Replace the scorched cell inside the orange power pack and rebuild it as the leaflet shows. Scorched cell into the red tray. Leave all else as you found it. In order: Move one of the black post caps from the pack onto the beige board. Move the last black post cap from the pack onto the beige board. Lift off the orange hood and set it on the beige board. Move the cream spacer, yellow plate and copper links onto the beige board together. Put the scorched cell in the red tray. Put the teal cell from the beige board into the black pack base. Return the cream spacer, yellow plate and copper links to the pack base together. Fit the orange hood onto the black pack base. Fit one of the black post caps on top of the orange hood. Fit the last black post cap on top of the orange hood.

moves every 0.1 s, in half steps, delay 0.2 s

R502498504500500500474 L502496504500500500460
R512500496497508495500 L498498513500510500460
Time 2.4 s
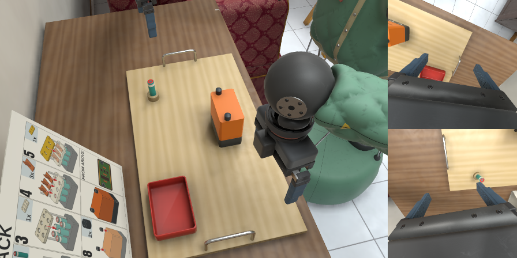C552 R463635446500600500532500405110e478596571 L531634328500600500532500405110e650599291

R529506487492520486500 L492500527500526500460
R541510478488526482500 L488502538500536500460
R542512477487528480500 L488500538500536500464
R544510477487528480500 L488500538500536500500
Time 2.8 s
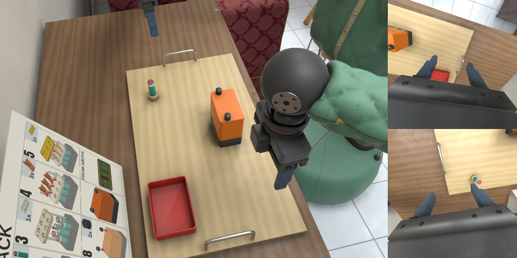C552 R467636444507600496523495403084e478598570 L529635332500600500520500402070e648599292

R544510477489528479500 L488502538500538500500
R544510477488528477500 L488502541500538500500e468482503
R541510476486528478500 L488500538500538500500
R541510476487530480500e497528504 L488500541500538500500
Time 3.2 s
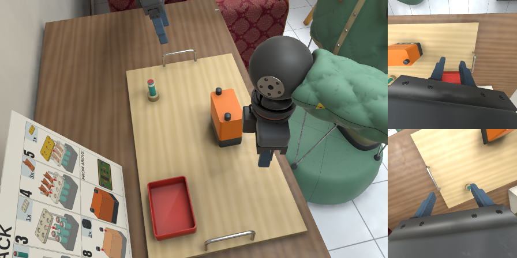C552 R476639438520597485500485401084e477603571 L527636340500600500492500400034e643597292

R541508476487530480500e498526505 L487502539501538502500
R541508476487528480500 L488502538501538502500
R543510475487528480500 L488502538500538500500
R541510476486528478500 L488502541500538500500
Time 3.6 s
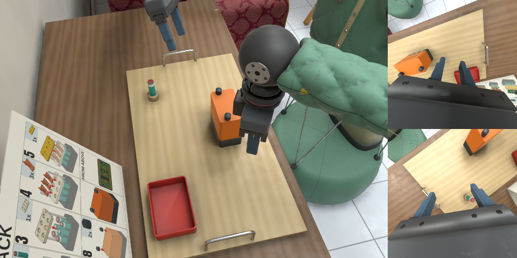C552 R485641433529591471476477406084e477608573 L524637347500600500465500406034e638595293

R540510477486528478500 L488500541500538500500
R539506475487528480500 L488502538500536500500
R540506474487530480500 L488502538500538500500e463490506
R539508475487528480500 L488500538500538500500e461490507
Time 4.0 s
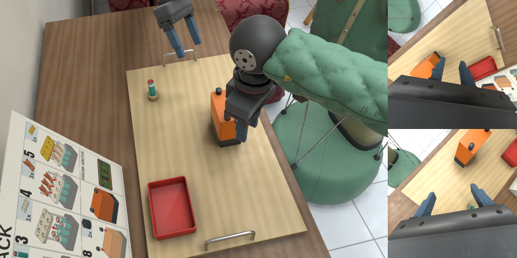C552 R493644427535583456453475415084e477615576 L521638356500600500440500420034e631593294

R538510478487528480500 L489500540501536502500e462490509
R535512477489528479500 L488502538501536502500
R534512475487530480500 L487502539500538500500
R530518475487530480500e502524504 L487502539500538500500
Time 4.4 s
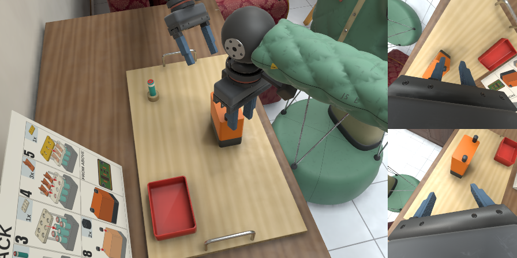C552 R501646421536573441433477430084e477620578 L518639363500600501420500440034e625591295

R525524475487528480500e501524502 L488502538500536500500
R521526475487528480500 L488500538498536501500
R519530476487528480500 L488502538500538500500
R512528480487528480500 L493500529500528500500
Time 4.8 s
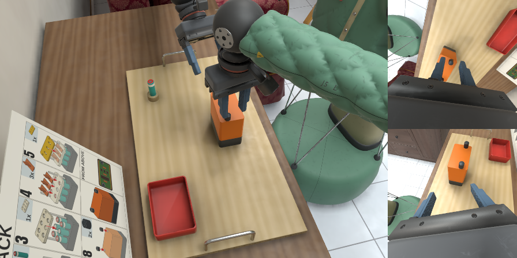C552 R507651415532562428416483448084e478623580 L515640371500600500406500465034e618589297

R510534481486530478500 L497500515
R504532482487528480500
R504532482488528482500
R502524487492520486500e500528491
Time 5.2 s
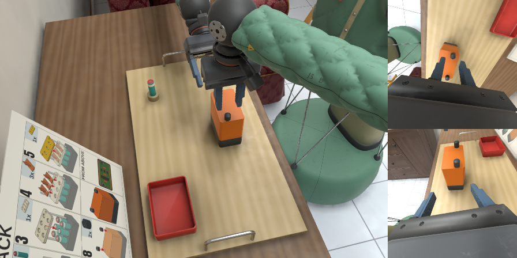C552 R509658410524550417405493469084e478629580 L513641375500600500402500480034e613589298

R502510495496510493500
hold
hold
hold
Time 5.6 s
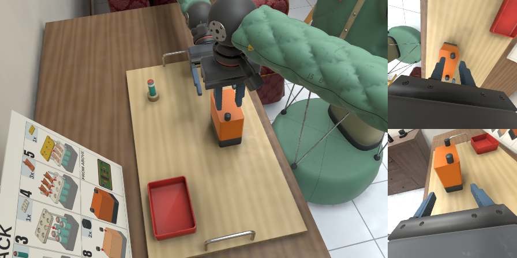C552 R509663408518544412402500480084e478634580 L513641375500600500402500480034e613589298

hold
L502496504
R505496504 L505494504
hold
L502494504
hold
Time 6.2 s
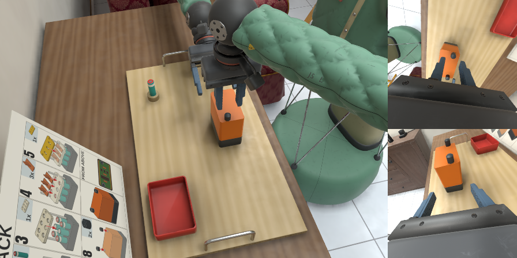C552 R509662408518544412402500480084e478634580 L514640376500600500402500480034e613589298

hold
R504514486 L500514500
R507532471 L499530498e493508499
R508538464 L499534498
R507532467 L500530500
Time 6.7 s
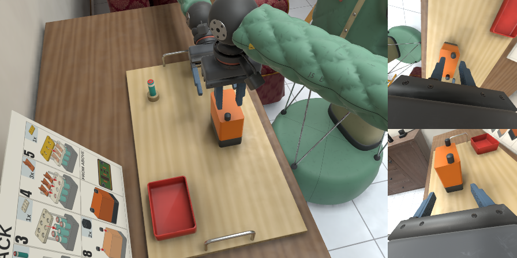C552 R510663407518544412402500480084e478635579 L513641376500600500402500480034e613590298

R509522470 L501526502
R507518471e494516463 L502520504
R508514473 L502510504
R507510478
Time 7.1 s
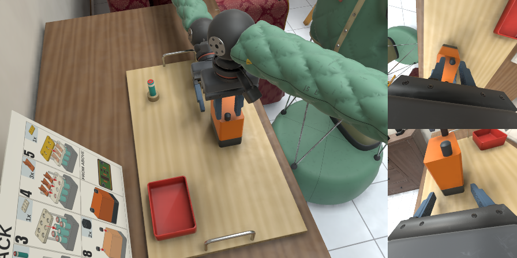C552 R511671399518544412402500480084e477642571 L513649375500600500402500480034e612592297

R505504488
hold
hold
hold
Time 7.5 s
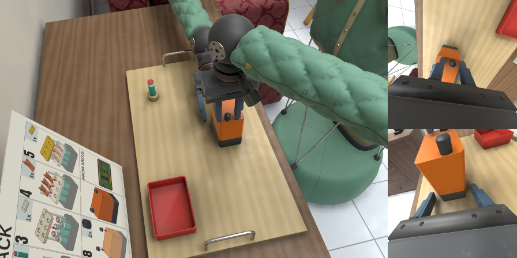C552 R512674394518544412402500480084e476644565 L513651375500600500402500480034e612592297

R503498501499500498460 L501498502500502500466
R503498501499500498460
R501498502498500501460
R502496504498500501460
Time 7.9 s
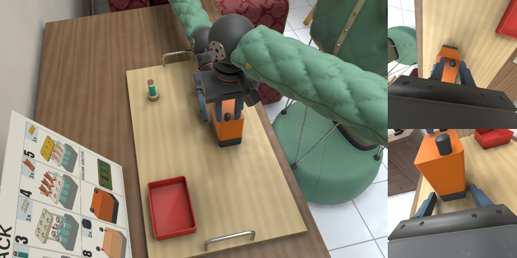C552 R512674394518544412402501480069e476645565 L513651375500600500402500481032e612593297

R502496504500500500490
R501496502500500500490
R501498502498500501490 L501494502
L501480502
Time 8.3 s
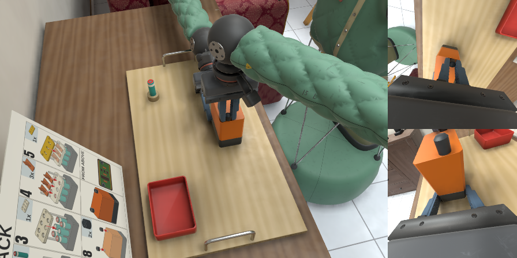C552 R512674394518544412402501480059e476645565 L513651375500600500402500481014e612593297

R502502504 L503462501
L508446498
L520446491
L544460477e546498489
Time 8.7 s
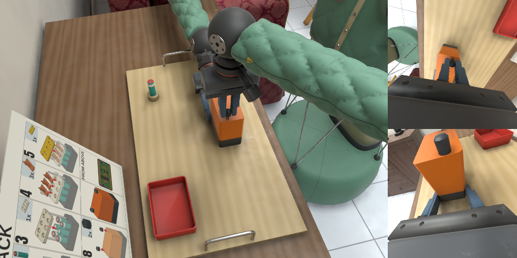C552 R512674394518544412402501480059e476645566 L513646375500600500402500481014e613592297

L570484461
L582508454
L577530457
L555560471
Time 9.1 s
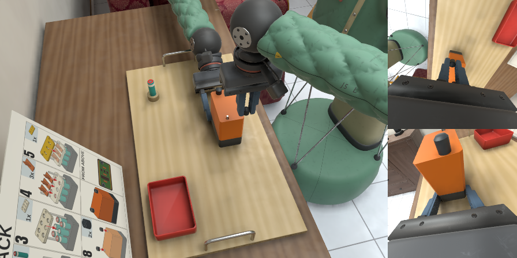C552 R512674394518544412402501480059e476645565 L524640368500600500402500481014e624592295

L527586488e527536490
L510602497e503534494
L503600501e494534494
L501584502e491528496
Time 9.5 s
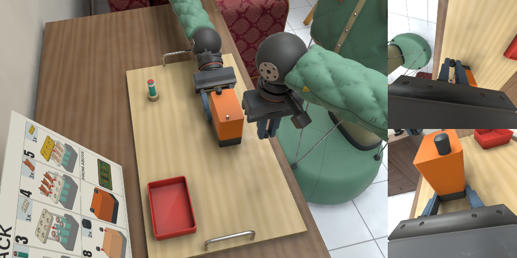C552 R512674394518544412402501480059e476645566 L534655363500600500402500481014e637601292

L502570504e490520498
L502548504
L501532502
L501514502
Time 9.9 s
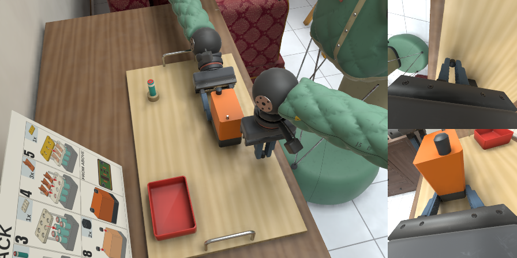C552 R512674394518544412402501480059e476645566 L534673363500600500402500481014e637607291

hold
hold
L501498502500500500518
hold
hold
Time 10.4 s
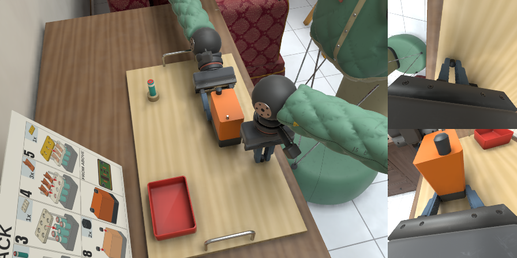C552 R512674394518544412402501480059e476645566 L534676362500600500402500481014e637608291

hold
hold
hold
L501478502
L501448502
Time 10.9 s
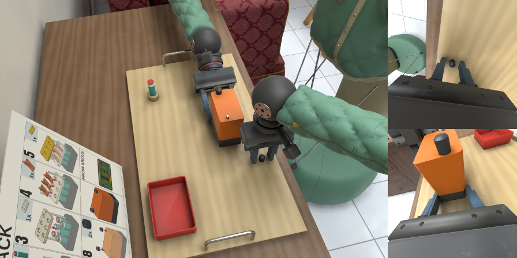C552 R512674394518544412402501480059e476645566 L534676362500600500402500481032e637608291

L500422504
L502406504e497468504
L498398505
L494396510
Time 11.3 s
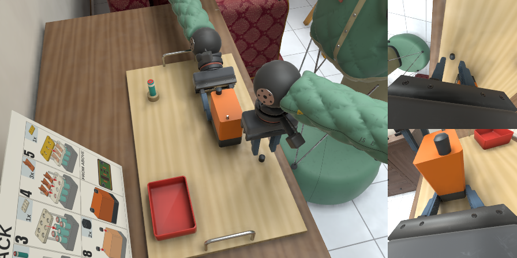C552 R512674394518544412402501480059e476645566 L534665363500600500402500481032e637606291

L484412525
L466432547e435456514
L450456567e413452519
L440478579e398458525
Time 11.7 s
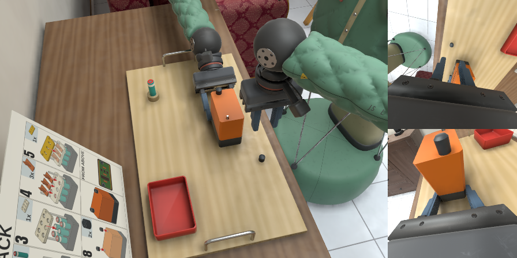C552 R512674394518544412402501480059e476645566 L531645366500600500402500481032e635599292

L440494584e393468530
L442498583e396468535
L445504579
L448518573
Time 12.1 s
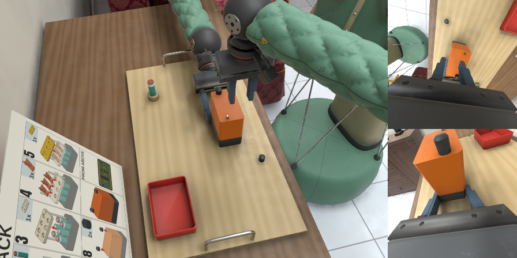C552 R512674394518544412402501480059e476645566 L519641382501600500402501481032e615589297

L461532555501500502500
L483544527
L498538505
Le492506502
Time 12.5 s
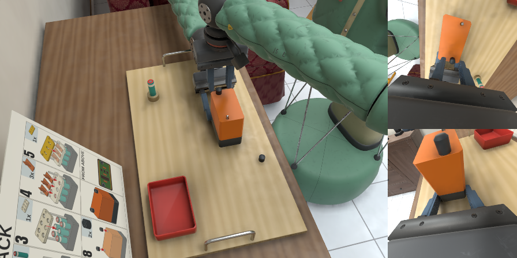C552 R512674394518544412402501480059e476645565 L509647395500600500402500481032e597586304

hold
L502496504
hold
hold
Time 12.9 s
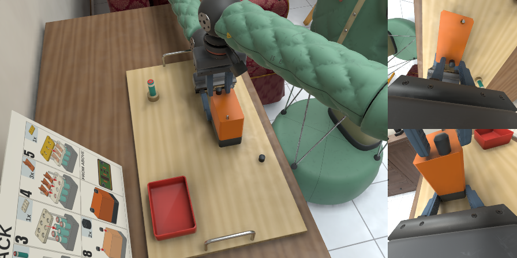C552 R512674394518544412402501480059e476645566 L509651395500600500402500481032e596587304

L501496502500500500468
hold
L502498504
hold
hold
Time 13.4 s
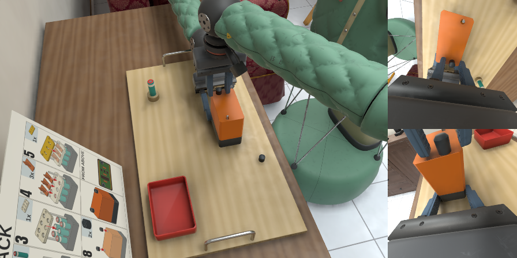C552 R512674394518544412402501480059e476645566 L509651395500600501402500481026e596587304

hold
L501496502
L501482502
L503464501
L506446494
L514442484
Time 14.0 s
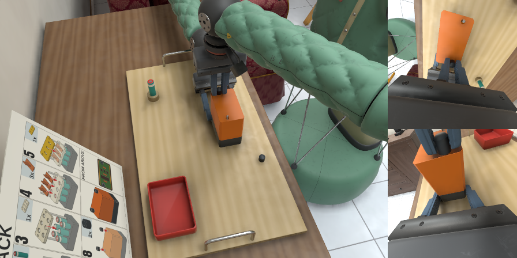C552 R512674394518544412402501480059e476645566 L509650395500600501402500481014e596587304

L530460459e545500483
L546482433e571516471
L557492415e588530465
L559498412e592538465
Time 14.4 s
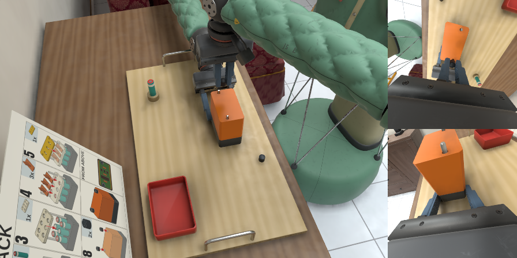C552 R512674394518544412402501480059e476645565 L512640391500600500402500481014e603585302

L559498414e590540470
L558500417e589540475
L556510418e587542481
L551528425
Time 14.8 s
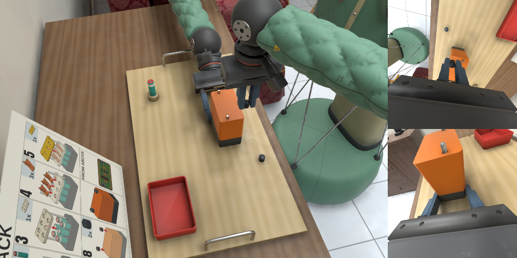C552 R512674394518544412402501480059e476645566 L524640372500600501402500481014e624592295

L535558450
L518586474
L507600492e506534494
L502600499e496522497
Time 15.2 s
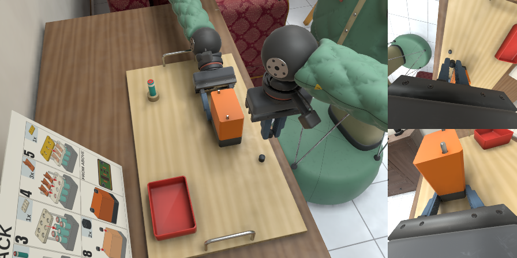C552 R512674394518544412402500480059e476645566 L535647356500600501402500481014e642602291

L502586504
L502570504
L501550502
L501534502
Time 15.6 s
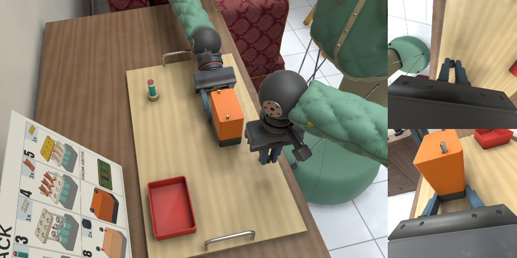C552 R512674394518544412402501480059e476645566 L535668355500600501402500481014e644607290

L501514502
hold
hold
L501500502500500500540
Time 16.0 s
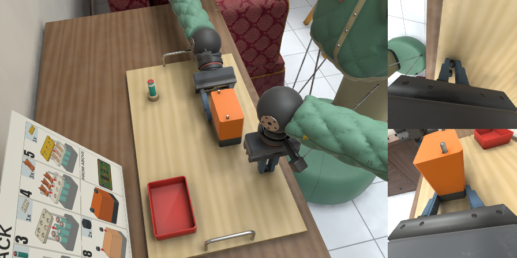C552 R512674394518544412402501480059e476645566 L535676355500600500402500481014e643610290

L501500502500500500540
L501500502500500500540
L501500502500500500540
L501496502498500501540
hold
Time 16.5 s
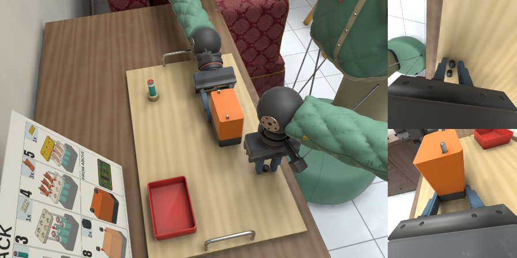C552 R512674394518544412402501480059e476645566 L535677355500600501402500481037e643610290

hold
hold
L501478502
L501442502
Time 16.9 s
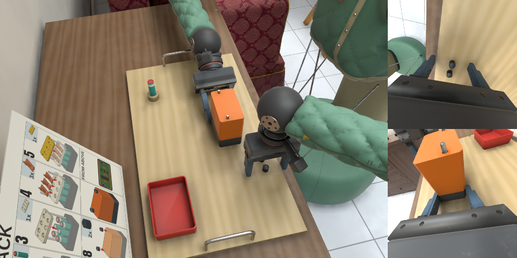C552 R512674394518544412402501480059e476645566 L535677355500600500402500481077e643610290

L501412502
L502396504e493470504
L497392511e480464506
L487396523e465460507
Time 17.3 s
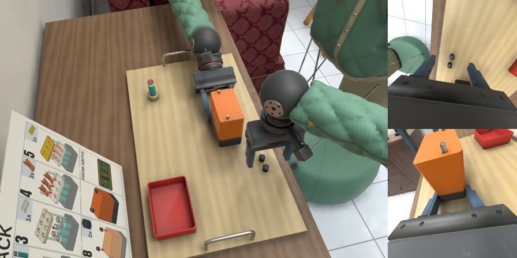C552 R512674394518544412402500480059e476645566 L535663355499600500402499481077e644608290

L471414543e440452511
L454448567
L441474586
L439490589e387460526
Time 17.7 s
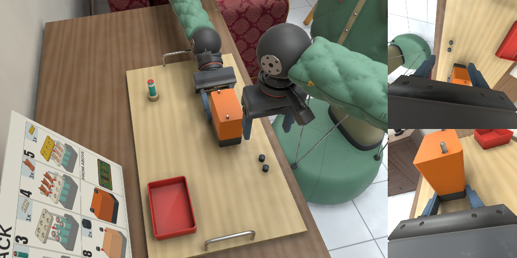C552 R512674394518544412402500480059e476645566 L531644361499600500402499481077e638599292

L440504587e391468529
L445518584e396480530
L460538565e416498525
L481558533e452514512
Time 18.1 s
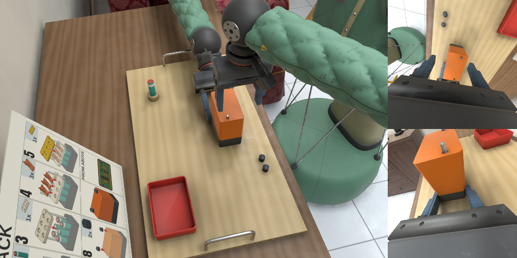C552 R512674394518544412402501480059e476645566 L518644379500600500402500481077e616590297

L498560508
L503544501
L501524502
L501510502
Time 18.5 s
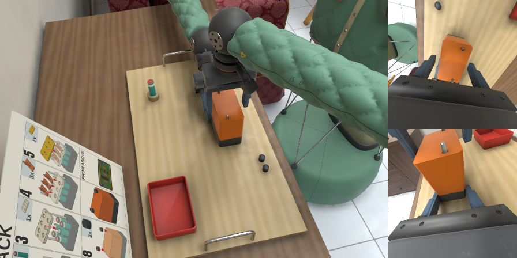C552 R512674394518544412402501480059e476645565 L513655386500600500402500481077e605591300

hold
hold
hold
L501496502500500500460
L502496504500500500460
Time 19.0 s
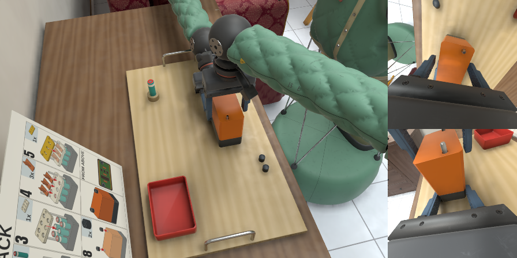C552 R512674394518544412402501480059e476645566 L513658386500600500402500481077e605593299

L502496504500500500460
hold
L501498502500500500460
L501498502500500500490
L501488502500500500490
L501474502500500500490
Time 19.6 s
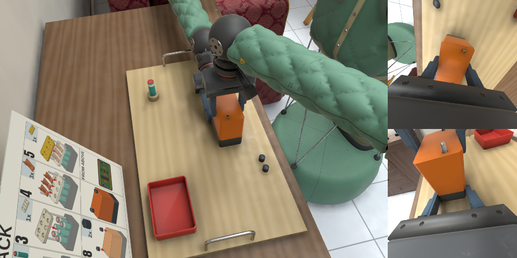C552 R512674394518544412402501480059e476645566 L513658386500600500402500481058e605593299

L501456502
L501440502e498478505
L502426504e499470507
L502414504e497468511
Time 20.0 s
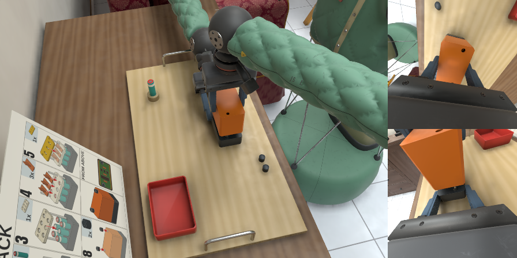C552 R512674394518543412402500480059e476645566 L513652385500600500402500481058e605592299

L486418496e490472512
L460434485
L431460473
L411484466e445500520
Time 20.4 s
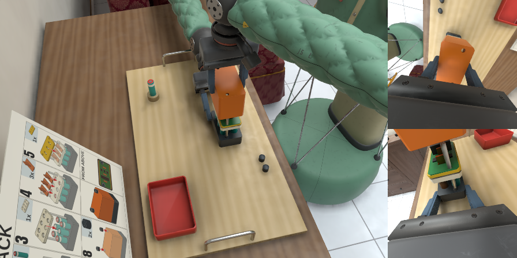C552 R512674394518543412402500480059e476645566 L511635385500600500402500481058e607584301

L411516466e444508518
L430552474e452522512
L460582485e464534505
L486600494
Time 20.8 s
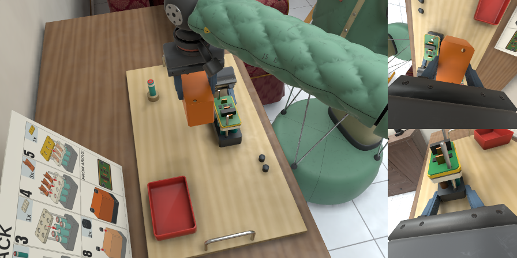C552 R512674394518543412402501480059e476645566 L494635377501600501402501481058e598583304

L498600501
L502590504
L502570504e484530500
L502544504
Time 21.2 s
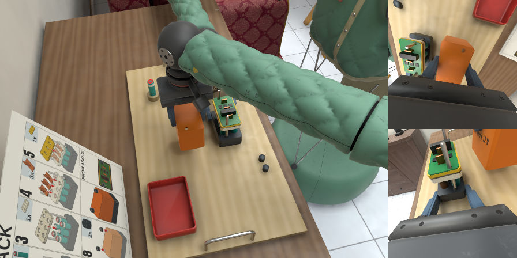C552 R512674394518543412402500480059e476645566 L490656376500600500402500481058e594591304

L502524504
L503508501
hold
hold
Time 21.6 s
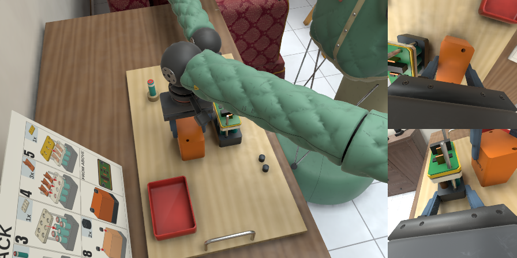C552 R512674394518543412402500480059e476645566 L490665376500600500402500481058e593596303

hold
L500500504500500500511
hold
L501500502
hold
L501476502
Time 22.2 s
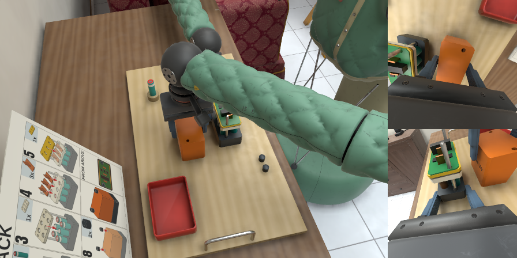C552 R512674394518543412402501480059e476645566 L490666376500600500402500481069e593596303

L502444504
L510416506e501472506
L525404514e511466503
L551420523e521468500
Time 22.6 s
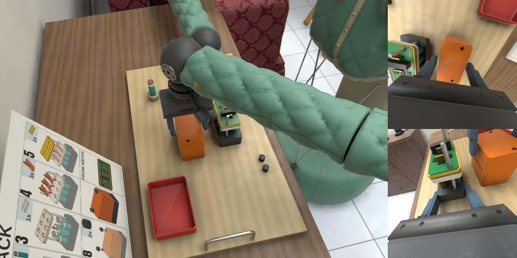C552 R512674394518543412402501480059e476645566 L490661376500600500402500481069e593595303

L577452534
L589490539
L590518538
L565540529e517520489
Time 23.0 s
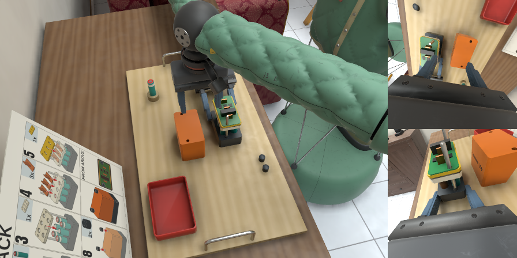C552 R512674394518543412402500480059e476645566 L500645380499600500402499481069e600588302

L532558517e499524494
L507558505e489526497
L501548502e485520501
R501502502501500502500 L501526502
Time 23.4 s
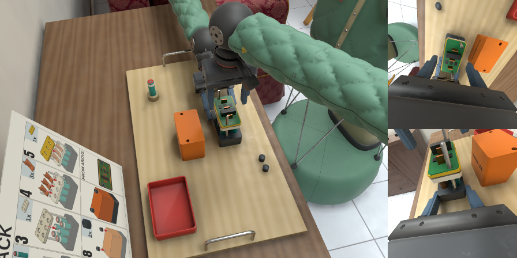C552 R512674394518543412402500480059e476645566 L513653386499600500402499481069e605591300

hold
hold
hold
L501498502500500500460
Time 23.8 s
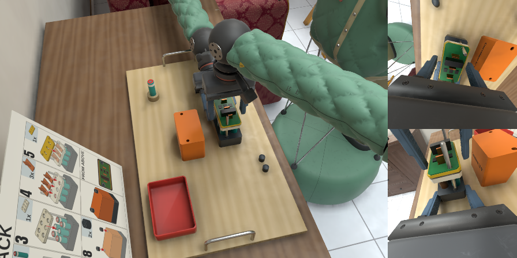C552 R512674394518543412402500480059e476645566 L513660386500600500402500480069e605594299

L501498502500500500460
L501498502500500500460
L501496502500500500460
L502496504500500500490
L502496504500500500490
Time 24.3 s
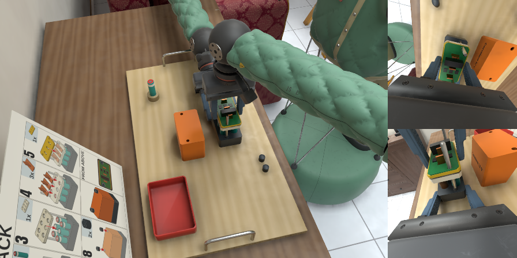C552 R512674394518543412402500480059e476645566 L513660386500600500402500481051e605594299

L501490502498500501490
L501476502
L502460504500500500500
L502448504
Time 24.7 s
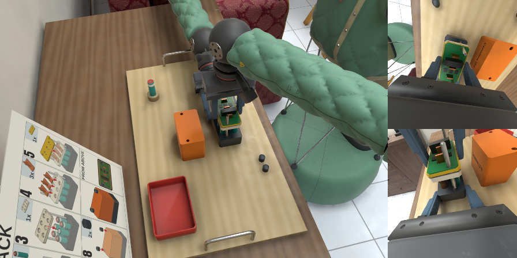C552 R512674394518543412402500480059e476645566 L513659386500600500402500481051e605594299

L501440502
L501438502e498478505
L501448486e508482502
L503462458
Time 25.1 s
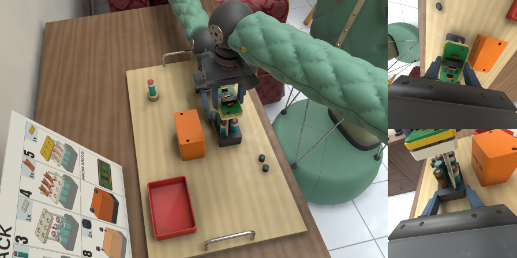C552 R512674394518543412402500480059e476645566 L514649386500600500402500481051e606591300

L505478432
L504490418
L503496412e543522484
L504496414e543518486
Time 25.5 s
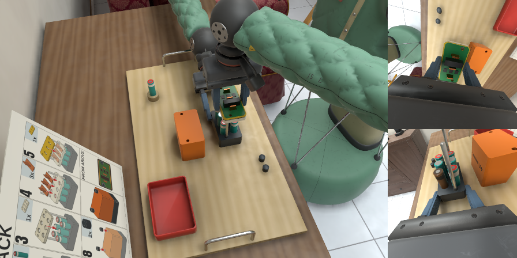C552 R512674394518543412402500480059e476645566 L514642375500600501402500481051e612590298

L504508423e535522488
L505532436e524530490
L503558458e511530492
L500576484e497530495
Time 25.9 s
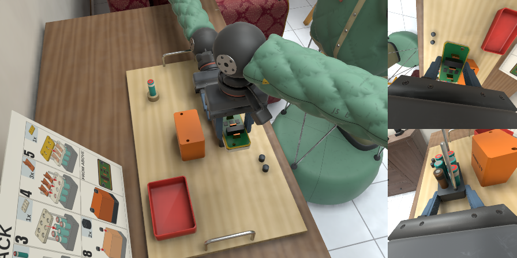C552 R512674394518543412402500480059e476645566 L515645357500600501402500481051e623594294

L501584497e489532497
L502586504e487530498
L502574504e487528498
L502560504e484522500
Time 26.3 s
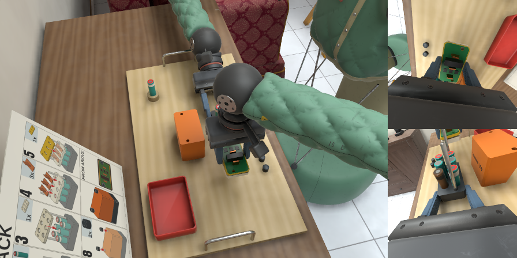C552 R512674394518543412402500480059e476645566 L515662353500600500402500481051e626601293

L501540502e487514500
L501528502e491508500
L502518504e491506500
L502506504e491504500
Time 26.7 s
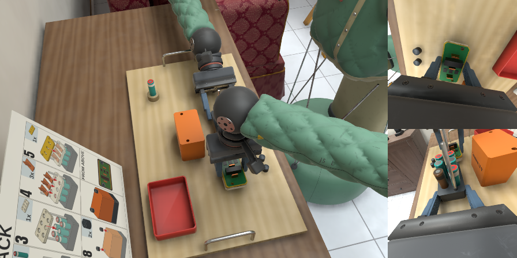C552 R512674394518543412402500480059e476645566 L515674353500600500402500480051e625605292

Le489504501
L501498502
hold
L501498502500500500513
hold
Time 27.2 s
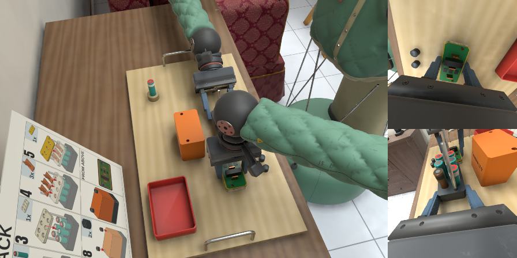C552 R512674394518543412402500480059e476645566 L515676353500600500402500481051e625606292

hold
L501498502
L501478502
L501442502
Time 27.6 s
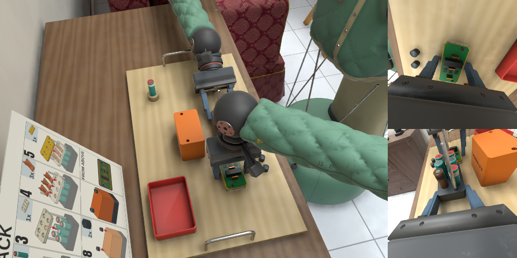C552 R512674394518543412402500480059e476645566 L515676353500600500402500481064e625606292

L501416502498506501500
L502410504498514501500e496472505
L502412508500524500500e492468506
L501418515500532500500
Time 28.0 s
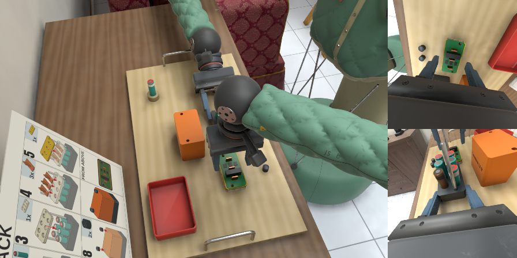C552 R512674394518543412402500480059e476645566 L515664353500600500401500484064e626604292

L501430531500536500500
L503446553499538498500
L503466569499538498500
L503484578500538500500e453480514
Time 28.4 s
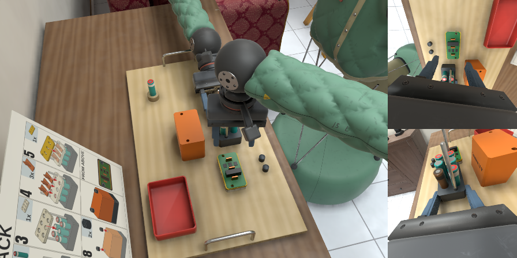C552 R512674394518543412402500480059e476645566 L515648358499600500400499508064e625597293

L504492580500536500500
L506496583500538500500
L505498581502538499500
L503498582502538499500e441486520
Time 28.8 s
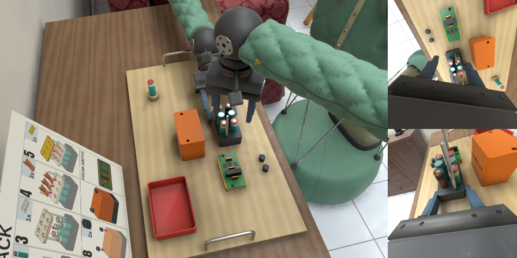C552 R512674394518543412402500480059e476645566 L516645374500600499406500535064e616593296

L504498575500536500500
L504502563500532500500
L504504546501524502500
hold
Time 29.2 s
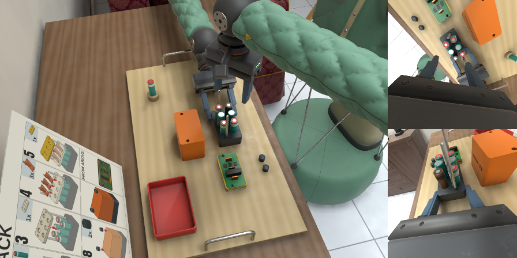C552 R512674394518543412402500480059e476645566 L516646390500600500420500560064e605590300

hold
hold
hold
L502498504500500500460
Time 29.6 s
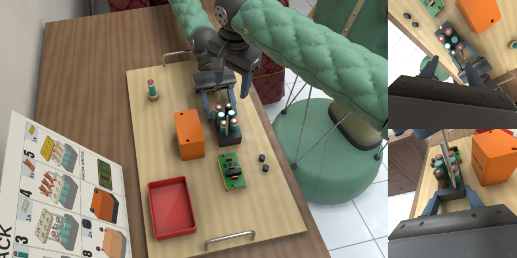C552 R512674394518543412402500480059e476645566 L516646394500600500424500565064e602590301

hold
hold
hold
hold
hold
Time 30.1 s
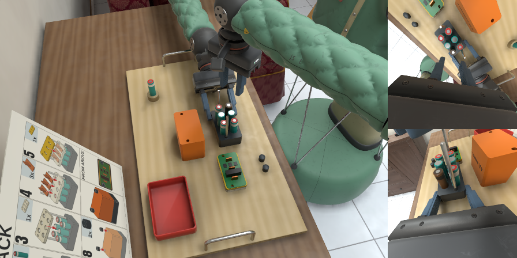C552 R512674394518543412402500480059e476645566 L516646394500600500424500565025e602590301

L499504503
L499520503
L501536502
L501548502e487520500
L501550502
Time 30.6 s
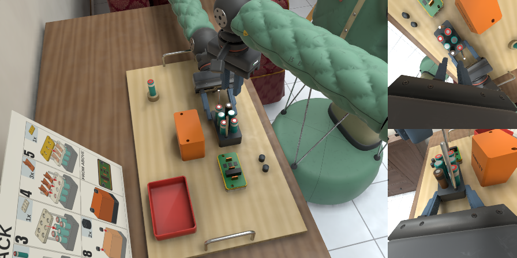C552 R512674394518543412402500480059e476645566 L516649394500600500424500565024e601591301

L502540504
L503530501
L500532500
L501518502
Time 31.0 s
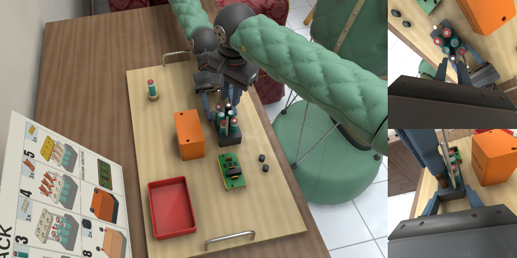C552 R512674394518543412402500480059e476645566 L516658394499600500424499565024e600594300

L499508503
hold
L501496502
hold
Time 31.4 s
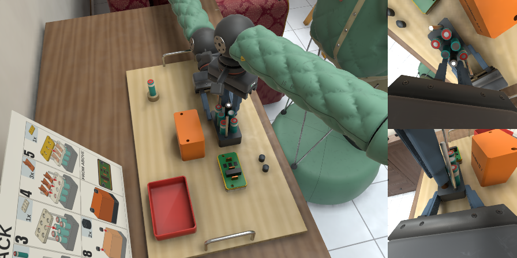C552 R512674394518543412402501480059e476645566 L516663394500600500424500565024e600597300

L501496502499500498476
hold
hold
hold
L502482504
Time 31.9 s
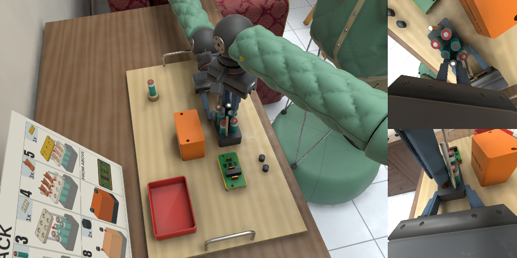C552 R512674394518543412402500480059e476645566 L516663394500600500424500565017e599597300

L502458504e499486503
L501434502e501474506
L501416502e503470505
L494416492e505472504
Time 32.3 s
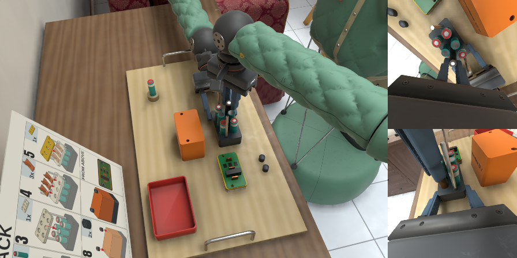C552 R512674394518543412402500480059e476645566 L516660394500600500424500565017e600595300

L483424473e506478503
L470446448e512496496
L458474425e513512491
L450494411e511516492
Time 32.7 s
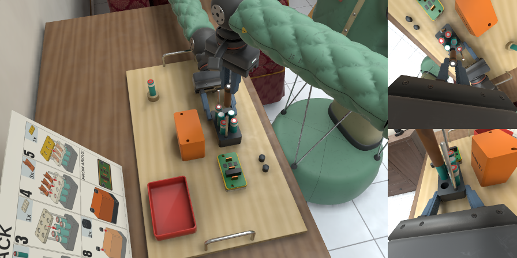C552 R512674394518543412402500480059e476645566 L514643391500600500424500565017e603589301

L449498409e506514494
L449498412e502516495
L449498414e496514497
L450498411e495512498
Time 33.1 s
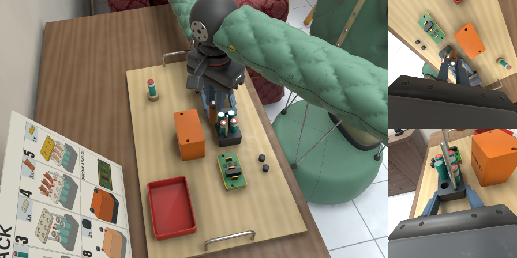C552 R512674394518543412402500480059e476645566 L504640373501600501424500565017e607591299

L449496409e485514501
L449496412e481510503
L449498414e478508505
L451512417e473516505
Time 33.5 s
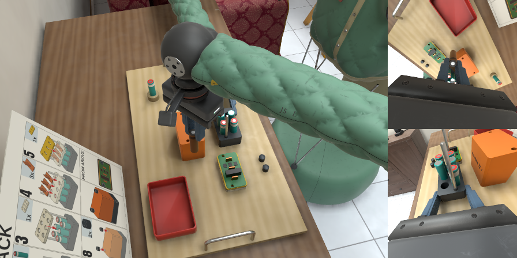C552 R512674394518543412402500480059e476645566 L493640353501600501424500565017e607593299

L456536426e475520504
L469554446
L487554475
L497542495
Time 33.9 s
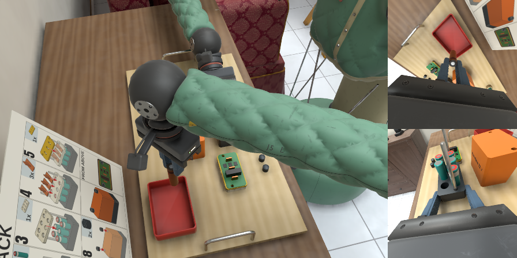C552 R512674394518543412402500480059e476645566 L483644335501600501424500565017e604595299

L499518503
hold
hold
hold
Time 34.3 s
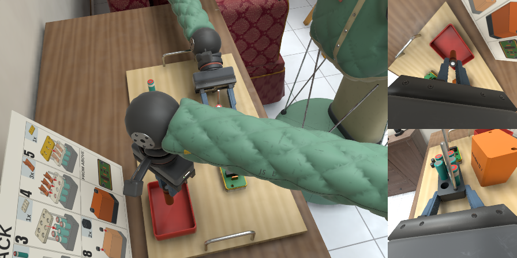C552 R512674394518543412402500480059e476645566 L481653331500600500424500565017e603599298

L501524502
L501548502
L501550502e491518500
L502532504
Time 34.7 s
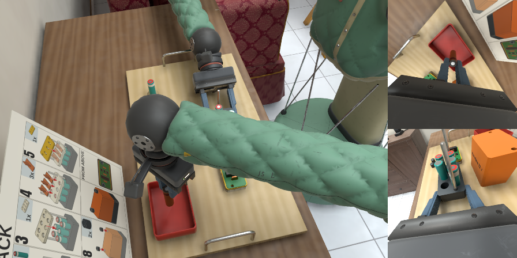C552 R512674394518543412402500480059e476645566 L481657331501600500424500565017e603600298

L502512504
hold
hold
L501498502500500500515
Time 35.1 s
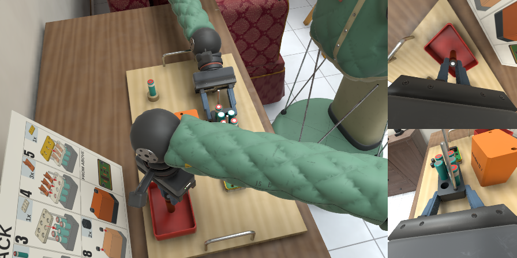C552 R512674394518543412402500480059e476645566 L481663331500600500424500565017e603602298

hold
hold
hold
L501476506
L500444509
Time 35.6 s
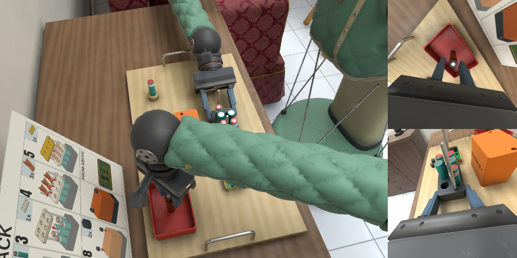C552 R512674394518543412402500480059e476645566 L481664331500600500424500565032e603602298

L495434534
L489456574e460478519
L482482602e443480526
L480492611e434490529
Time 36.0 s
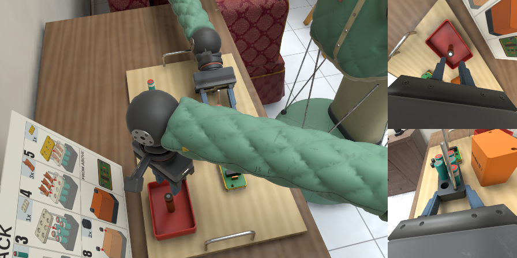C552 R512674394518543412402500480059e476645566 L480654336500600500424500565032e602600299

L480496611e435492530
L481498610e434492533
L480496612e429492538
L481496614e429498538
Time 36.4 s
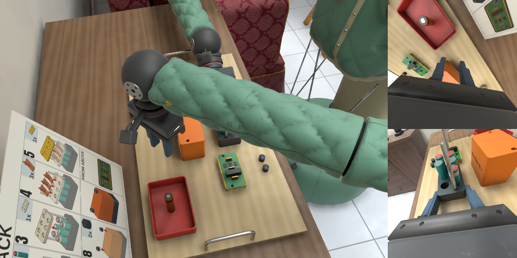C552 R512674394518543412402500480059e476645566 L475653359500600500424500565032e591596304

L481498610e426494544
L481498610e429496545
L480496612e425494551
L480496612e424498554
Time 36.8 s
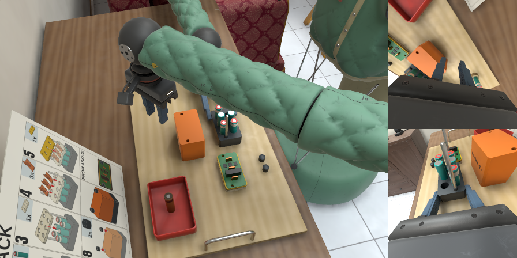C552 R512674394518543412402500480059e476645566 L471653382500600500424500565032e578593311

L481496610e426496557
L482498611e426496562
L484504593e438502553
L488514572
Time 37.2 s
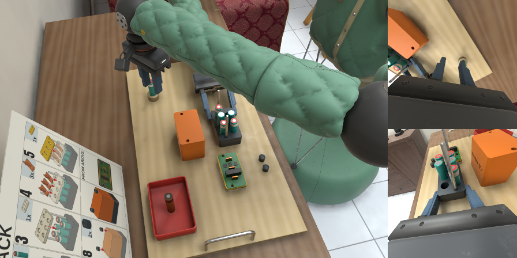C552 R512674394518543412402500480059e476645565 L467653406501600500424501565032e564590322

L495518541
L500510516
hold
hold
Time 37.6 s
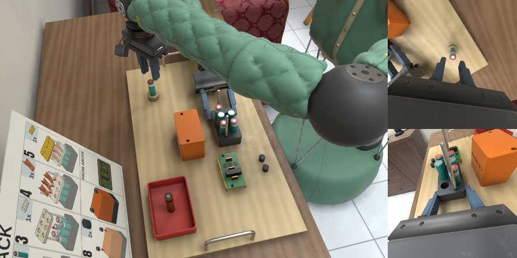C552 R512674394518543412402500480059e476645565 L464656419501600500424501565032e554590331

hold
hold
L502498499
hold
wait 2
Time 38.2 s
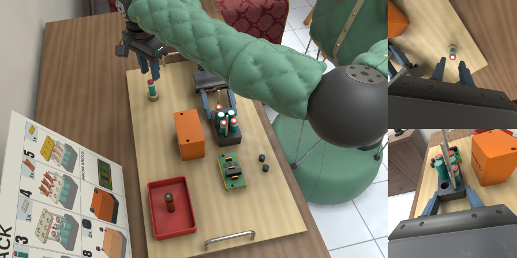C552 R512674394518543412402500480059e476645565 L464656419500600500424500565032e554590331

L502516499
L502534499
L502536499
L502526499
L503512501
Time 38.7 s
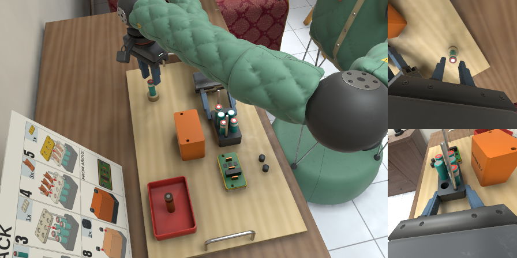C552 R512674394518543412402500480059e476645565 L464661418500600500424500565032e554593330

L503502501e494504506
hold
hold
L501498502500500500468
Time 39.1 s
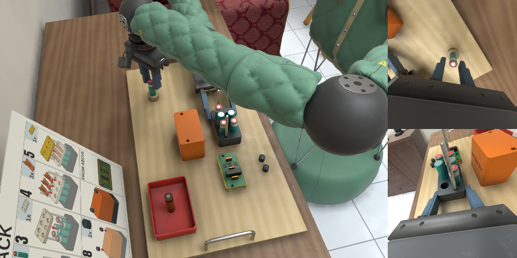C552 R512674394518543412402500480059e476645566 L464664418500600500424500565032e554594330

hold
hold
hold
hold
hold
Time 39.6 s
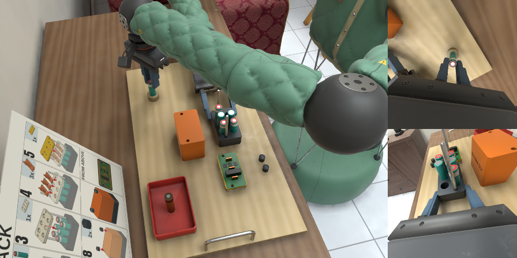C552 R512674394518543412402500480059e476645565 L464664418500600500424500565017e554594330

L503494501
L503478501
L502458499
L502444499
L503442501e498480508
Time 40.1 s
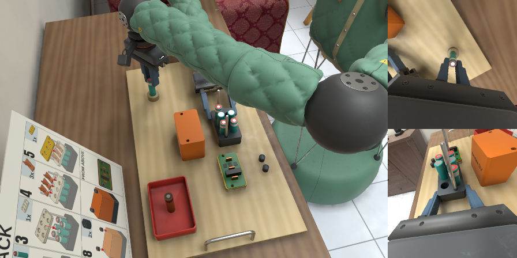C552 R512674394518543412402500480059e476645565 L464662418500600500424500565017e554593330

L501464502
L501486502
hold
hold
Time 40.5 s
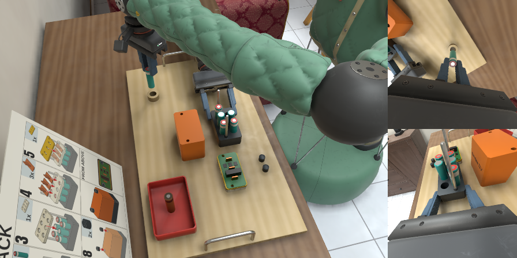C552 R512674394518543412402500480059e476645565 L464653418500600500424500565017e555589330

L503462501
L508424498
L524406490e519464497
L548412479
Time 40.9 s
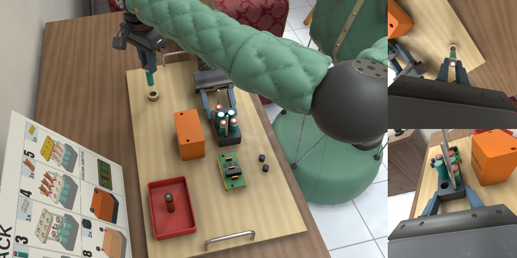C552 R512674394518543412402500480059e476645566 L464648418500600500424500565017e555588331

L573436468
L592466456
L597488453e572506444
L602496453e576508443
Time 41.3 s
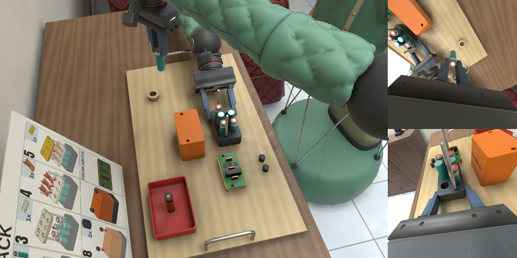C552 R512674394518543412402500480059e476645565 L476633413500600500424500565017e564580326

L603498454e579512444
L602500453e581518448
L602500453e584524449
L596502456e582524454
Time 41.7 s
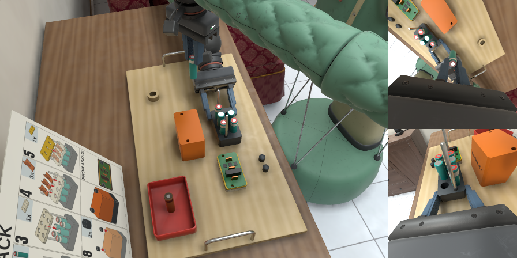C552 R512674394518543412402500480059e476645566 L497632403500600500424500565017e582581313

L572520469
L545544483
L520560494
L506566499e494528494
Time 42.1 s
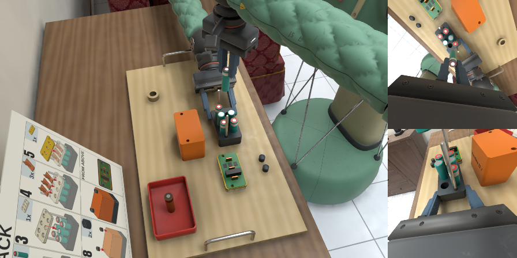C552 R512674394518543412402500480059e476645566 L515635394500600500424500565017e600585303

L501562502
L501558502
L501548502
L501534502
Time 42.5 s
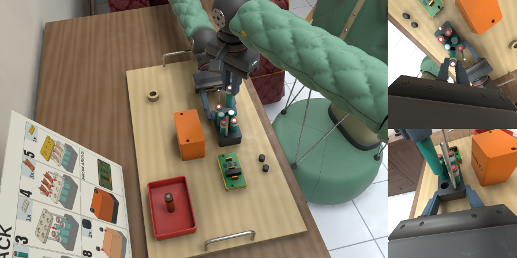C552 R512674394518543412402500480059e476645566 L516649393501600500424500565017e601591301

L502516504
hold
hold
hold
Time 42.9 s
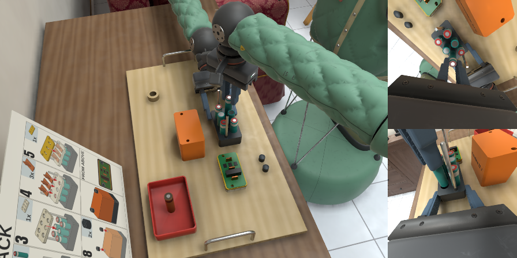C552 R512674394518543412402500480059e476645566 L516656394500600500424500565017e600595300

hold
hold
hold
L500496504
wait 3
L503498501
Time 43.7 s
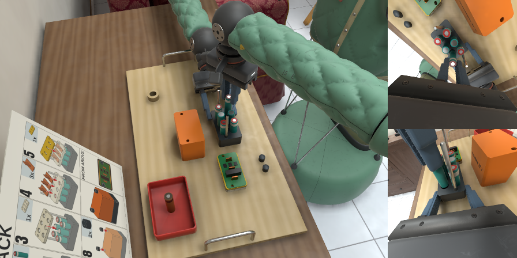C552 R512674394518543412402500480059e476645566 L516656394500600500424500565017e600595301

L501502502
L502506504
L502508504
hold
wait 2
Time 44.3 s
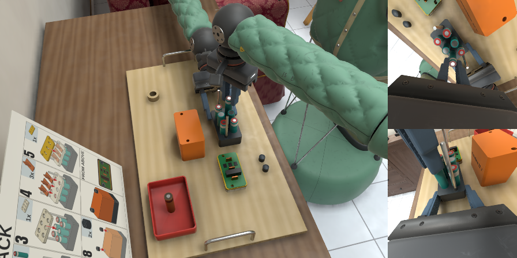C552 R512674394518543412402500480059e476645566 L516657394500600500424500565017e600595301

L501510502
L501524502
L501526502e493510499
L501518502
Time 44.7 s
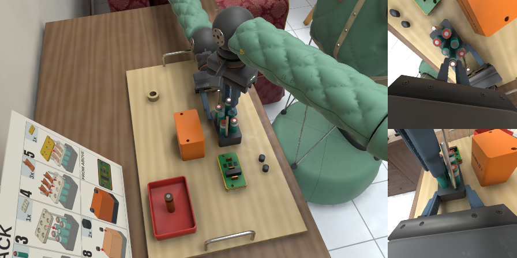C552 R512674394518543412402500480059e476645566 L516660394500600500424500565017e600596300

hold
L502502504
hold
hold
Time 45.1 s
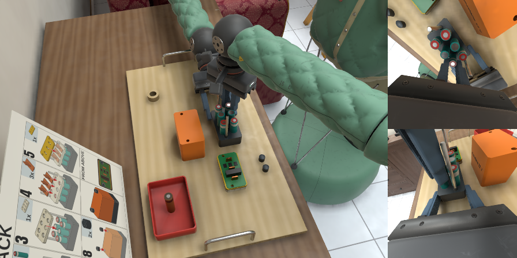C552 R512674394518543412402500480059e476645566 L516663394500600500424500565017e599597300

L501498502500500500510
L501498502500500500506
hold
hold
L499490503
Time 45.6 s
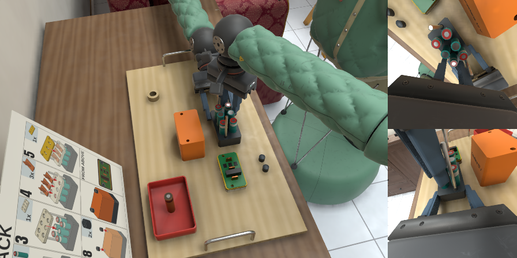C552 R511674394518543412402500480059e476645566 L516663394500600500424500565027e599597300

L501458502
L500424500500498500500
L500406496498490501500e507464505
L500408484498482501500e515464503
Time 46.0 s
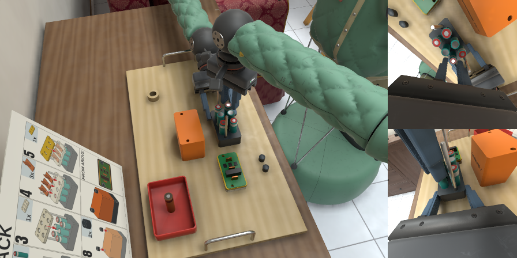C552 R511674394518543412402500480059e476645566 L516658394500600500424500565023e599596300

L502438456500472500500e532486492
L500476428500464500500e545508483
L499494412500460500500e549518481
L498498411500462500500e547522482
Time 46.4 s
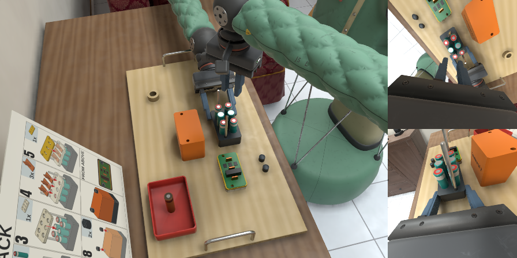C552 R512674394518543412402500480059e476645565 L516643387500600500415500552023e605590300

L499498412500462500500e544518485
L499500412498460501500
L500512419498462501500
L499532426500462500500
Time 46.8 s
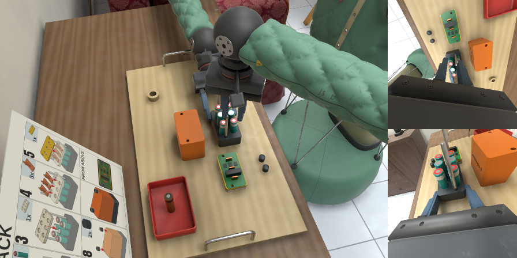C552 R512674394518543412402500480059e476645566 L515643367500600501403500526023e618593296

L501556450500462500500
L500574475497462499500e500524496
L501576493497466499500e492518498
L501560502498472501500
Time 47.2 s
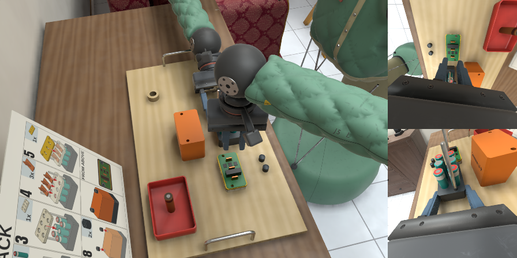C552 R512674394518543412402500480059e476645566 L515653353500600501400500497023e626599293

L502534504500484500500
hold
hold
hold
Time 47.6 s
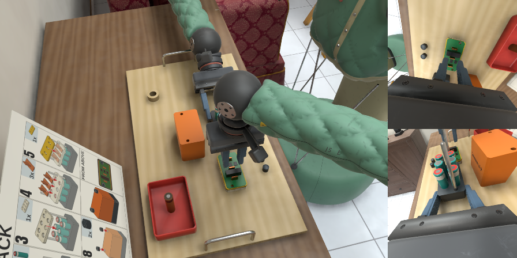C552 R512674394518543412402500480059e476645566 L515664353500600500402500480023e626603292

L501496502498500501540
L501498502498500501540
L502498504500500500540
L502496504500500500524
L501496502
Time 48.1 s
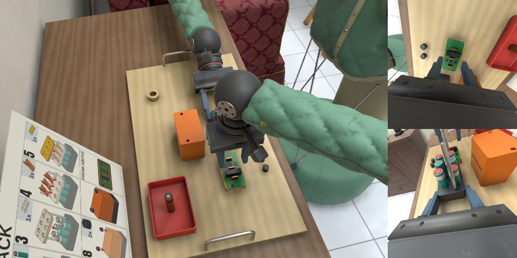C552 R512674394518543412402500480059e476645566 L515664353500600499402500480055e625603292

hold
L501502502
L502526504
L502550504
L501556502
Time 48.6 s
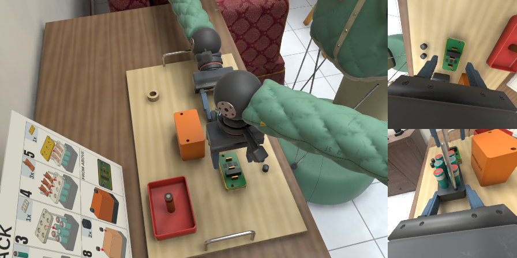C552 R512674394518543412402500480059e476645566 L515664353500600499402500480068e625603292

L501544502e487512500
L501524502
hold
hold
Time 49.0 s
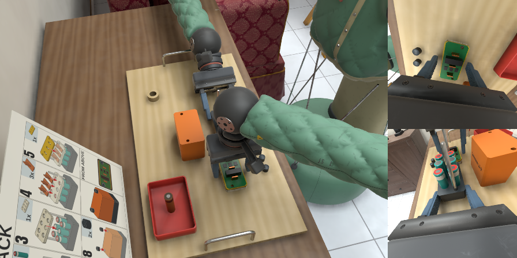C552 R512674394518543412402500480059e476645566 L515675353500600499402500480068e625606292

hold
L502496504500498500460
L501496502500498500460
L501496502500500500460
L501496502500500500460
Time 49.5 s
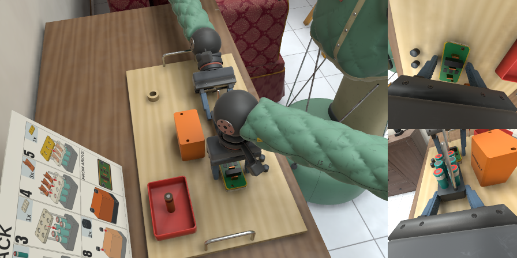C552 R512674394518543412402500480059e476645566 L515676353500600499402500480068e624606292

L502496504500500500490
L501496502500500500490
L501486502500500500490
L501466502
L501442502
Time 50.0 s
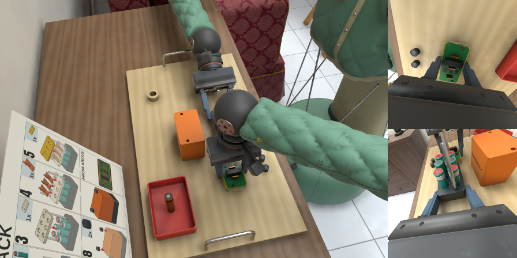C552 R512674394518543412402500480059e476645566 L515676353500600500402500480051e624606292

L501424502
L502414504e496472505
L501410502e492470506
L501414511e486472508
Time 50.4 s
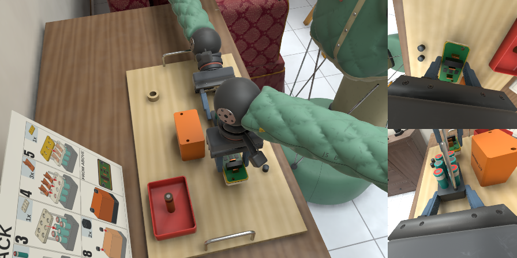C552 R512674394518543412402500480059e476645566 L515666353500600500402500479051e625604292

L500422525e480470509
L497438545
L497464567
L498484581
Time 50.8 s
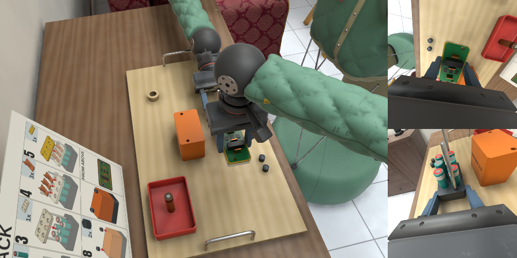C552 R512674394518543412402500480059e476645566 L515649355500600500402500480051e625597294

L498492585e443480517
L497496583e442478519
L499496582e442482519
L499504566e451494515
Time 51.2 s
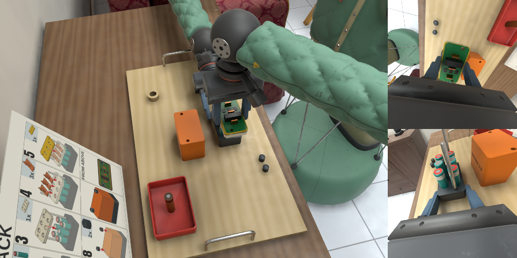C552 R512674394518543412402500480059e476645566 L514644371500600499402500479051e616592296

L500516547501502502500e463502511
L502520526e476508506
L501508511e486506503
Le490502503
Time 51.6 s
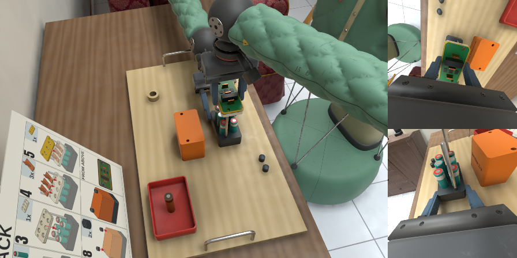C552 R512674394518543412402500480059e476645566 L513646385500600500402500480051e606589300

L501496502
hold
L501498502
L499500503
L499502503
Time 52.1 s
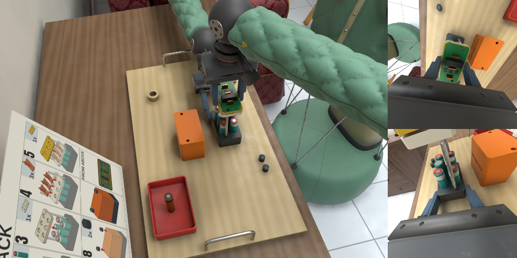C552 R512674394518543412402500480059e476645566 L513648386500600500402500480051e606590300

L501506502
L501506502
L501502502
hold
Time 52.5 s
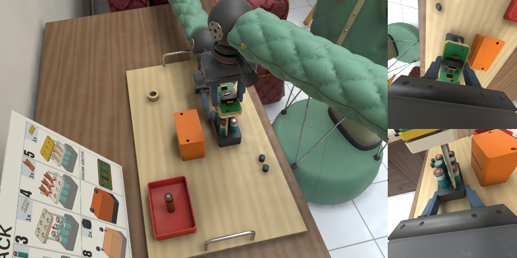C552 R512674394518543412402500480059e476645566 L513649386500600500402500480051e605590300

hold
L501512502
L501528502
L501536502
L501534502
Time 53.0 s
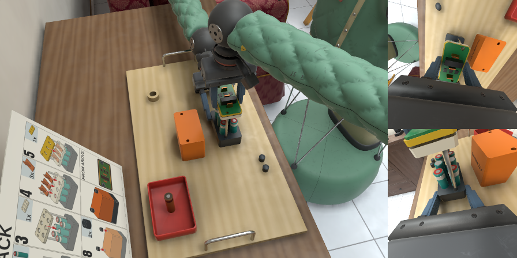C552 R512674394518543412402500480059e476645566 L513651386500600500402499480051e605591300

L501528502
L502522504e489510501
L502512504e490502503
hold
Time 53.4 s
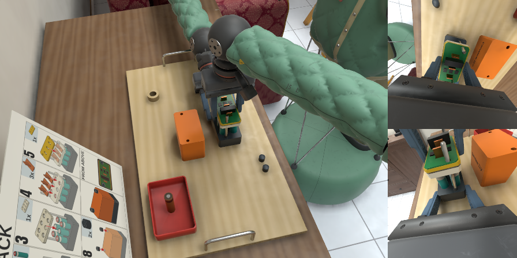C552 R512674394518543412402500480059e476645566 L513659386500600500402500480051e604595299

L501498502
hold
L501500502500500500525
hold
hold
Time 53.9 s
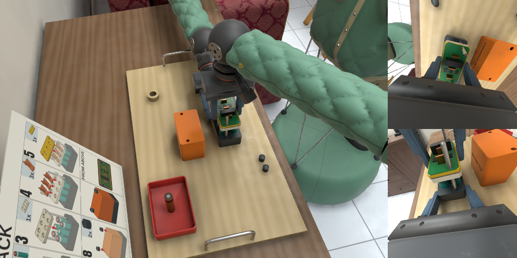C552 R512674394518543412402500480059e476645566 L513661386500600500402500480051e604595299

hold
hold
hold
L501490502
L501464502
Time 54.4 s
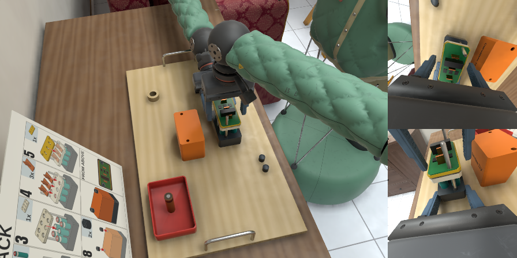C552 R512674394518543412402500480059e476645566 L513661386500600500402500480076e604595299

L498436501
L486422496e493474508
L467426488e482470514
L440454477
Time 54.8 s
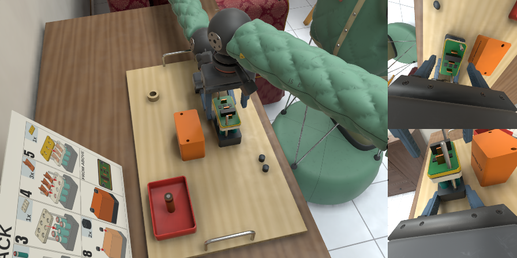C552 R512674394518543412402500480059e476645566 L513652385500600500402500480076e605593299

L418484469
L416512465e448512517
L425528470e449512518
L454540481
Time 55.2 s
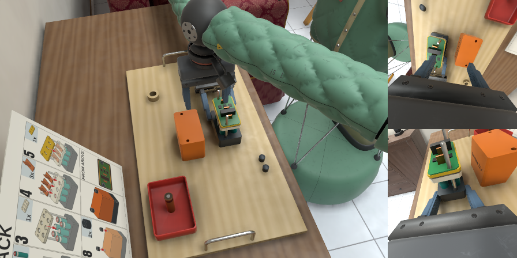C552 R512674394518543412402500480059e476645566 L499645380500600500402500480076e600589302

L481542494
L497528499
hold
L502498504
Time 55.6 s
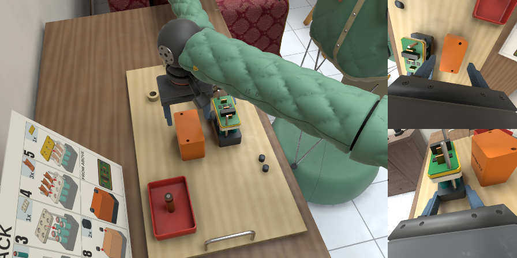C552 R512674394518543412402500480059e476645566 L490653376500600500402500480076e594592304

hold
L502502504
L502524504
L502548504
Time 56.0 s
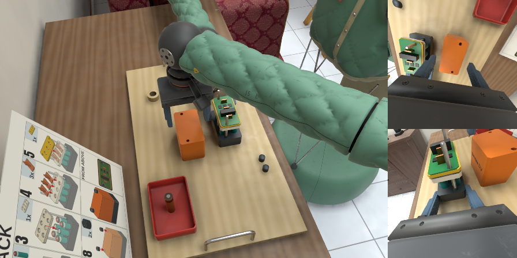C552 R512674394518543412402500480059e476645566 L490654376500600500402500480076e594592304

L501552502e483522502
L501540502e486514503
L502518504
hold
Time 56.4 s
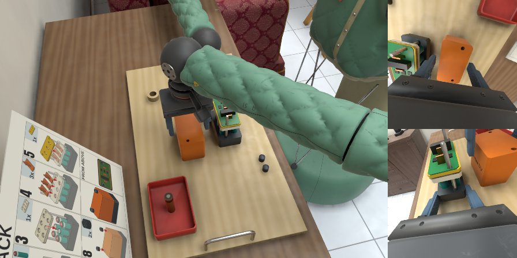C552 R512674394518543412402500480059e476645566 L490663376500600500402500480076e593596303

hold
hold
L501498502500500500460
L501498502500500500460
L501496502500500500460
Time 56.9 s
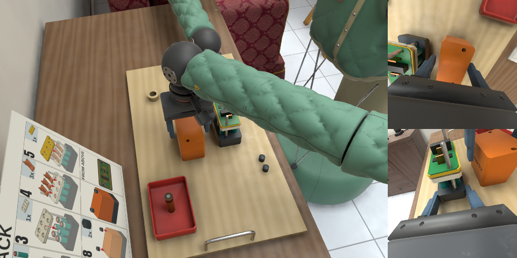C552 R512674394518543412402500480059e476645566 L490665376500600500402500480076e593596303

L502496504500500500490
L502482504500500500490
L501454502500500500490
L501424502
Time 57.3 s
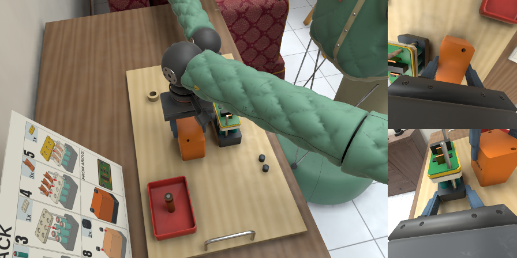C552 R512674394518543412402500480059e476645566 L490665376500600500402500480059e593596303

L501402502e497464511
L504390503e498458513
L508390507e498460513
L528412514
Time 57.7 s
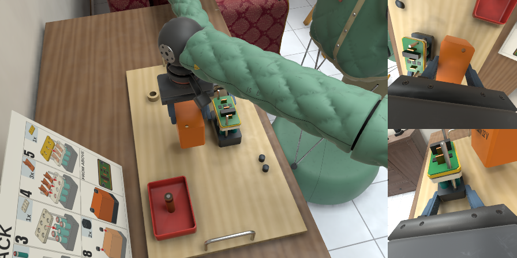C552 R512674394518543412402500480059e476645566 L490649376500600500402500480059e594591304

L557444526
L579474533e529492491
L585490536
L571502532
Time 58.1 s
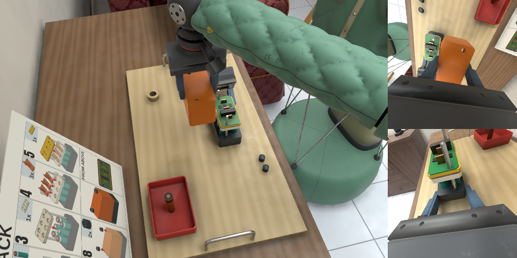C552 R512674394518543412402500480059e476645566 L499633380499600500402499480059e598585304

L553516526
L532518517
L515510508
hold
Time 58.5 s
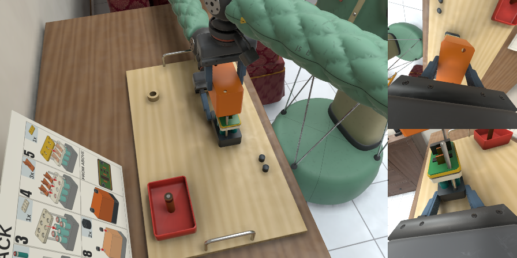C552 R512674394518543412402500480059e476645566 L512635385499600500402500480059e605585301

hold
hold
L502514504
L502532504e489512501
L501538502
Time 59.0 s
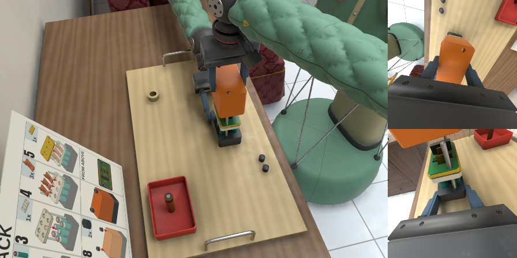C552 R512674394518543412402500480059e476645566 L513636386500600500402500480059e606586301

L501532502
L502524504
L502516504
L501508502
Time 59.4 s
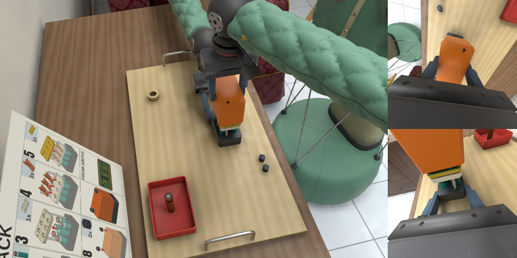C552 R512674394518543412402500480059e476645566 L513645386500600500402500480059e606588300

hold
hold
hold
L502510504
L502526504
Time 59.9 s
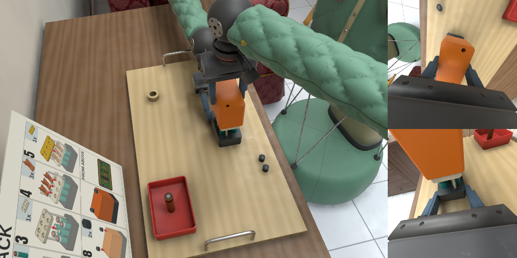C552 R512674394518543412402500480059e476645566 L513647386500600500402500480059e606590300

L501532502
L501530502e489510501
L501522502
L502514504
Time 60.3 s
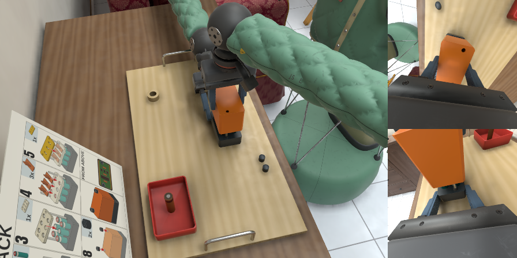C552 R512674394518543412402500480059e476645566 L513653386500600500402500480059e605592300

hold
L501500502
hold
hold
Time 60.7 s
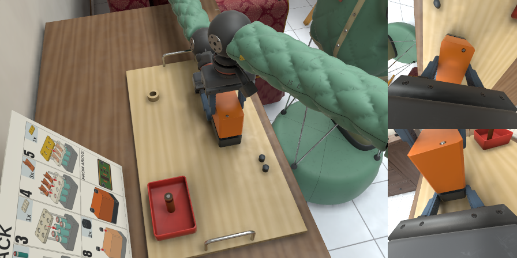C552 R512674394518543412402500480059e476645566 L513656386500600500402500480059e605593299

L501508502
L501518502
L501522502
L502522504
L501524502
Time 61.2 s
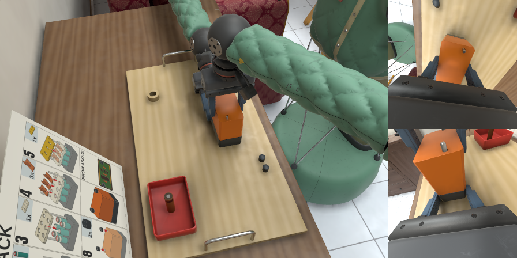C552 R512674394518543412402500480059e476645566 L513658386500600500402500480059e604594299

L501520502
L501512502
L501502502
L501496502
L501490502
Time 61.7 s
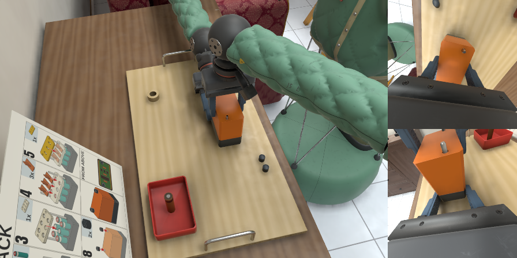C552 R512674394518543412402500480059e476645566 L513658386500600500402500481059e604594299

hold
hold
hold
L502490504500500500511
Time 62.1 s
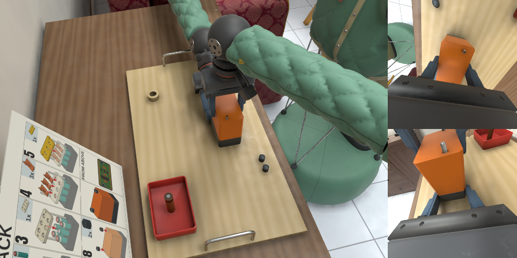C552 R512674394518543412402500480059e476645566 L513658386500600500402500480059e604594299

hold
hold
hold
L501480502
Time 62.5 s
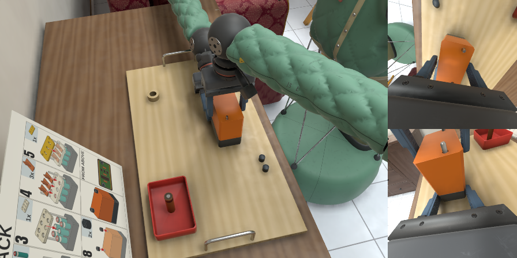C552 R512674394518543412402500480059e476645566 L513657386500600500402500480070e604594299

L501446502e497478506
L510426490e514474501
L526428468e537484494
L542448443
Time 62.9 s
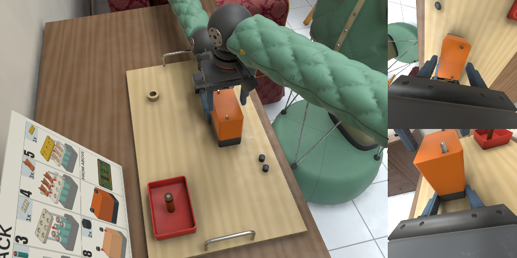C552 R512674394518543412402500480059e476645566 L513650386500600500402500481070e605591300

L555474425
L564494416
L566500415e596540476
L558518422e586538483
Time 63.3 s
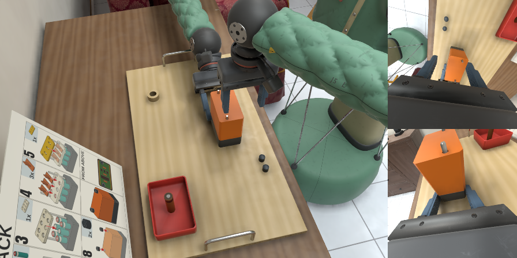C552 R512674394518543412402500480059e476645566 L523641372500600500402500480070e620592296

L547546439
L532576458
L515594481
L504594495e498526496
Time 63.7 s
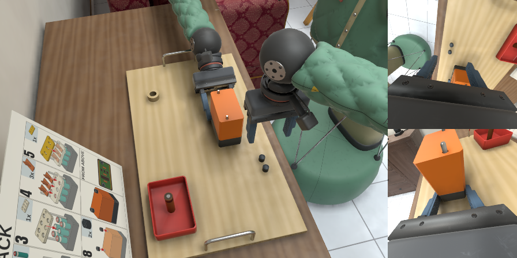C552 R512674394518543412402500480059e476646566 L534648356499600500402500481070e641601291

L502574504
L502548504
hold
L501500502
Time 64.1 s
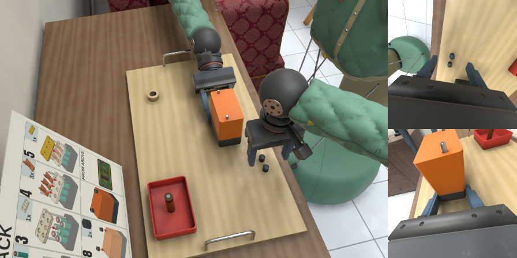C552 R512674394518543412402500480059e476645566 L536667355500600500402500480070e643607290

hold
hold
L501516502500500500463
L500534504
L502536504
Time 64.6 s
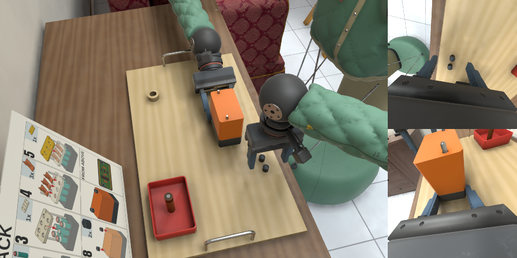C552 R512674394518543412402500480059e476645566 L536668355500600500402500480070e644609290

L501526502
L501512502
hold
hold
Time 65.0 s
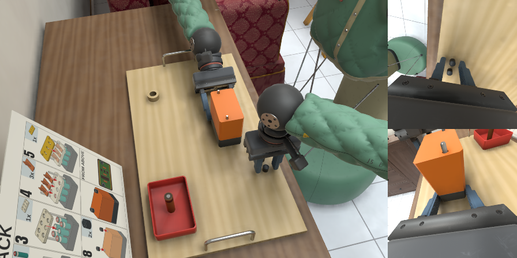C552 R512674394518543412402500480059e476645566 L535676355500600500402500480033e643611290

L501496502498500501468
hold
hold
hold
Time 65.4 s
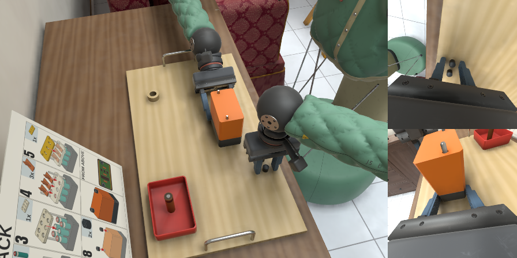C552 R512674394518543412402500480059e476645566 L535676355500600500402500480031e643611290

L502492504
L501464502
L501432502e495478503
L501408502e491472505
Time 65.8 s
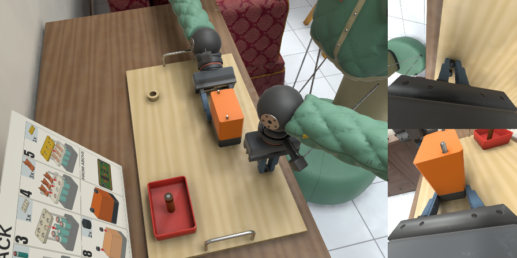C552 R512674394518543412402500480059e476645566 L535676355500600500402500480014e643611290

L500398504499500498500e490470503
L496398509e480470504
L488402520e467464506
L473432546e439458510
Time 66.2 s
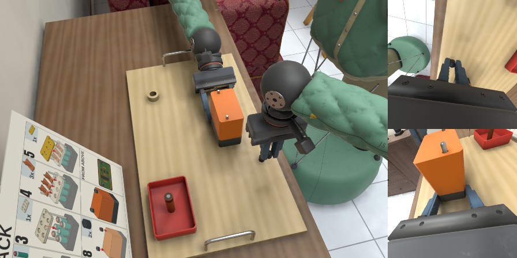C552 R512674394518543412402500480059e476645566 L535659355500600500402500480014e643606290

L456462571e411456516
L444484586e393458521
L443494589e392468523
L445496588e393468530
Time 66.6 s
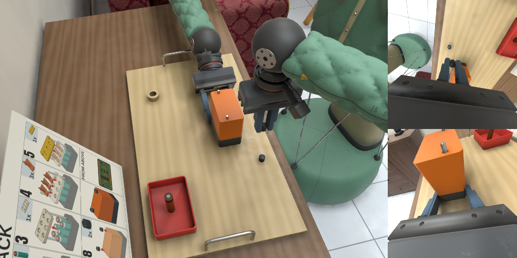C552 R512674394518543412402500480059e476645566 L529644364500600499402500480014e632597293

L447496587e395472533
L447498587e397474537
L450500581e404480537
L466514559e429494529
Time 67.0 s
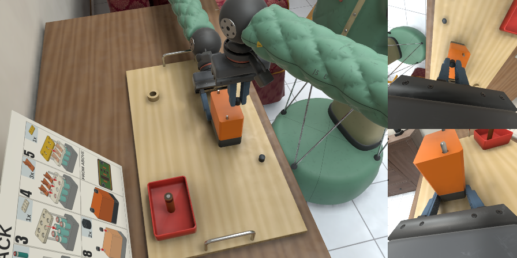C552 R512674394518543412402500480059e476645566 L517643382501600499402500480014e611589299

L479524538
L492518515
L498504505
hold
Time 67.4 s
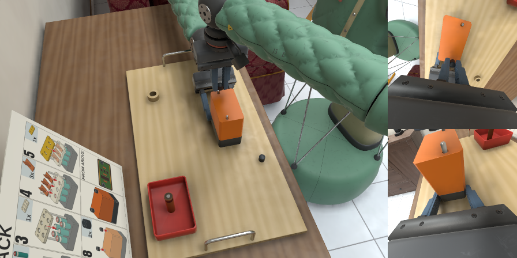C552 R512674394518543412402500480059e476645565 L509647395501600499402500480014e596586305

hold
L501500502
L501502502
L503506501
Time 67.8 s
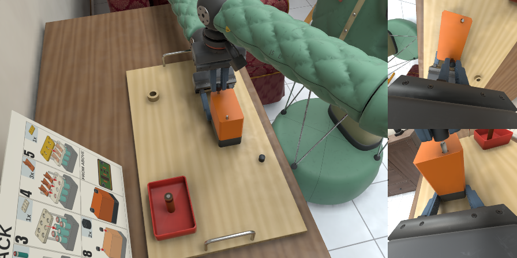C552 R512674394518543412402500480059e476645566 L509648396500600499402500480014e595586305

L503510501
hold
hold
hold
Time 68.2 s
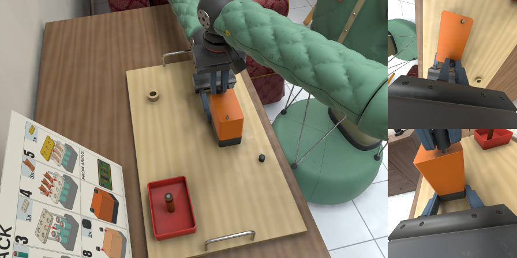C552 R512674394518543412402500480059e476645566 L509650395500600499402500480014e595587305

L502502504
L502510504
L501512502
L501514502
hold
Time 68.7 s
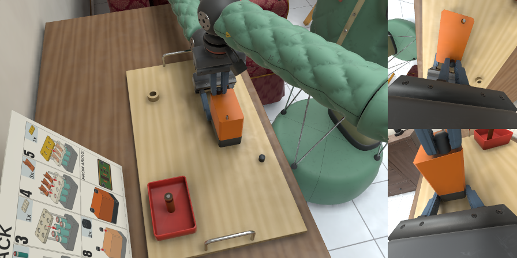C552 R512674394518543412402500480059e476645566 L509651396500600499402500480014e595588304

hold
L501508502
L501502502
L501496502
L501492502
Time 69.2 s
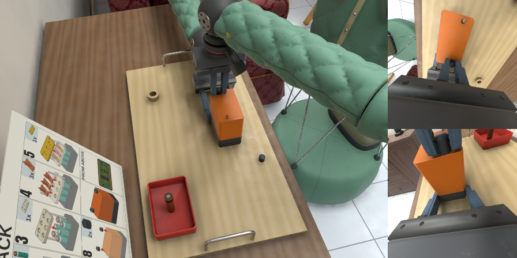C552 R512674394518543412402500480059e476645566 L509651396500600499402500480014e595588304

hold
hold
L502492504500500500518
hold
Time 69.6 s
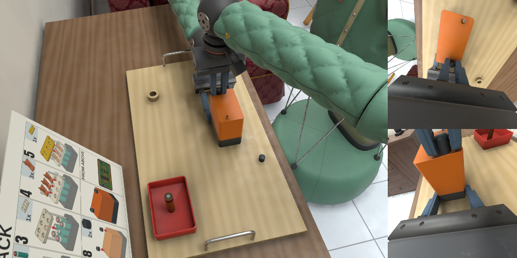C552 R512674394518543412402500480059e476645566 L509651396500600500402500480014e595589304

hold
hold
L504482498e499492503
L507452492
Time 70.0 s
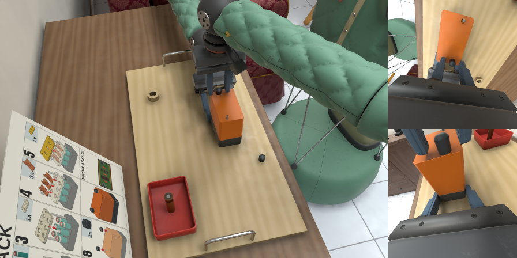C552 R512674394518543412402500480059e476645566 L509650396500600500402500480032e595588304

L523442472
L545466444
L560488425e587526463
L565496418e597530462
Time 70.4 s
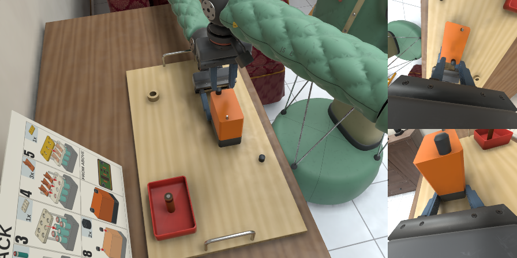C552 R512674394518543412402500480059e476645565 L512642391500600500402500480032e600586303

L567498417e597532469
L565502418
L557522429
L543552445
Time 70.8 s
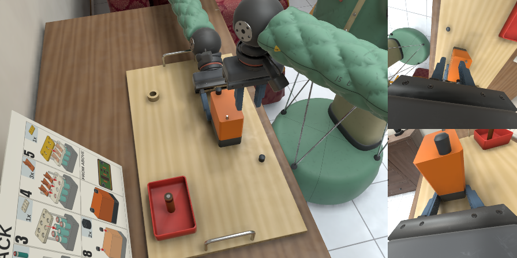C552 R512674394518543412402500480059e476645566 L526642373500600500402500480032e621591295

L530578463
L513590486e514534492
L502586499e495526496
L501572502e490518498
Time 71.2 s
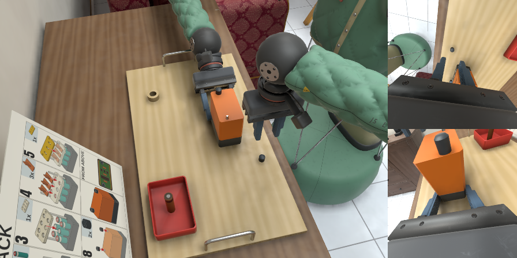C552 R512674394518543412402500480059e476645566 L534655362500600500402500480032e637602291

L502546504
L502518504
hold
hold
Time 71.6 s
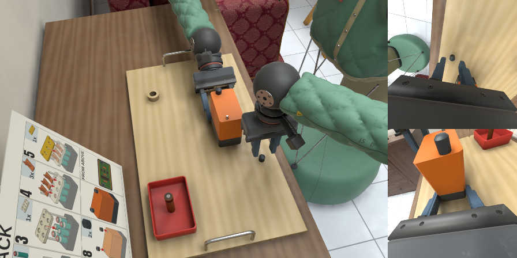C552 R512674394518543412402500480059e476645566 L534668362501600500402501480032e637606291

hold
L501516502
L501534502
L502536504501500502500
L502524504
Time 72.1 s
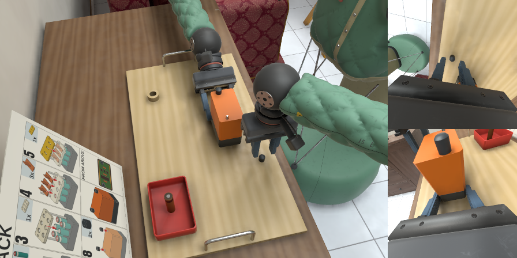C552 R512674394518543412402500480059e476645566 L534670362500600500402500480032e637607291

L503512501
L501502502
hold
hold
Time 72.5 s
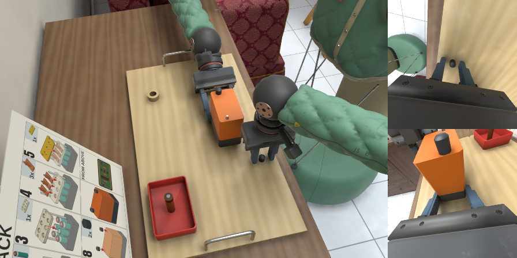C552 R512674394518543412402500480059e476645566 L534676362500600500402500480032e637609290

L501496502500500500468
hold
hold
hold
hold
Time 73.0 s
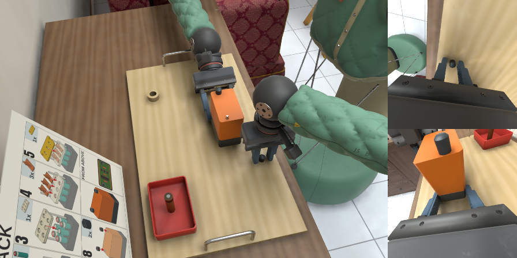C552 R512674394518543412402500480059e476645566 L534676362500600500402500480016e637609290

hold
L501492502
L501464502
L501434502
L501410502e496468505
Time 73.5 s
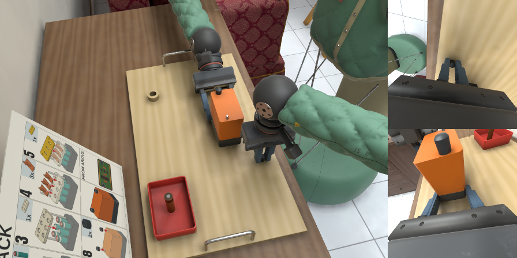C552 R512674394518543412402500480059e476645566 L534675362500600500402500480014e637609290

L500400504
L495398507
L486404512499500498500
L460430526
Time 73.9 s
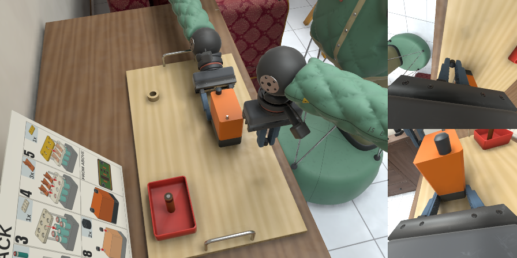C552 R512674394518543412402500480059e476645566 L534656362499600500402499480014e638603291

L434462542e410458518
L422482549e398460525
L423494548
L446512535
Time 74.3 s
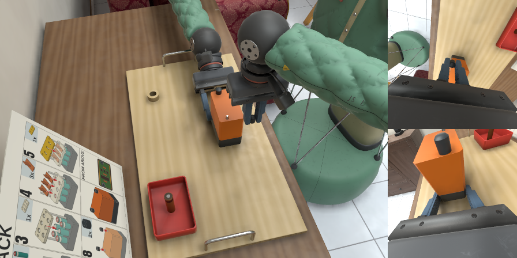C552 R512674394518543412402500480059e476645566 L523644369501600500402501480014e627596294

L468524521
L487520509
hold
hold
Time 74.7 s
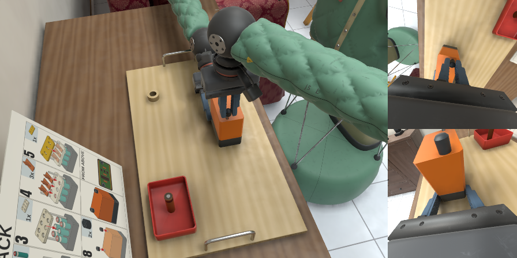C552 R512674394518543412402500480059e476645566 L513647375501600500402501480014e613592297

hold
L502498504
L503500505
L503506505
L502508504
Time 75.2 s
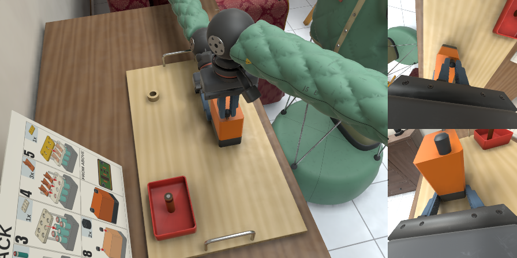C552 R512674394518543412402500480059e476645566 L513648375500600500402500480014e612593297

L501506502
hold
hold
hold
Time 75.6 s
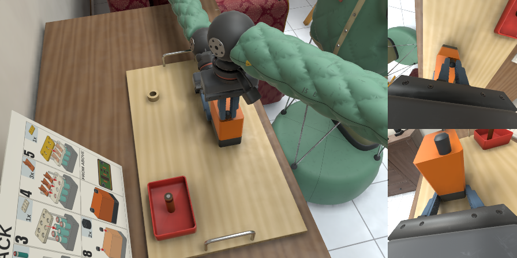C552 R512674394518543412402500480059e476645566 L513650375500600500402500480014e612593297

L501502502
L501508502
L502512504
L502514504
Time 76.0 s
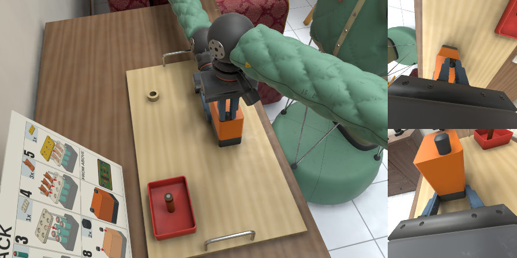C552 R512674394518543412402500480059e476645566 L513650375500600500402500480014e612594297

hold
hold
L502506504
L502500504e492500502
L502496504e493492504
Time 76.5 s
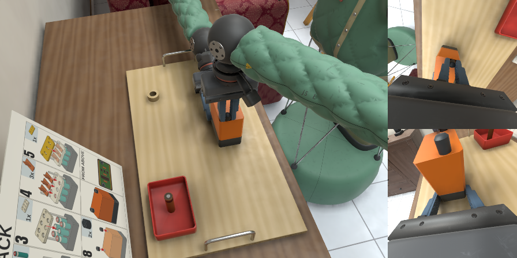C552 R512674394518543412402500480059e476645566 L513651375500600500402500480014e612594297

L502492504e494498501
L502490504e492502502
R503502501
hold
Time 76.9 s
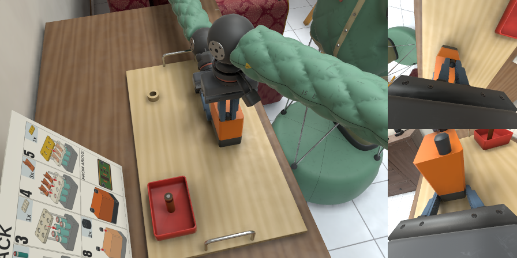C552 R512674394518543412402500480059e476645566 L513651375500600500402500480014e612593297

hold
R503502501503500501527 L501492502500500500536
hold
hold
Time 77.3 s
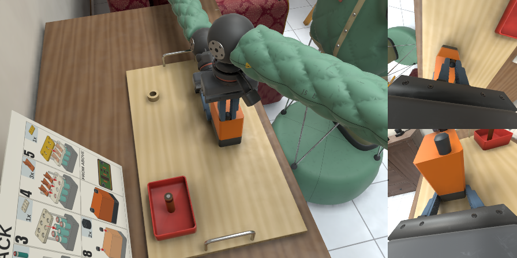C552 R512674394518543411402500480059e476646566 L513650375500600500402500480014e612593297

L502496504
hold
hold
R500492513 L501482502
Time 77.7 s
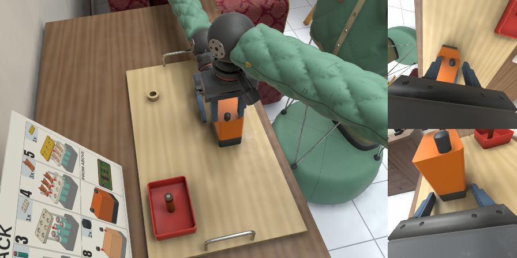C552 R512674394518544412402500480086e476645565 L513650375500600500402500480050e612593297

R498480530 L501456502
R494468544e504466541 L504434491
R493458551e506458549 L509428470
R493448551e507454548 L511440458
R493440547e507450548 L510456459
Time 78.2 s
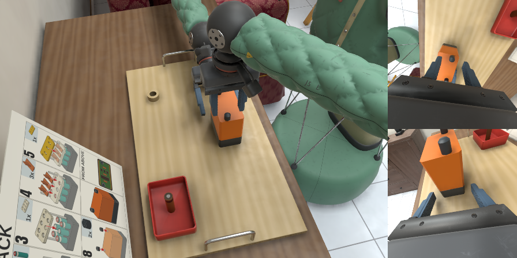C552 R511671399518544412402500480086e477642571 L513642374500600500402500480050e613591297

R494440540e507454539 L505474470
R495452532e507468530 L502488487
R498466522e504482520
R501484511
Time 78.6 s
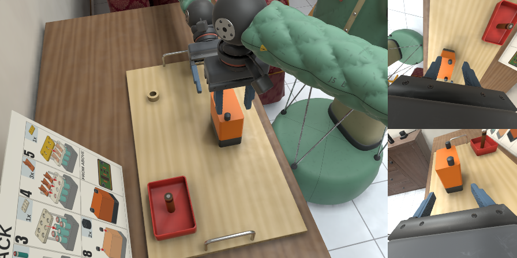C552 R509660409518544412402500480086e478632582 L515633366500600500402500480050e619590296

hold
hold
hold
hold
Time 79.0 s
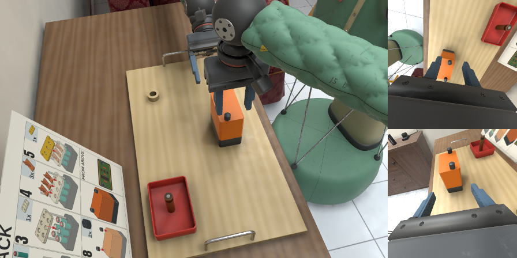C552 R508656412518544412402500480086e479629584 L515632365500600500402500480050e619590296

hold
R501496502
hold
hold
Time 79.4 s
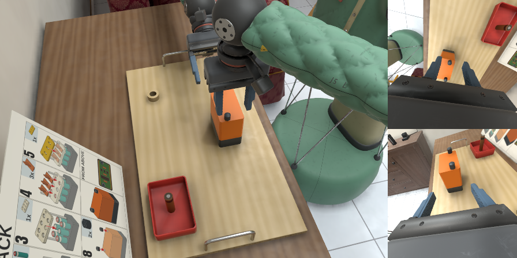C552 R508656412518544412402500480086e479629584 L515632365500600500402500480050e619590296

hold
hold
hold
hold
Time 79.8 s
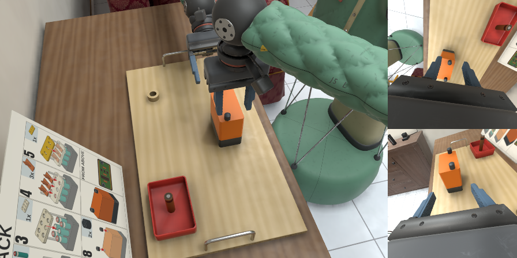C552 R508656412518544412402500480086e479629584 L515632365500600500402500480050e619590296

done
